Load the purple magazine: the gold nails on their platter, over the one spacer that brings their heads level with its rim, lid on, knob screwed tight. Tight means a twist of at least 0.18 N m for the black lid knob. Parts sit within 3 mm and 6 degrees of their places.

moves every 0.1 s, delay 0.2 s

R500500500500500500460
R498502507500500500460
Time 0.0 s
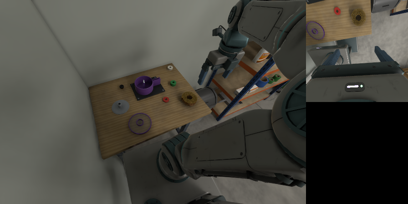C555 R562592344499600501595500532110e542520259

R495504517500500500470
R492510532
R489516543
R487520551500499499500
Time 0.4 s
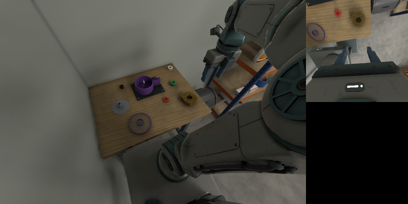C555 R560594350499600500595501532062e538519267

R486522553
R486523552
R487524552
R487525552
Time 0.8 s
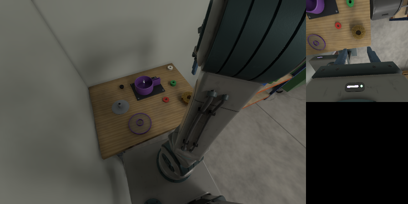C555 R555603371500600500594500533062e523519293

R486526552500499500500
R486527552
R486527552501499500500
R487527551
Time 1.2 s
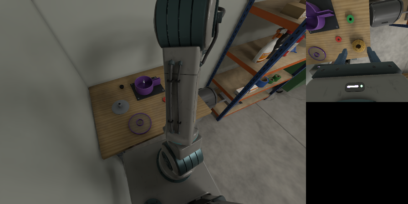C555 R549613392500600499594500534062e513527317

R487527551e490532546
R487529551
R486530550501499500500
R487531549
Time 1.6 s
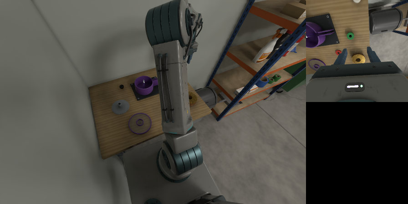C555 R544625413500600500594500535062e509540336

R488531549
R487533549
R488535547501499500500
R489536543
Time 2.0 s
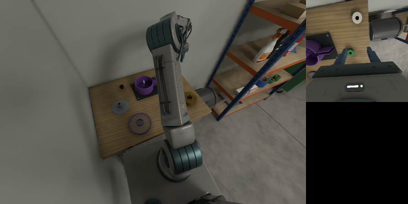C555 R539638432500600500594500535062e510556352

R490535538
R493530529
R495523520
R497513510500499500500
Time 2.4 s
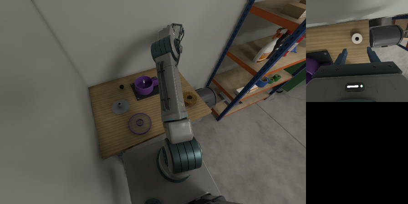C555 R535650446500600500593500536062e512571361

R499505504
hold
hold
R501501500
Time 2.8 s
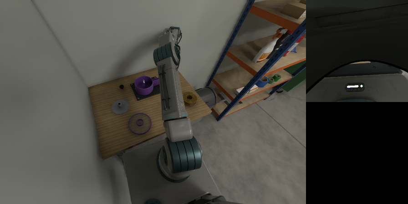C555 R534655450500600499593500537062e515580365

R501506499
R501511498
R500516499e495506500
R500518500
R501516500
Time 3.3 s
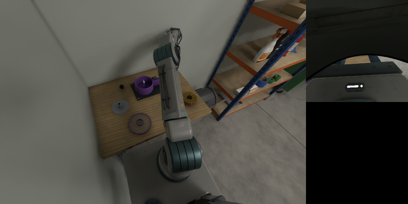C555 R535657450500600500593500537062e515581366

R501511500
hold
R500502500
R500500500
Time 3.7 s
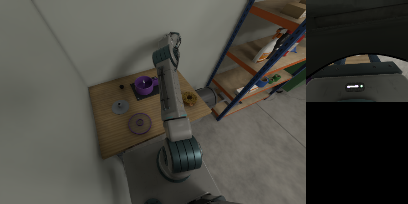C555 R535664450500600500593500537062e514584367

R500500500501500500460
R500500500501500500460
R500500500500500500460
R500500500500500500490
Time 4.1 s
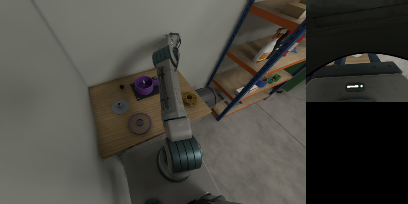C555 R535664449500600500593500537053e514584366

R500495499500500500490
R498484498500500500490
R493474492
R484467483
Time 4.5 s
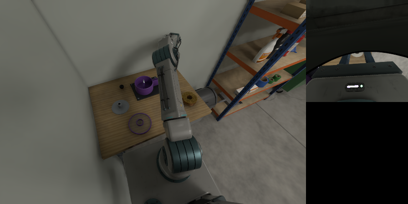C555 R535663449500600500593500537040e513582366

R475467473
R469470467
R467477463e469461469
R465481462
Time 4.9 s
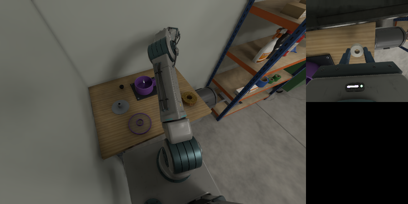C555 R527651442500600501593500537040e505566357

R464485461
R464487461
R464489460
R464490461
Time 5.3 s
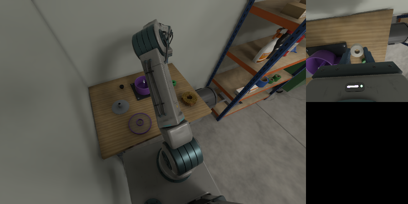C555 R513643426500600501593500537040e494552343

R464492461
R463494460e484480465
R465496462e485483467
R468497466
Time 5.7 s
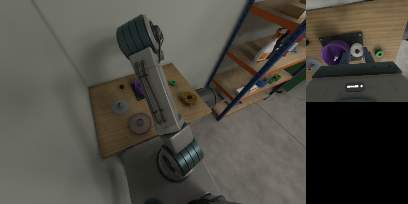C555 R498640411500600500593499537040e488542329

R475499473
R482501480
R489502488
R495501495
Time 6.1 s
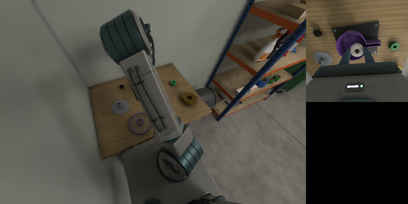C555 R486639398501600500593499537040e484538320

R499500499500500501500
hold
hold
hold
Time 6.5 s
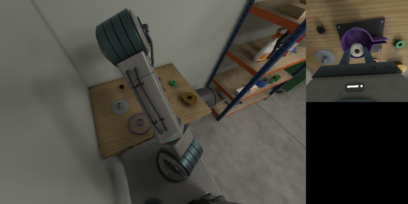C555 R484639395500600500593500537040e485537319

R500507500
R500514500
R500518500
R500516500
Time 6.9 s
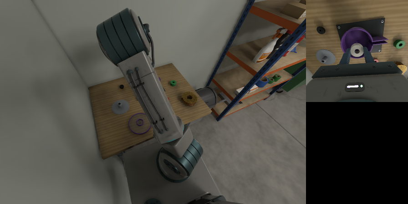C555 R484640396500600500593500537040e484537319

R500514500
R500513500
R500517500
R500521500
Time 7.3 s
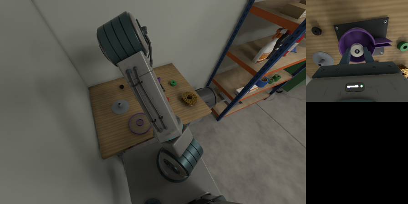C555 R484647396500600500593500537040e483540322

R500524500
R500524500e492512509
R500520500e492510508
R500515500e495507506
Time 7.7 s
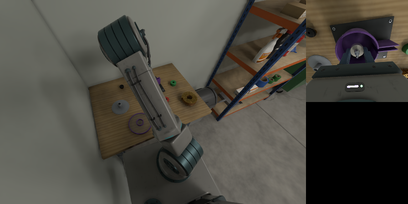C555 R484655395500600500593500537040e482543325

R500507500e499503504
R500503500
hold
hold
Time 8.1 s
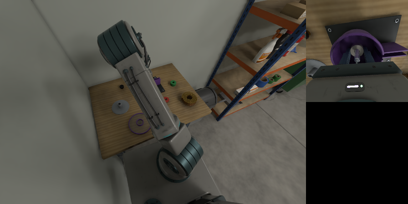C555 R484661396500600500593500537040e480546328

R500501500500500500514
hold
hold
hold
R500493500
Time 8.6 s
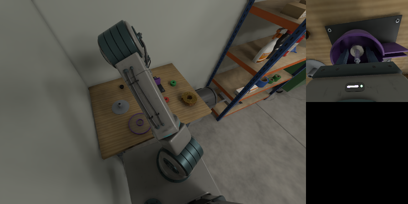C555 R484662395500600500593500537054e480546328

R500483500
R500468500
R500455500
R498447498
R495445495
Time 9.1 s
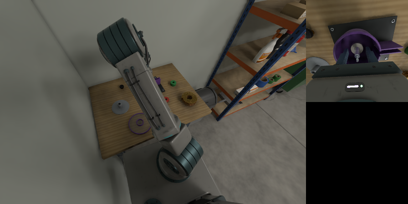C555 R484655395500600500593500537054e481543325

R487452487
R478465477
R469481468500500499492e498487468
R465497463e494492470
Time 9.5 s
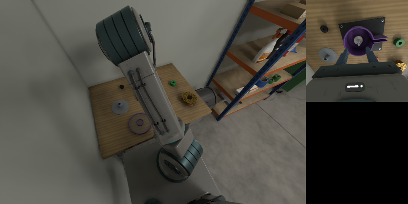C555 R481632392499600500593500537054e486533311

R463510461e492495475
R463519462e491498480
R464525463e488501484
R466529464e485504487
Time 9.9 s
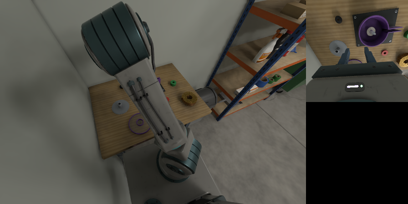C555 R467632377500600500593499537046e484530301

R469530467e484506489
R473530472500500501500e483508492
R478527478
R486521485
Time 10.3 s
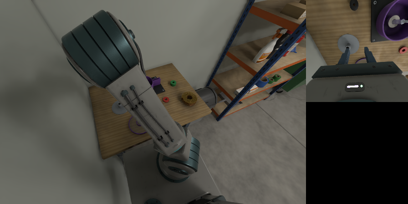C555 R455642365501600500593499537046e479531297

R492512492
R497506497
hold
hold
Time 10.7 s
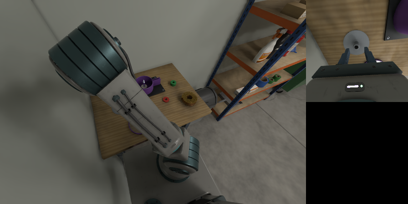C555 R448651358500600500593500537046e474534296

R501499500
hold
hold
R500507499
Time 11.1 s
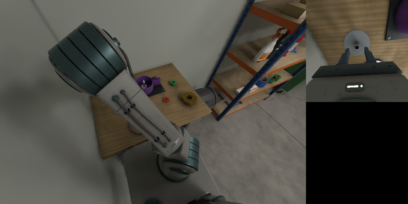C555 R448651358500600500593500537046e474534296

R500515499
R500522499
R500523500
R501519500
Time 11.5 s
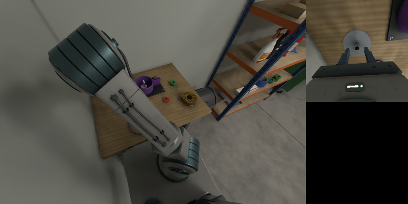C555 R448655357500600500593500537046e473535297

R501514500
R500507500
R500503500
hold
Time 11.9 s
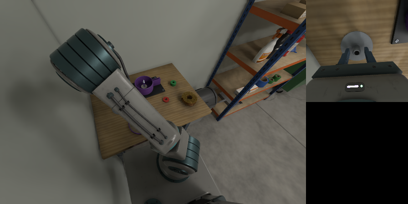C555 R448662357500600500593500537046e469539300

R500500500500500500460
R500500500500500500460
R500500500500500500460
hold
R501500500500500500469
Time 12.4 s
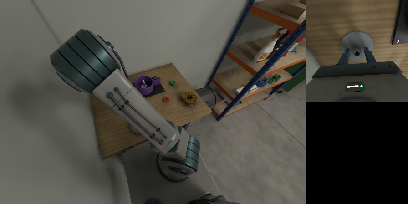C555 R448662357500600500593500537031e469539301

hold
R500498500
R501489501
R503477503
R510465510
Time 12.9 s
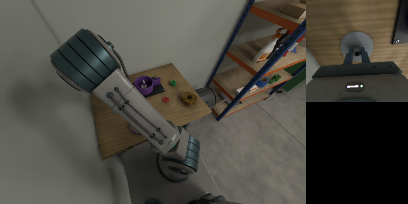C555 R448662357500600500593500537023e469539300

R518460519
R526463528e519489503
R532469533
R535477537
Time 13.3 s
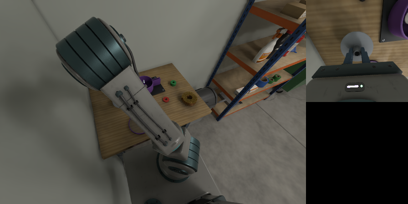C555 R454646364500600500593500537023e477533299

R538482539
R539487540
R538491540
R536495538
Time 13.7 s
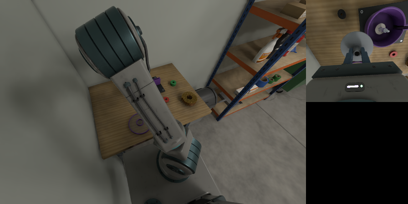C555 R467639378500600500593500537023e482532304

R532498534e502510524
R524500525
R516502516
R508502508
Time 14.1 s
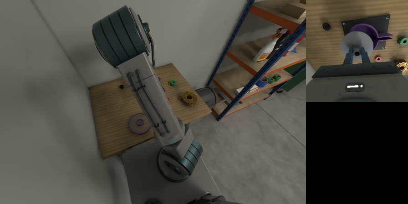C555 R481637392500600500593500537023e485535314

hold
hold
hold
R500507500
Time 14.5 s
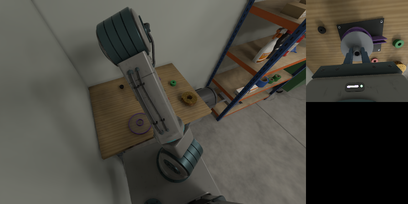C555 R484638395500600500593500537023e485536318

R500514500
R500517500
R501515500
R500514500
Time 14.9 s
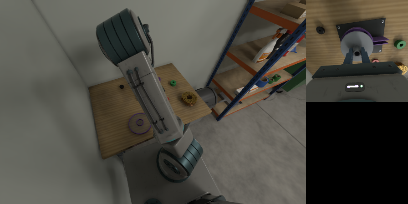C555 R484642395500600500593500537023e484538319

R500514500
R500518500
R500521500
R500520500
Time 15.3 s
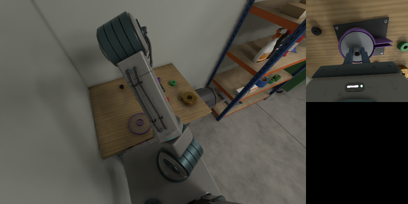C555 R484647395500600500593500537023e483539321

R500515500
R500508499
hold
hold
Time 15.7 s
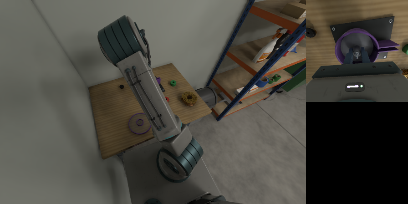C555 R484655395500600500593500537023e482542325

hold
R500500500499500500514
hold
hold
hold
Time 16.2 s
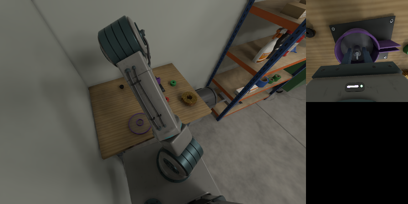C555 R484655395500600500593500537037e482543325

R501493500
R500482500
R501467500
R503455499e508483480
R512451496
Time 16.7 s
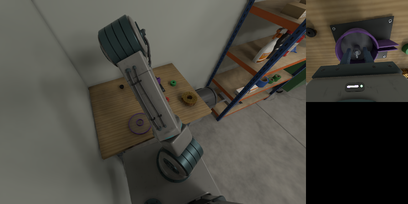C555 R484650395500600500593500537037e483540322

R525456491
R540469486500500500540
R549483483500500500540
R553496481500500500540
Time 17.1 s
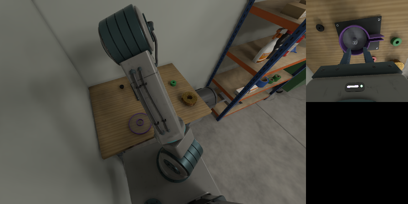C555 R491632393500600500593500537037e491531314

R554505481499500499532
R555510481
R553514481e516496501
R553517481500500500500e515498504
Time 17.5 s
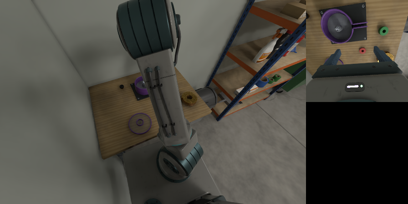C555 R512631386500600500593500537109e501527311

R552519481e515500508
R551521482
R550523482
R547523483
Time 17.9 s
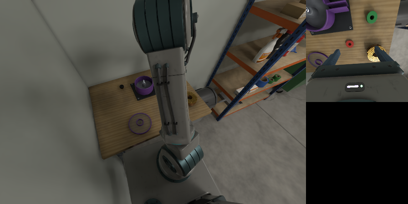C555 R534638378500600500593500537109e508526314

R544522484
R536519487
R525515491
R514509495500500500500
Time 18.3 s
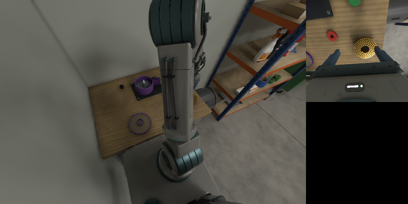C555 R553647371500600500593500537109e515529320

R506504498
hold
hold
R502507501
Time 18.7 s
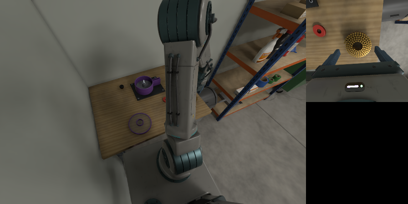C555 R558651370500600500593500537109e517530323

R503514502
R502517501
R500514501
R500508499
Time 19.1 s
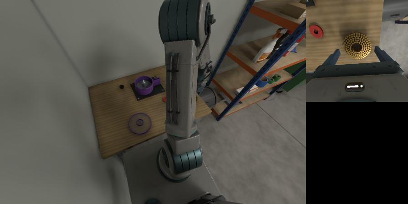C555 R559655370500600500593500537109e518532326

hold
R500500500
R500500500500500500460
R500500500500500500460
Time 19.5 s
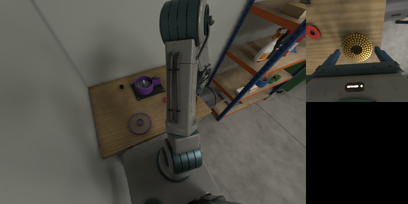C555 R559657370500600500593500537109e518532328

R500500500500500500460
R500500500500500500490
R500498500500500500490
R498489501500500500490e494497494
R494478502
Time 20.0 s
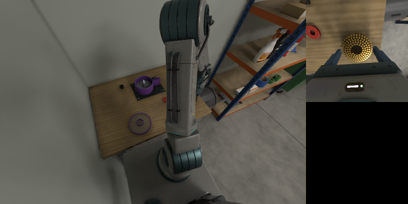C555 R559657370500600500593500537101e518532328

R481469507
R469466511
R458470515
R452475516
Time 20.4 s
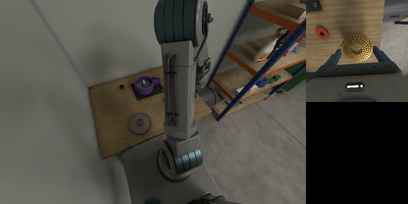C555 R552646372500600500593500537101e513528320

R449481517
R448484518
R448486518
R448488519e478504497
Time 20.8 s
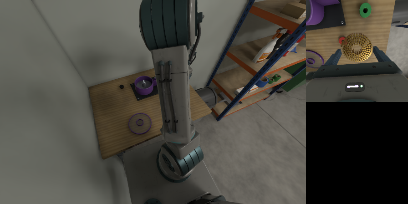C555 R532638379500600500593500537101e506527313

R447490518
R447492518
R447493518501500500500
R448495518
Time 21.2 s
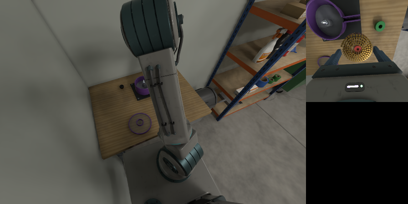C555 R513634386500600500593500537101e500528312

R450497517
R456498515
R467499511
R478501508
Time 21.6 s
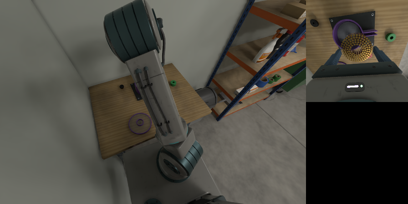C555 R490633393500600500593500537101e489533315

R490501504
hold
hold
hold
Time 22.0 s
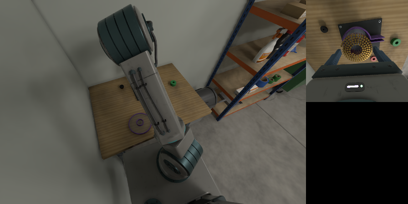C555 R484633395500600500593500537101e487535316

hold
R500506500
R500513500
R500517500e492507506
R501516500
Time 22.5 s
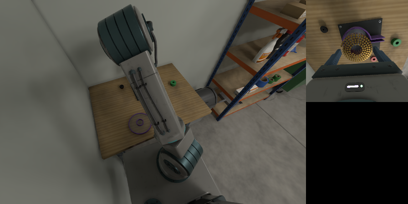C555 R484635395500600500593500537101e486535317

R500514500
R500512500
R501512500
R501514499
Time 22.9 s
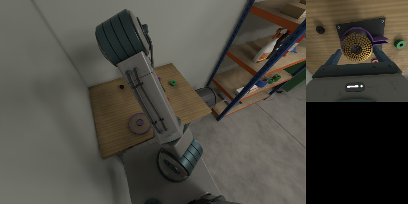C555 R484641395500600500593500537101e484537319

R500514499
R499511500
R500505500
hold
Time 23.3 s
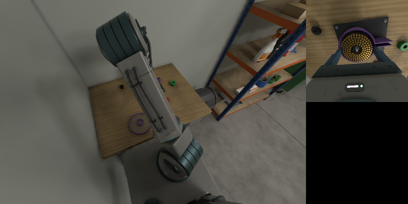C555 R484647395500600500593500537101e483540321

hold
R500499500
hold
R500500500500500500514
R500500500500500500507
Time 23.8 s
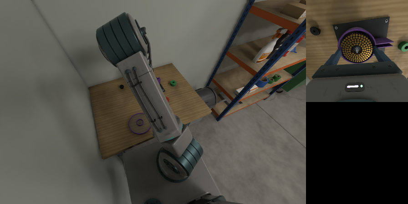C555 R485648395500600500593500537101e483540322

hold
hold
R500493499
R500482499
R500472492500499500500
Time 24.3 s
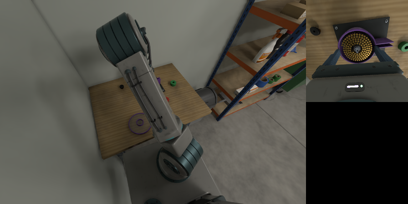C555 R484648395500600500593500537108e483540321

R499468478499498499500
R498474462498497499460
R498486449497497499460
R499499442497497499460e515480463
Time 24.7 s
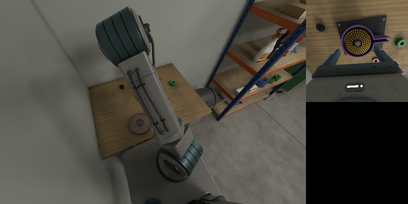C555 R484638391500600500592500538108e486535315

R499508440497497499500
R498514440497497499500
R498518442497497498500
R498521444496497498500
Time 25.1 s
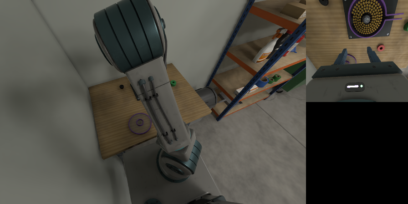C555 R484636370502600497591500542062e492526300

R497523444496497499500
R498524448497497499500
R499525452499497499500
R499522461499497500500
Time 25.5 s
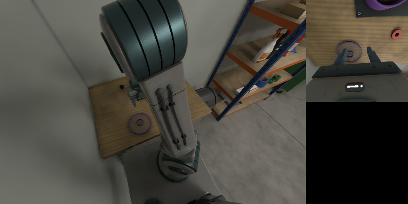C555 R483646344504600492589500546062e498522291

R499517473499497500500
R500511485
R500505494500499500500
R500501499
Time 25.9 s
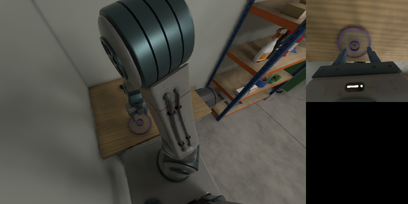C555 R482653331505600492587500549062e498522290

hold
R500500500
R499501500
R498508499
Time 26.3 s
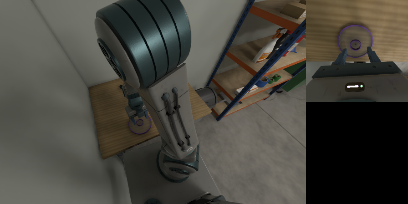C555 R482655329505600492587500550062e497522289

R497515499
R497518499e479509508
R499515500e483508507
R500509500
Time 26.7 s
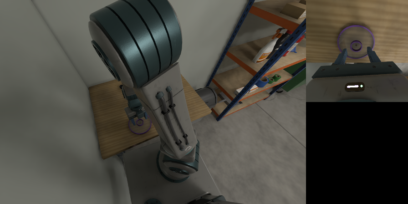C555 R481658329505600492587500550062e494523291

hold
hold
R500499500500500500460
R500500500500500500460
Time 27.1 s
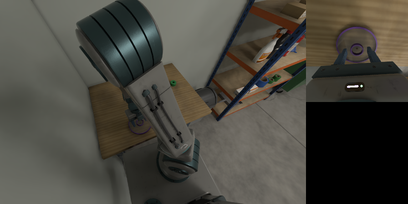C555 R481662329505599492587500550062e489526293

R500500500500500500460
R500500500500500500490
R500498500500500500490
R501489502500501500490
R501478506
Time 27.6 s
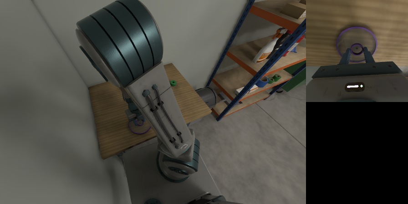C555 R481662329505600492587500550040e489526293

R501469518500502500500
R501466532500502500500
R502469544500503500500
R503474550500503500500
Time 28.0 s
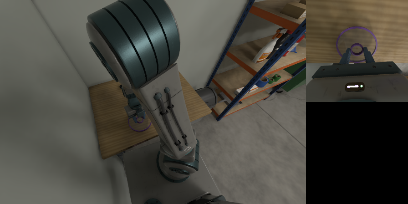C555 R481654332505600492587500549040e495523290

R503480554500503500500
R503483555500503500500e479512522
R503486556500503499500e477514526
R503488556501503499500e479516529
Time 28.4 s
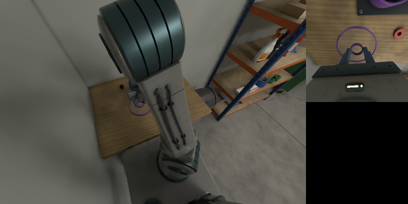C555 R482642354504600491589500545040e493525297

R503492556501503500500e482519533
R503493556501503500500
R502495553500503500500
R502498547500503500500
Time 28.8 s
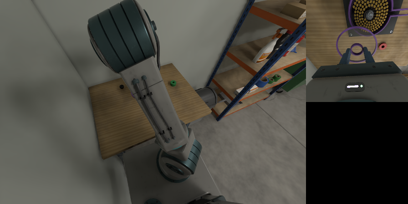C555 R484638376504599491591500541040e485532310

R502501535
R502501523501502500500
R500500511
R500500504
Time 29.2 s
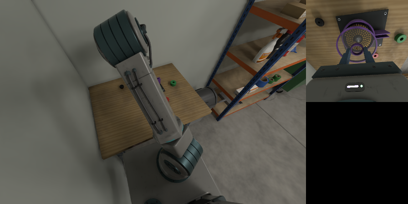C555 R484637393504599490592500538040e483539320

hold
hold
R500505500
R500510499
R501513499
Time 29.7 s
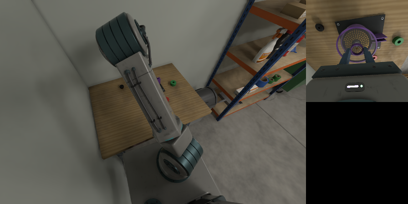C555 R484637395504600491593500537040e482540321

R501513499
R501511500
R500509500
R500506500
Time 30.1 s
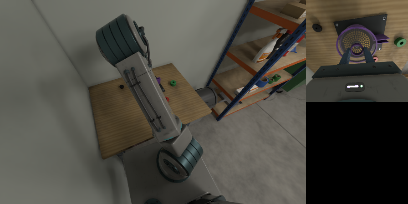C555 R485643395504599491593500537040e481542323

R500506500
hold
hold
hold
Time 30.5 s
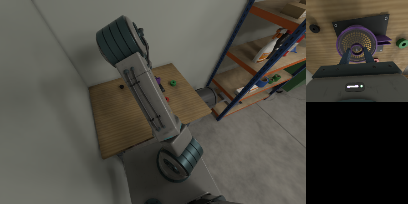C555 R485645395504600491593500537040e481542324

R500501500500500500514
hold
hold
hold
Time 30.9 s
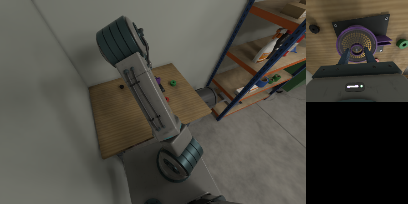C555 R485646395504600491593500537054e481542324

R499493500
R497483500e500495493
R488476501501501501500e498493489
R473475502502501501500
R459484502503500501496
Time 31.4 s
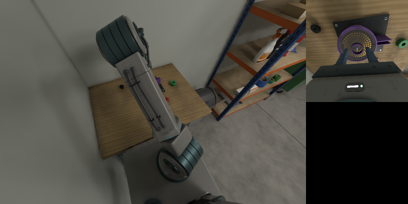C555 R484642395504600491593500537054e481541322

R449496502504499502500
R446510503505500502500
R447521503505500502500
R453528502504500501500
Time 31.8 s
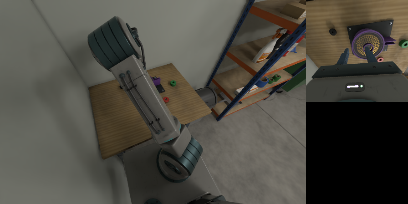C555 R467637396502600496593500537050e475543319

R462532502e477523504
R473530501501500501500e481521505
R484524501
R493514500
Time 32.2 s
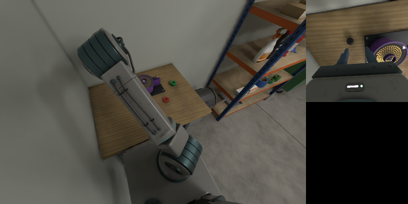C555 R451647397501600500593499536050e468549320

R498507500
hold
hold
hold
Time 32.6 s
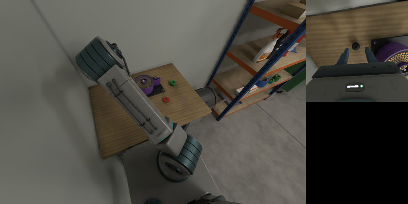C555 R446654397500600500593500536050e465553321

hold
R499504499
R497510498
R497515498
R499516499
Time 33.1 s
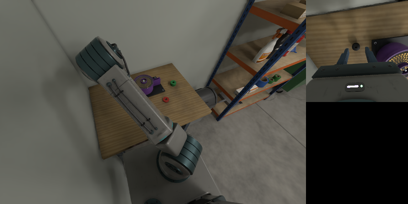C555 R446655397500600500593500536050e465553321

R501514500
R501510500
R500505500
hold
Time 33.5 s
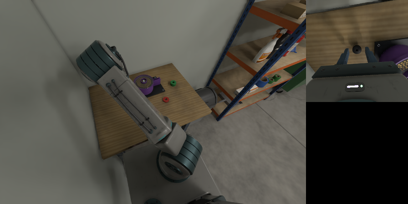C555 R445661396500600500593500536050e463556323

R500500500
R500500500500500500460
R500500500500500500460
R500500500500500500460
hold
R500500500500500500460
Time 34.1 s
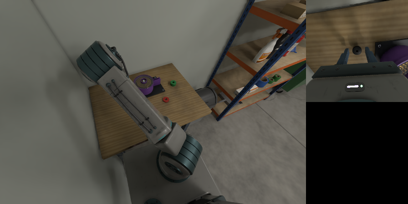C555 R445661396500600500593500536048e463557323

R500500500500500500490
R500498500500500500490
R501489500500500500490
R504478500
R514466499
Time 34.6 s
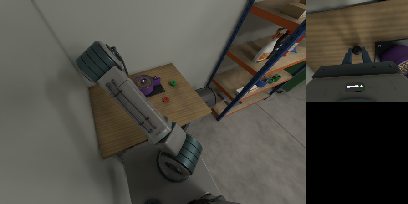C555 R445661396500600500593500536028e464556323

R525460499
R537462499e521474489
R544468499
R549476499
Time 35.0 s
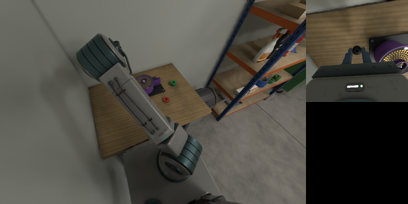C555 R452647396500600500593500537028e470547319

R552480499
R550487498
R544492498
R533498499
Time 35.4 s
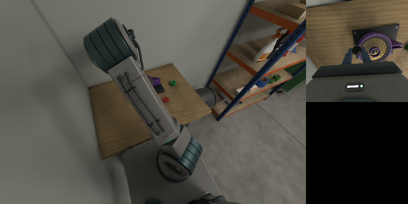C555 R472638396500600500593500537028e481538317

R522501500
R511502500
R504500500
hold
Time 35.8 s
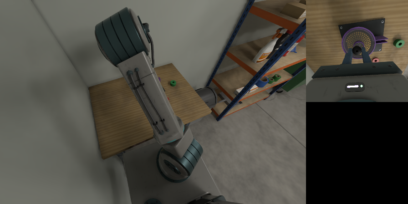C555 R483637395500600500593500536028e485536317

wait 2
R500501500
R500503500e496503501
R500505500
R499506500
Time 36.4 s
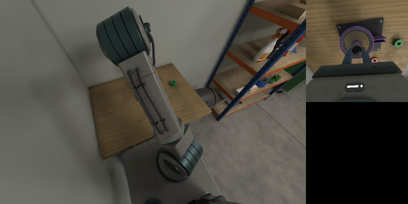C555 R484637395500600500593500537028e485536318

R500506500
R500506500
R500506500
R500506500
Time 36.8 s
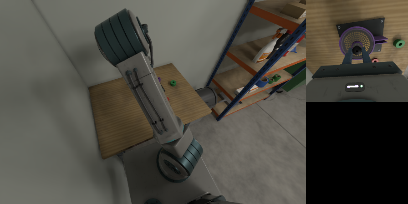C555 R484640395500600500593500536028e484537318

R500506500
R500505500
R500500500
hold
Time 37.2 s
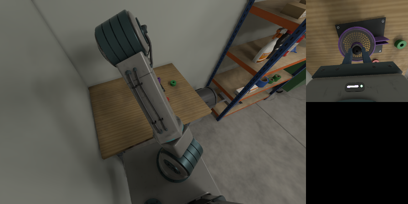C555 R484642395500600501593500536028e483538319

hold
hold
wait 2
R500500500500521500500
R500500500500543500500
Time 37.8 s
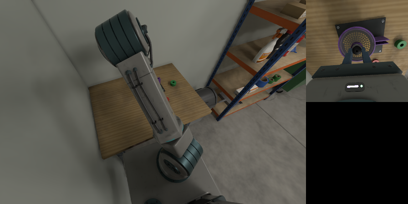C555 R485642395500600500593500536028e483538319

R500500500500555500500
R500500500501555500500e480511496
R500499500501555500500
R500499500501555500500
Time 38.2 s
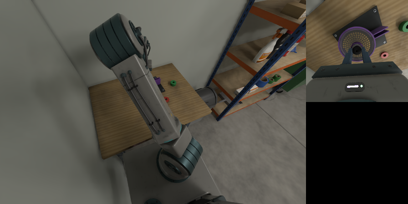C555 R484642395500600500598500481028e477541318

R501499500501556500500
R501499500501556500500e478514496
R501499500501555499500
R501499499501555499500
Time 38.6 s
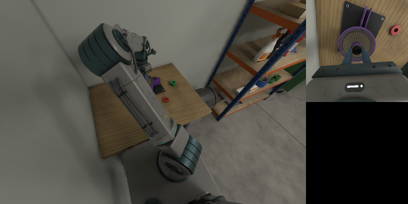C555 R484642395500600499557500418028e470546316

R501499499501556499500
R501499499501556499500e481518496
R501499499501555499500
R501498499501555499500
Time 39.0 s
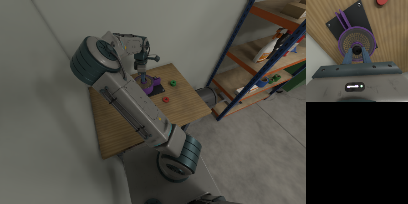C555 R484642395500600499483499402028e462553316

R501498498501555499500e482519497
R501498498502552499500
R501498498501534499500
R501498498500514499500
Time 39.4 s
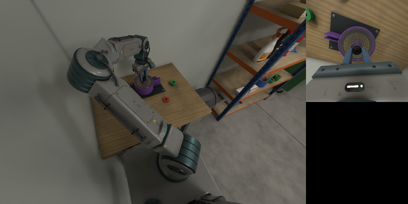C555 R484642395499600499419499441028e455560315

hold
R500498498500500499500
hold
hold
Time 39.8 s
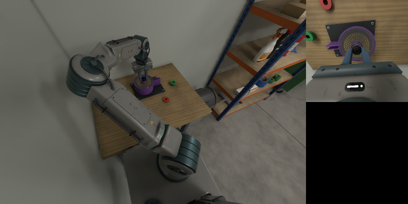C555 R484642396500600500408500460028e454561315

R500499499500500500500
hold
hold
hold
R500500500500500500500
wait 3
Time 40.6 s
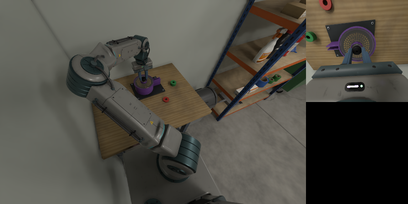C555 R484642396500600500408500461028e454561315

R500499499500498500515
R500499498500494500514
R500499498499475499500
R500500499499455499500
R501500500499443500500e515482501
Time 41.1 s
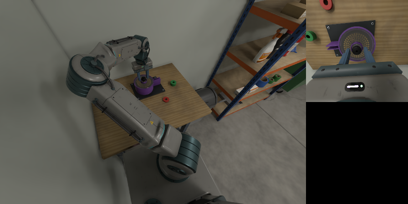C555 R484642396500600500411500455042e455560315

R501500500499441501500
R501500500499441500500
R500500500500441500500e519482501
R500499500500441500500
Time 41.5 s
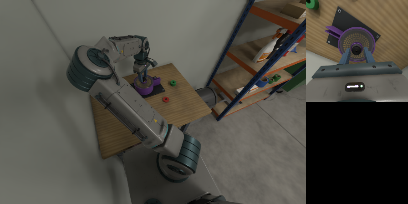C555 R485642395500600500468500405042e462552316

R500500500499440500500
R501500500499440500500e520484504
R501500500499441500500
R500500500499441500500
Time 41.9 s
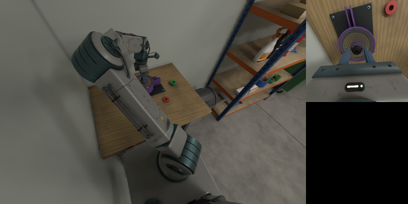C555 R484642395500600500548500413042e470545317

R500500500499441500500
R500500500499441500500e519490503
R500500500500441500500
R500500500499441500500
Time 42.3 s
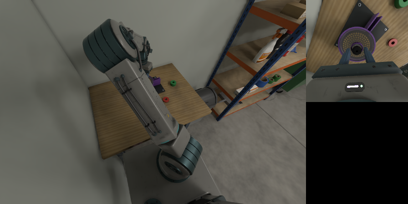C555 R484642395500600500597500476042e479540318

R500499500499441500500
R500500500499441500500e517494504
R500500500499441500500
R500500500499441500500
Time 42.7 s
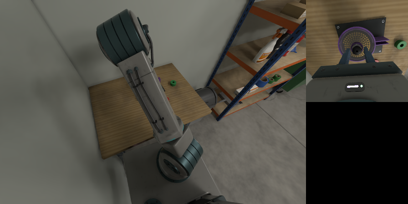C555 R484641395500600500583500555042e487537320

R500500500500441501500
R500500500500441501500e515495504
R500500500499443500500
R499500500499456499500
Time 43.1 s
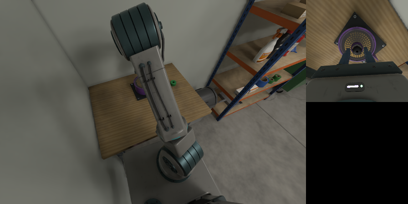C555 R484641395500600500526500597042e492535321

R500500500500470500500
R500500500500479500500
R500500500500481500500
R500500500500481500500
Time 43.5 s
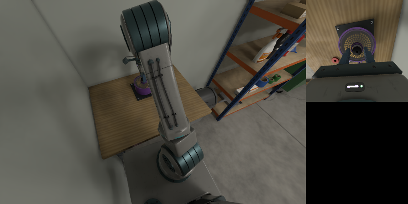C555 R484642395500600500460500592042e497534323

R500500500500481500500
R501500500500480500500
R500500500499480500500
R500500500499481500500
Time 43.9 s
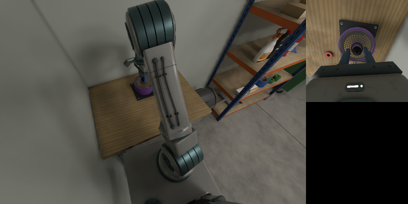C555 R484642395500600500437500578042e499534324

R500500500500481500500
R500500500500481500500
R500499500500478500500
R500500500500465500500e506500502
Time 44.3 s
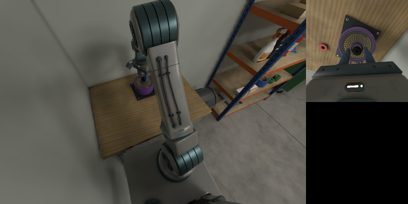C555 R484642395500600500420500560042e501534324

R500500500499455500500
R501500500499465500500
R500500500500488501460
R500500500500519500460
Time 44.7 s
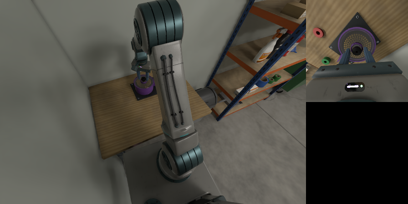C555 R484642395500600500402500519042e504533325

R500500499500541500471
R500500499501542500500
R500500499501531500500
R500500499500522500500e491501497
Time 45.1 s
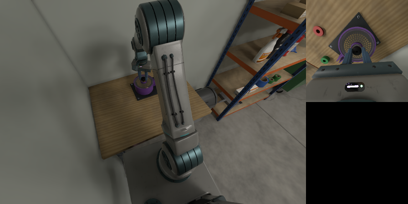C555 R485642395500600500405500532028e503533325

R500500499500520500500
R500500499500520500500
R500500499500520500500
R500500499500520500500
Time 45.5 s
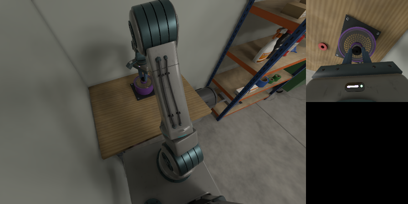C555 R485642395500600500426500567028e500534324

R500500499500520500500
R500500499500520500500
R500500499500519500500
R500500499500519500500
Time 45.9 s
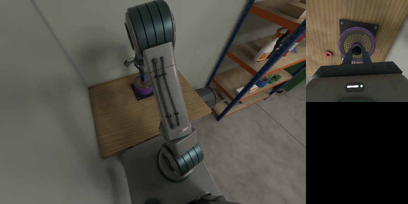C555 R484642395500600500447500585028e498534323

R500500499501522500500
R500500499501535500500
R500499499501547500500e486502495
R500499499501543501500
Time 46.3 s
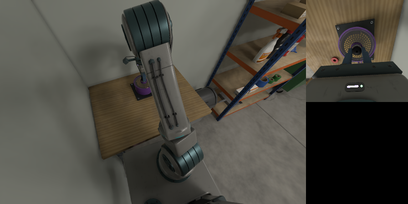C555 R484642395500600500475500597028e496534322

R500499499501530500500
R500499499501522500500
R500499499500520500500
R500499499500520500500
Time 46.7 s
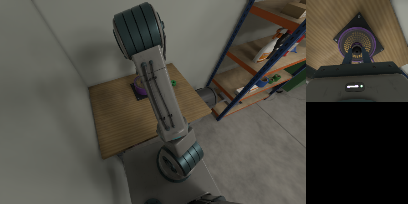C555 R484642395500600500527500596028e491535321

R500499499501522500500
R500499499501535500500
R500499499501549500500e483505495
R500499499501558500500
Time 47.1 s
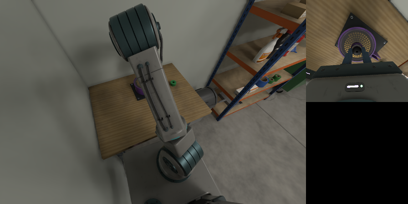C555 R484642395500600500555500584028e489536321

R500499499501557500500
R500499499501545499500
R500499499500530499500
R500499499500522500500
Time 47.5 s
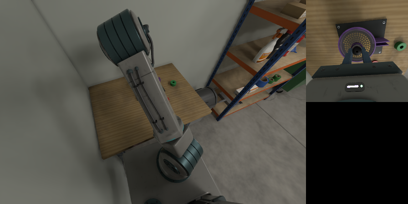C555 R484642395499600500595501531028e484538319

R500499499500520500500e490505497
R500499499500520500500
R500499499500522499500
R500499499500535500500
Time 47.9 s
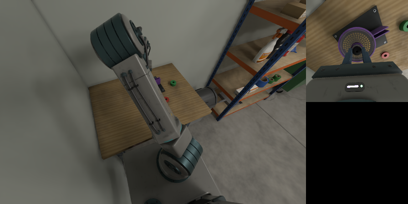C555 R484642395500600500600500491028e479540318

R500499499501549500500
R500499499501558499500
R500498499501559499500e477515495
R500498499500560500500
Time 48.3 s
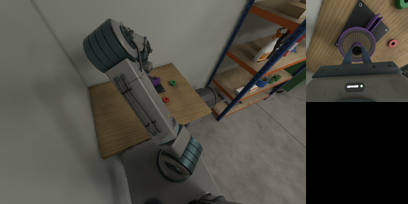C555 R484642395500600500581500441028e473543317

R500498499501560500500
R500498499501560500500e478518497
R500498499501559500500
R500498499501559500500
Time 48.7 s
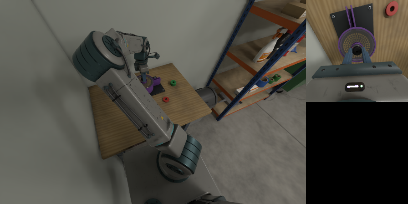C555 R484642395500600500521500402028e467548316

R500498499501559500500
R500498499501560499500e481521497
R500497499501556499500
R500497499501537499500
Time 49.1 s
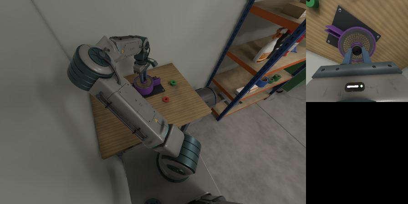C555 R484642395499600499434499425028e457558315

hold
hold
hold
R500499499500500500500
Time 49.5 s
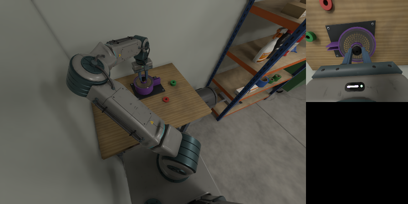C555 R484642395500600499409500460028e455561315

hold
hold
hold
R500500500500500500500
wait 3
R500499499500498500514
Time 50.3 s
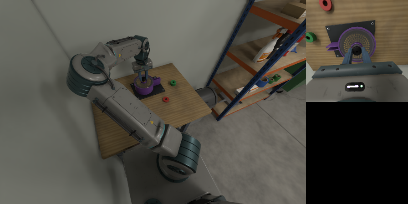C555 R485642396500600499408500461028e455561316

R500498499500494500500
R500498499500475500500
R500499500500455500500
R501500500500443500500e515482500
R501500500500441500500
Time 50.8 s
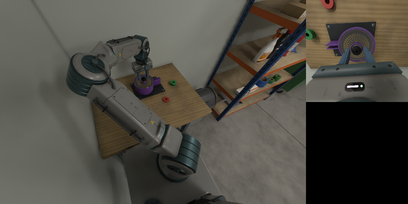C555 R484642395500600500419500441042e458557315

R500500500499441500500
R500499500499441500500
R501499500499441500500e518484502
R500500500500441500500
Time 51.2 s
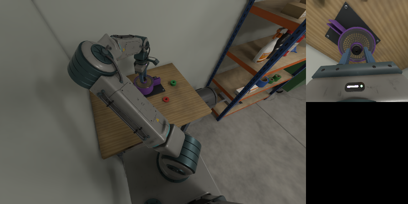C555 R484642395500600500488500401042e465549316

R500500500500441500500
R500500500499441500500
R501500500499441500500e520488504
R500500501499440500500
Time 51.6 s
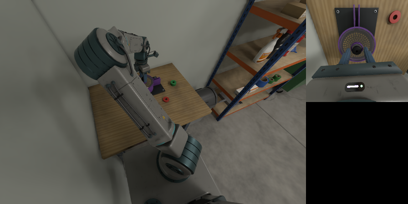C555 R484642395500600500565500424042e473543317

R500500500499440500500
R500500500500441500500
R500500500500441500500e518491504
R500500500499441500500
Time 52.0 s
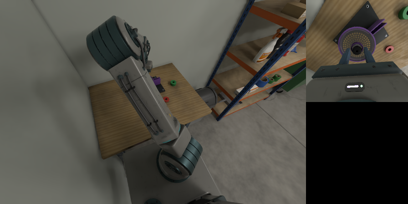C555 R484641395500600500600500497042e482539319

R500500500499441500500
R500500500499441500500
R500500500499441500500e516495504
R500500500499441500500
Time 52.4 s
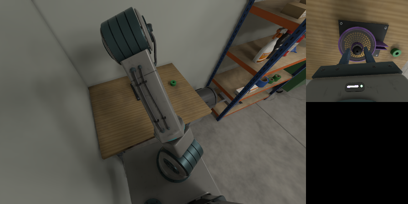C555 R484642395500600500577500564042e487537320

R500500500500441500500
R500500500500443500500
R500500500500456500500e510498502
R500500500499471500500
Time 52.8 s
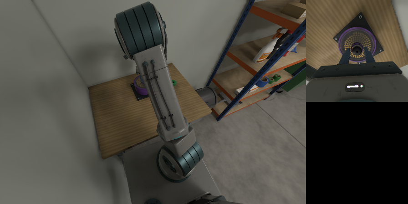C555 R484642395500600500495500600042e496534322

R500500500499479500500
R501500500500480500500
R500500500500481500500
R500500500500481500500
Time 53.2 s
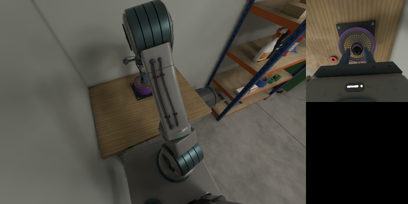C555 R484641395500600500457500590042e498534323

R500500500500481500500
R500500500500480500500
R500499500500480500500
R500500500500481500500
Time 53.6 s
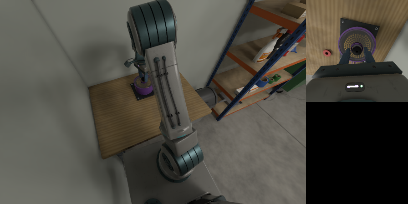C555 R484642395500600500434500575042e500534324

R500500500499481500500
R500500499499478500500
R500500500499465500500e506499502
R500500500500455500500
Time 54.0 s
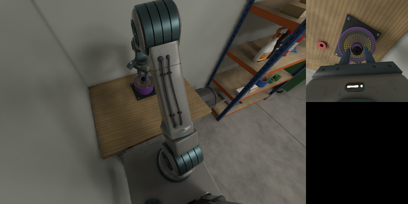C555 R484641395500600500414500551042e503533325

R500500500500465500500
R501500500500488500460
R500500500500520501460
R499500500500544501460
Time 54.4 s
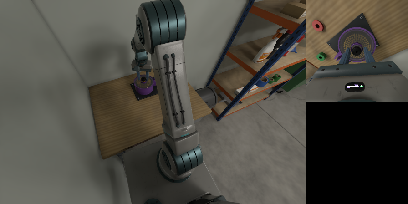C555 R485642395500600500400500506042e505533325

R500500500501557500500
R500500500501559499500e482502494
R500500500501560500500
R500500500500557500490
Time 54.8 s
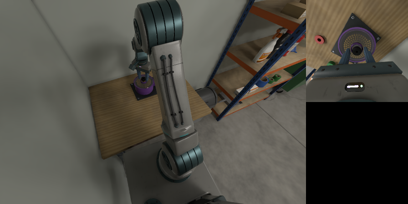C555 R484642395500600500421500561033e500534324

R500500500500544500490
R500500500501530500490
R500500500501522500500
R501500499501520500500
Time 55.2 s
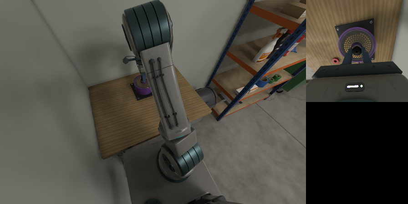C555 R484642395500600500479500598028e496534323

R501500499501519500500e492501497
R501500499501522500500
R501500499501535499500
R501499499501549499500
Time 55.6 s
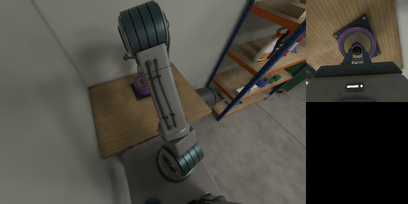C555 R484642395499600500503500600028e494535322

R501499499501557500500
R501499499501559500500e481506494
R501499499501560499500
R501499499501560499500
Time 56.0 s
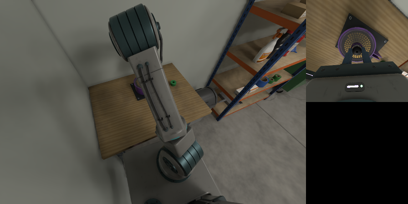C555 R484642395499600500560501580028e490536321

R500499499501560499500
R500499499501560499500
R500499498500560499500e477511494
R500499498500559499500
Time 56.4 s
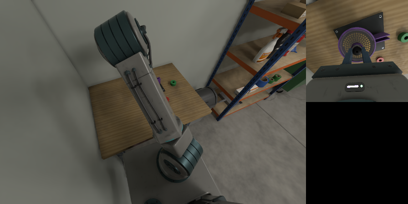C555 R484642396499600500600501510028e482539319

R500499498500559499500
R500499498501560499500e477514495
R500498499501560499500
R500498499501559500500e477517496
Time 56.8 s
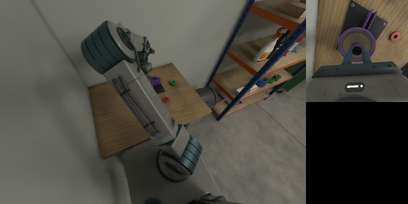C555 R484642395500600500567500426028e471545317

R500498499501559500500
R500498499501560500500
R500498499501560500500
R500498499501560500500e480520497
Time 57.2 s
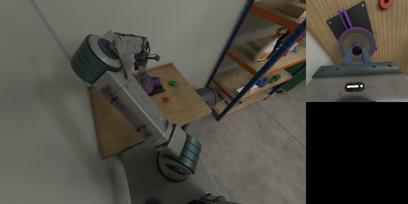C555 R485642395500600500490500400028e463552316

R499498499501559500500
R499498499501556499500
R499497499501536499500
R500497499501515499500
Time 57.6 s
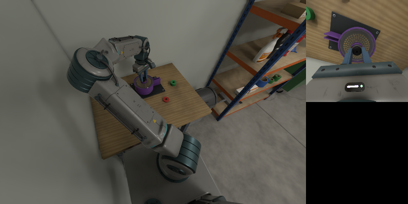C555 R485642395499600499426499432028e457558315

hold
hold
R500500499500500500500
hold
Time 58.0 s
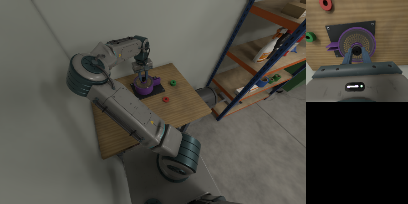C555 R485642395500600499408499460028e455561315

hold
hold
R500500500500500500500
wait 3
R500500500500499500515
R500499499500498500514
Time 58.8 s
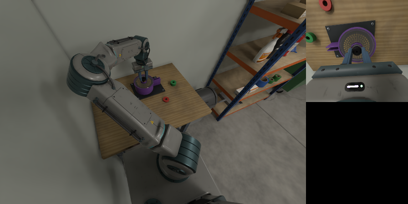C555 R485642396500600499408499461028e455561316

R500498499500494500500
R500498499500476500500
R500499500500455500500
R501500501500443500500e515482500
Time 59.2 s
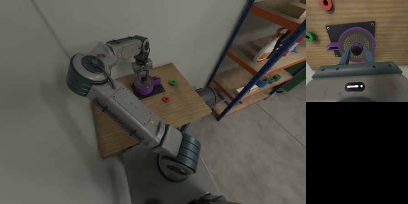C555 R484642395500600500410499457042e455560315

R501500500500441500500
R500500500499441500500
R500499500499441500500e519482502
R501500501499441500500
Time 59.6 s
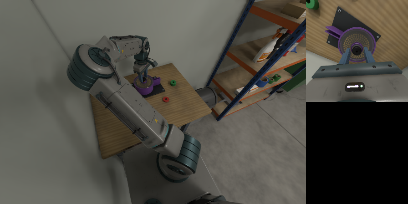C555 R485642395500600500458500409042e461553315

R500501500500441500500
R500500500500441500500e520485503
R500499500499441500500
R500500500499440500500
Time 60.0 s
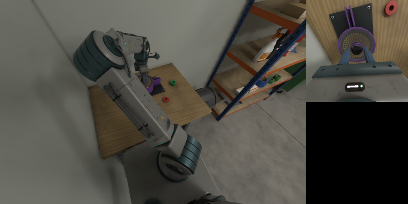C555 R484642395500600500548500412042e471545317

R501500500499440500500
R501500499499441500500e519490503
R499500500499444500500
R499500500500456500500
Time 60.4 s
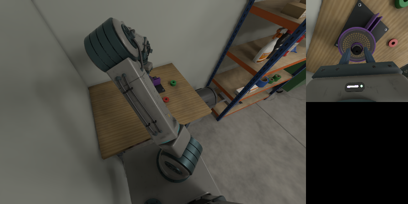C555 R485642395500600500597500477042e480540318

R500499501500470500500
R501500500500479500500
R500500500500481500500
R500500500500481500500
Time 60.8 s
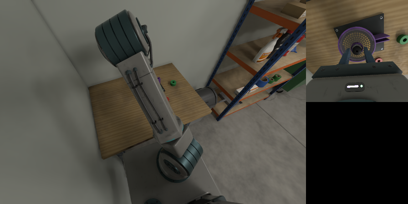C555 R484642395500600500595500532042e484538320

R500500500499478500500
R500501500499465500500e508498503
R500500500499451500500
R500499500500443500500
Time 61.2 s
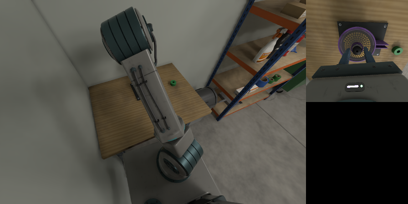C555 R484642395500600500584500554042e487537320

R500499500500444500500
R501500500500456500500
R500500500500470500500
R500500500499479500500
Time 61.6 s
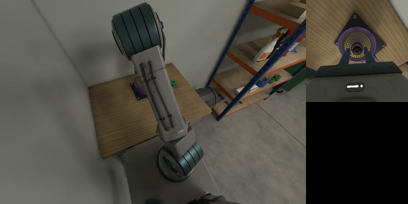C555 R484642395500600500527500596042e493535322

R500501500499481500500e501500502
R500500500500481500500
R500500500500481500500
R500500499500480500500
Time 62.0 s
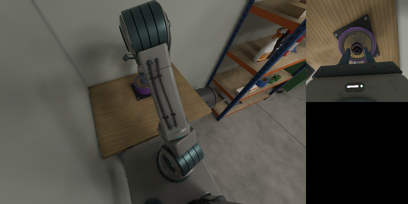C555 R484642395500600500490500600042e495534323

R501500500500480500500
R500500500500481500500
R500500500500481500500
R500500500500481500500
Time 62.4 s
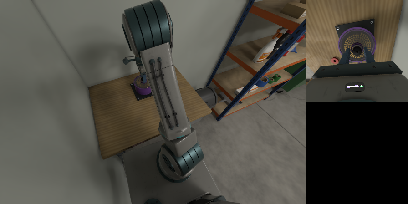C555 R484642395500600500463500593042e497534323

R500500500499478500500
R500500500499465500500
R500500500499451500500
R500500500500443500500e512499503
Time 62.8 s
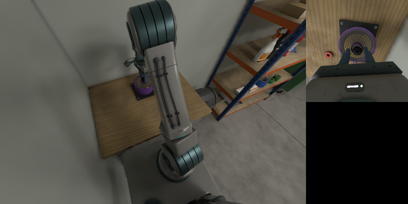C555 R485642395500600500439500579042e500534324

R500500500500445500500
R499500500500463500500
R500499500500487500460
R500500500500519500460
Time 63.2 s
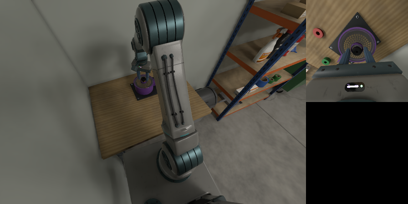C555 R484642395500600500402500519042e504533325

R500500500500542500471
R500500500500542500500
R500500500500530500500
R500500500501522500500
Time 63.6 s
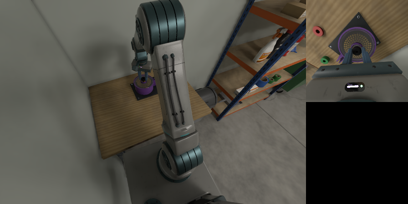C555 R484642395500600500409500541028e503533325

R500500500501520500500e492500497
R500500500500520500500
R500500500500519500500
R500500500500519500500
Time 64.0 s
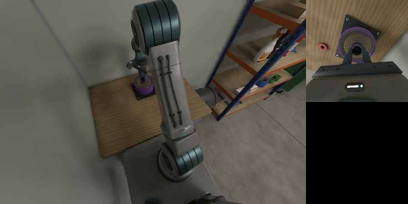C555 R484642395500600500424500565028e501534324

R500500500501520500500
R500500500501520500500
R500500500501520500500
R500500500500519501500
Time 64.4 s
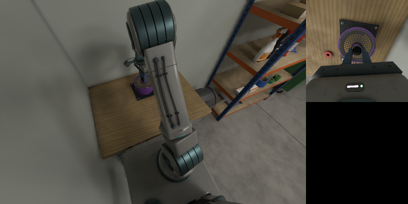C555 R484642395500600500447500585028e498534324

R500500500500522501500
R500500500501535500500
R501500499501549500500e484503494
R501500499501558500500
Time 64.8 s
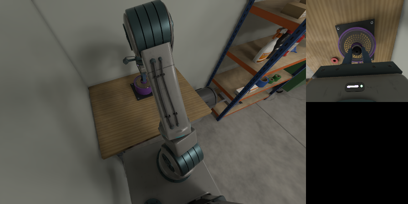C555 R484642395500600499475501597028e496534323

R501500499501560500500
R501499499501560499500
R501499499501559499500
R501499499501559499500e480506494
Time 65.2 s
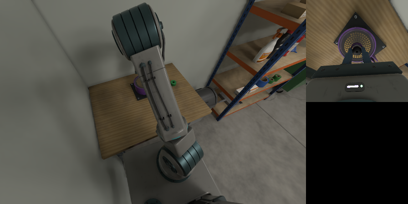C555 R484642395499600500552501586028e489536321

R501499499501559499500
R501499499501560499500
R500499499501560499500
R500499499501560499500e477511493
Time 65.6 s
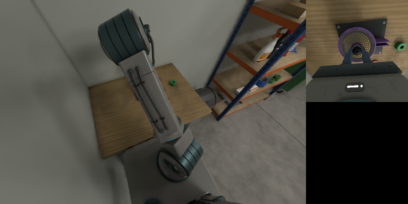C555 R484642395499600500598501520028e482539319

R500499499501559499500
R500499499501559499500
R500499499501560499500
R500499499500560500500e476516496
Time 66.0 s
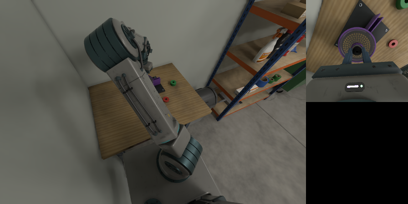C555 R484642396500600500581500441028e474543317

R500498499500560500500
R500498499501559500500
R500498499501559499500
R500498499501559499500
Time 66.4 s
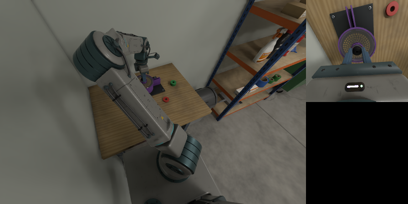C555 R485642395500600500510500401028e465550316

R500498499501560500500e480520497
R500498499501560500500
R500498499501556500500
R500498499501536499500
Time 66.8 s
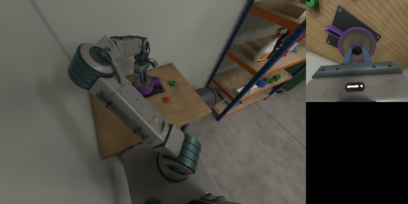C555 R484643395500600499442499419028e459555315

R500498499501515499500
hold
hold
R500500499500500500500
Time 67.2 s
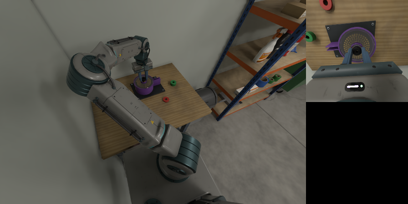C555 R485643395500600499409499459028e455560315

hold
hold
hold
R500500500500500500500
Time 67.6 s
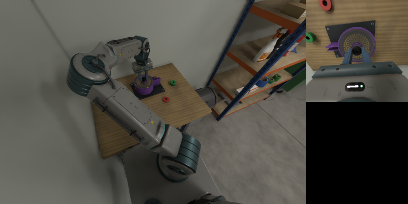C555 R485643396500600499408499461028e455560316

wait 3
R500500500500499500515
R500499499500498500514
R500498499500494500500
R500498499500475499500
R500499500500455500500
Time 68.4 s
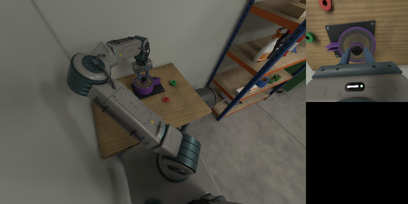C555 R484642395500600499409499459042e455560315

R500500500500443500500e515482501
R501500500499441500500
R500501500499441500500
R500500501499441500500e520482502
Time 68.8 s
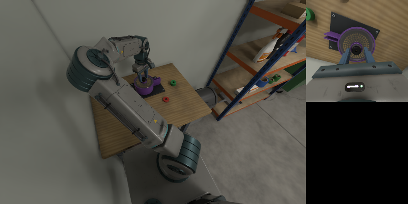C555 R484642395500600500449500414042e461553315

R501500500500441500500
R500500500500441500500e519485502
R501499500499441500500
R500500500499441500500
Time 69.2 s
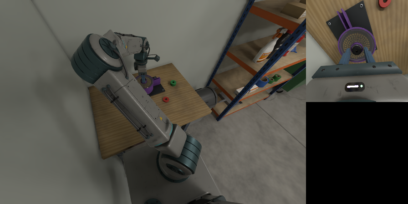C555 R484642395500600500519500402042e467548316

R500500500499441500500
R500500500499441500500e519489504
R500500501499441500500
R500500500499441500500
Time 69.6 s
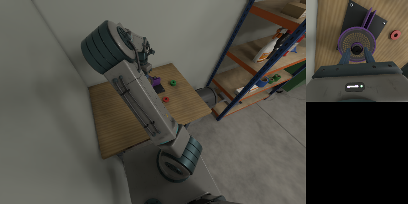C555 R484642395500600500590500456042e478541318

R501500500499441500500
R501500500499441500500e518493504
R500500500499441500500
R499500500500441500500
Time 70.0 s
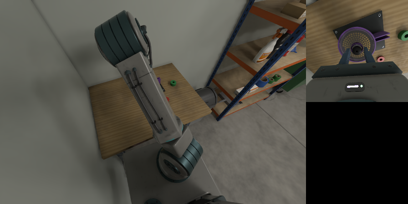C555 R484642395500600500593500537042e486537320

R500500500500441500500
R500500500499441500500e515496504
R500500500499441500500
R500500500499441500500
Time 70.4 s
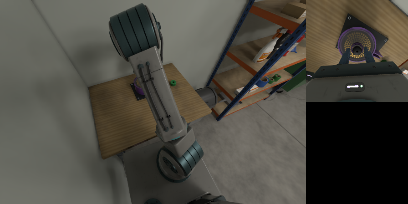C555 R484642395500600500536500593042e493535322

R501500500499441500500
R500500500499441500500e513498505
R499500500499441500500
R500500500500444500500
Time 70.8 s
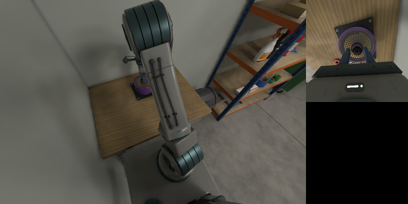C555 R484642395500600500465500594042e498534323

R501500500500463500500
R501500500500485501460
R499500500500504500460
R500500500500514500470
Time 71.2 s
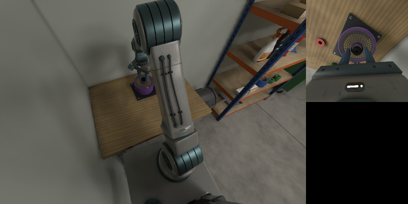C555 R484642395500600500411500546042e503533325

R500500500500519500500
R500500500500519500500
R500500500500519500500
R500500500500521500500
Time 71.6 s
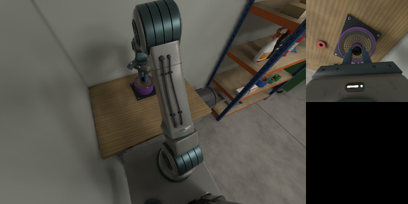C555 R484642395500600500421500561029e502534325

R500500500501534500500e489501496
R500500500501547500500
R500500500501555500500
R500499500501557500500
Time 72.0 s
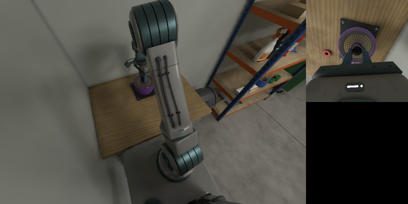C555 R484642395500600500451500587029e498534323

R501499499501557500500e483503494
R501499499501557500500
R501499499501557500500
R501499499501557499500
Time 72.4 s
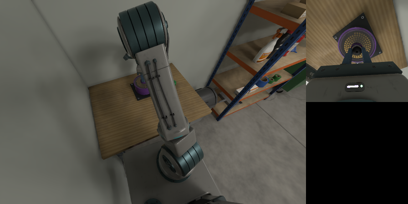C555 R484642395500600499517501598029e493535322

R501499499501557499500
R501499499501556499500e480506493
R501499499501556499500
R501499499501557499500
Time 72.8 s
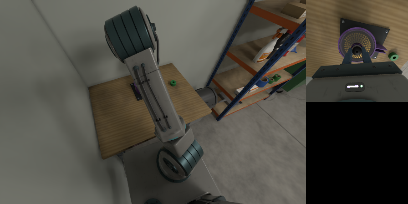C555 R484642395499600499582501557029e487537321

R500499499501557499500
R500499499501557499500e478511494
R500499498500557499500
R500499498500557499500
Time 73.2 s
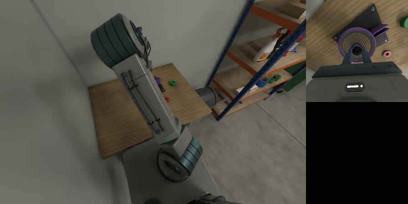C555 R484643396499600500596501472029e478541318

R500498498500557499500
R500498499500557499500e478515496
R500498499500556499500
R500498499501556500500
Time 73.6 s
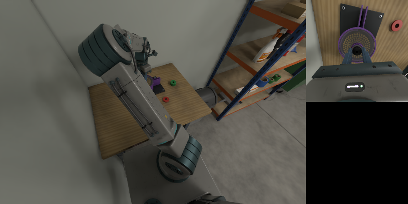C555 R484643395500600500547500411029e469546316

R500498499501557500500e480517496
R500498499501556500500
R500498499501549500500
R500498499501541500500
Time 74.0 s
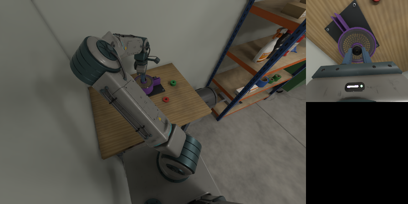C555 R485643395500600500470500405029e461553316

R500498499501531499500
R500498499501522499500
R500498499501512499500
hold
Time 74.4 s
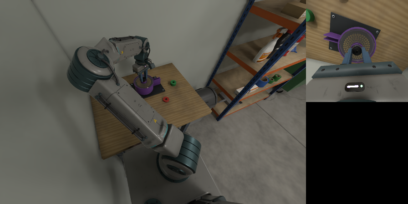C555 R485643395500600500428499430029e458556315

hold
R500498499500511500500e495505499
R500497499500522500500
R500497499501528500500
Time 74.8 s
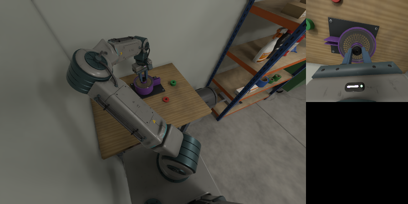C555 R485643395500600500421500439029e457557315

R499497499501526500500
R500497499500517500500
hold
R500497499500502500500
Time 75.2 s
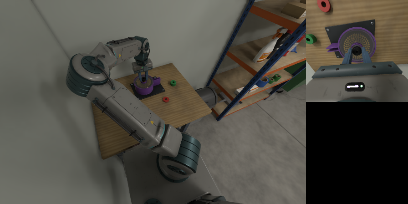C555 R484643395500600500405500468029e454561315

hold
hold
R500499499
hold
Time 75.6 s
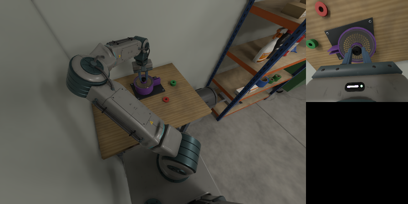C555 R485643395500600500403500474029e454562315

hold
hold
R500500500
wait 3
R500499499500499500514
R500498499500495500500
R500498499500476500500
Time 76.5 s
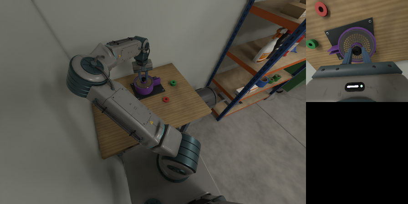C555 R485643396500600500403500474029e454562315

R500499500499456500500
R501500500499444500500e515483501
R500500500500442500500
R500500500500442500500
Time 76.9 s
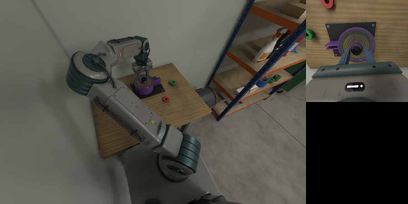C555 R484642395500600500416500446043e457558315

R500499500499442500500
R501500501499442500500e518484503
R501500501500445500500
R500500500500463500500
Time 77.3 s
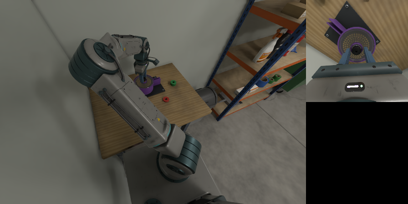C555 R484642395500600500491500400043e466549316

R500499500500485500460
R500500500500503500460
R500500500500512500460
R501500499500516500500
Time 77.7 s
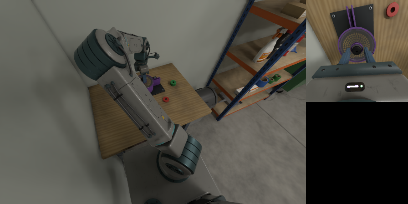C555 R484642396500600500533500406029e469546316

R501500499500516500500
R501500499500511500500
hold
hold
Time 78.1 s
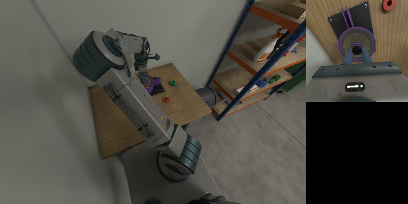C555 R484642395500600500515500401029e468548316

R500500499500502500517
hold
hold
hold
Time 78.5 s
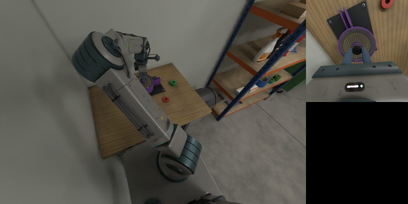C555 R484642395500600500513500401040e467548316

R501498500
R501490500
R500481500
R501471497e503490489
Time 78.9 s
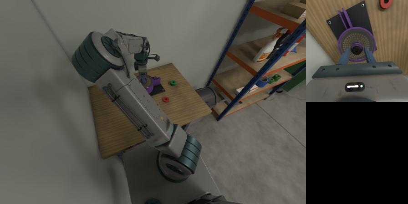C555 R485641395500600500512500401046e468547316

R502464494
R504464489
R505469485
R505478485
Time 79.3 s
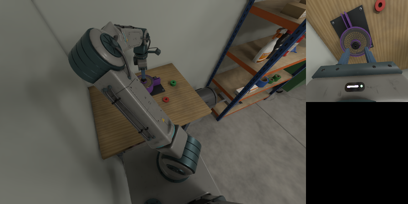C555 R485628393500600501512501401046e470542310

R504485488
R503493494
hold
hold
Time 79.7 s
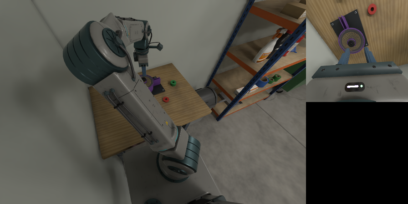C555 R487621388500600500512500401046e473538305

hold
hold
hold
hold
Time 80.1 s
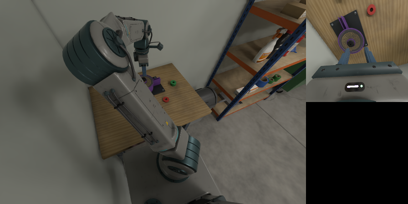C555 R487621388500600500512500401046e473537304

hold
hold
hold
hold
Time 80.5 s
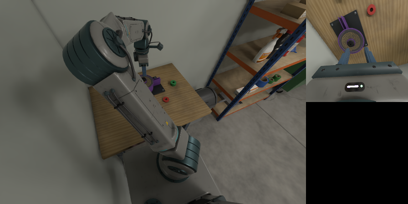C555 R487621388500600500512500401046e473537304

hold
hold
hold
hold
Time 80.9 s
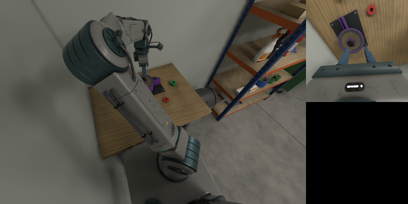C555 R487621388500600500512500401046e473537304

done
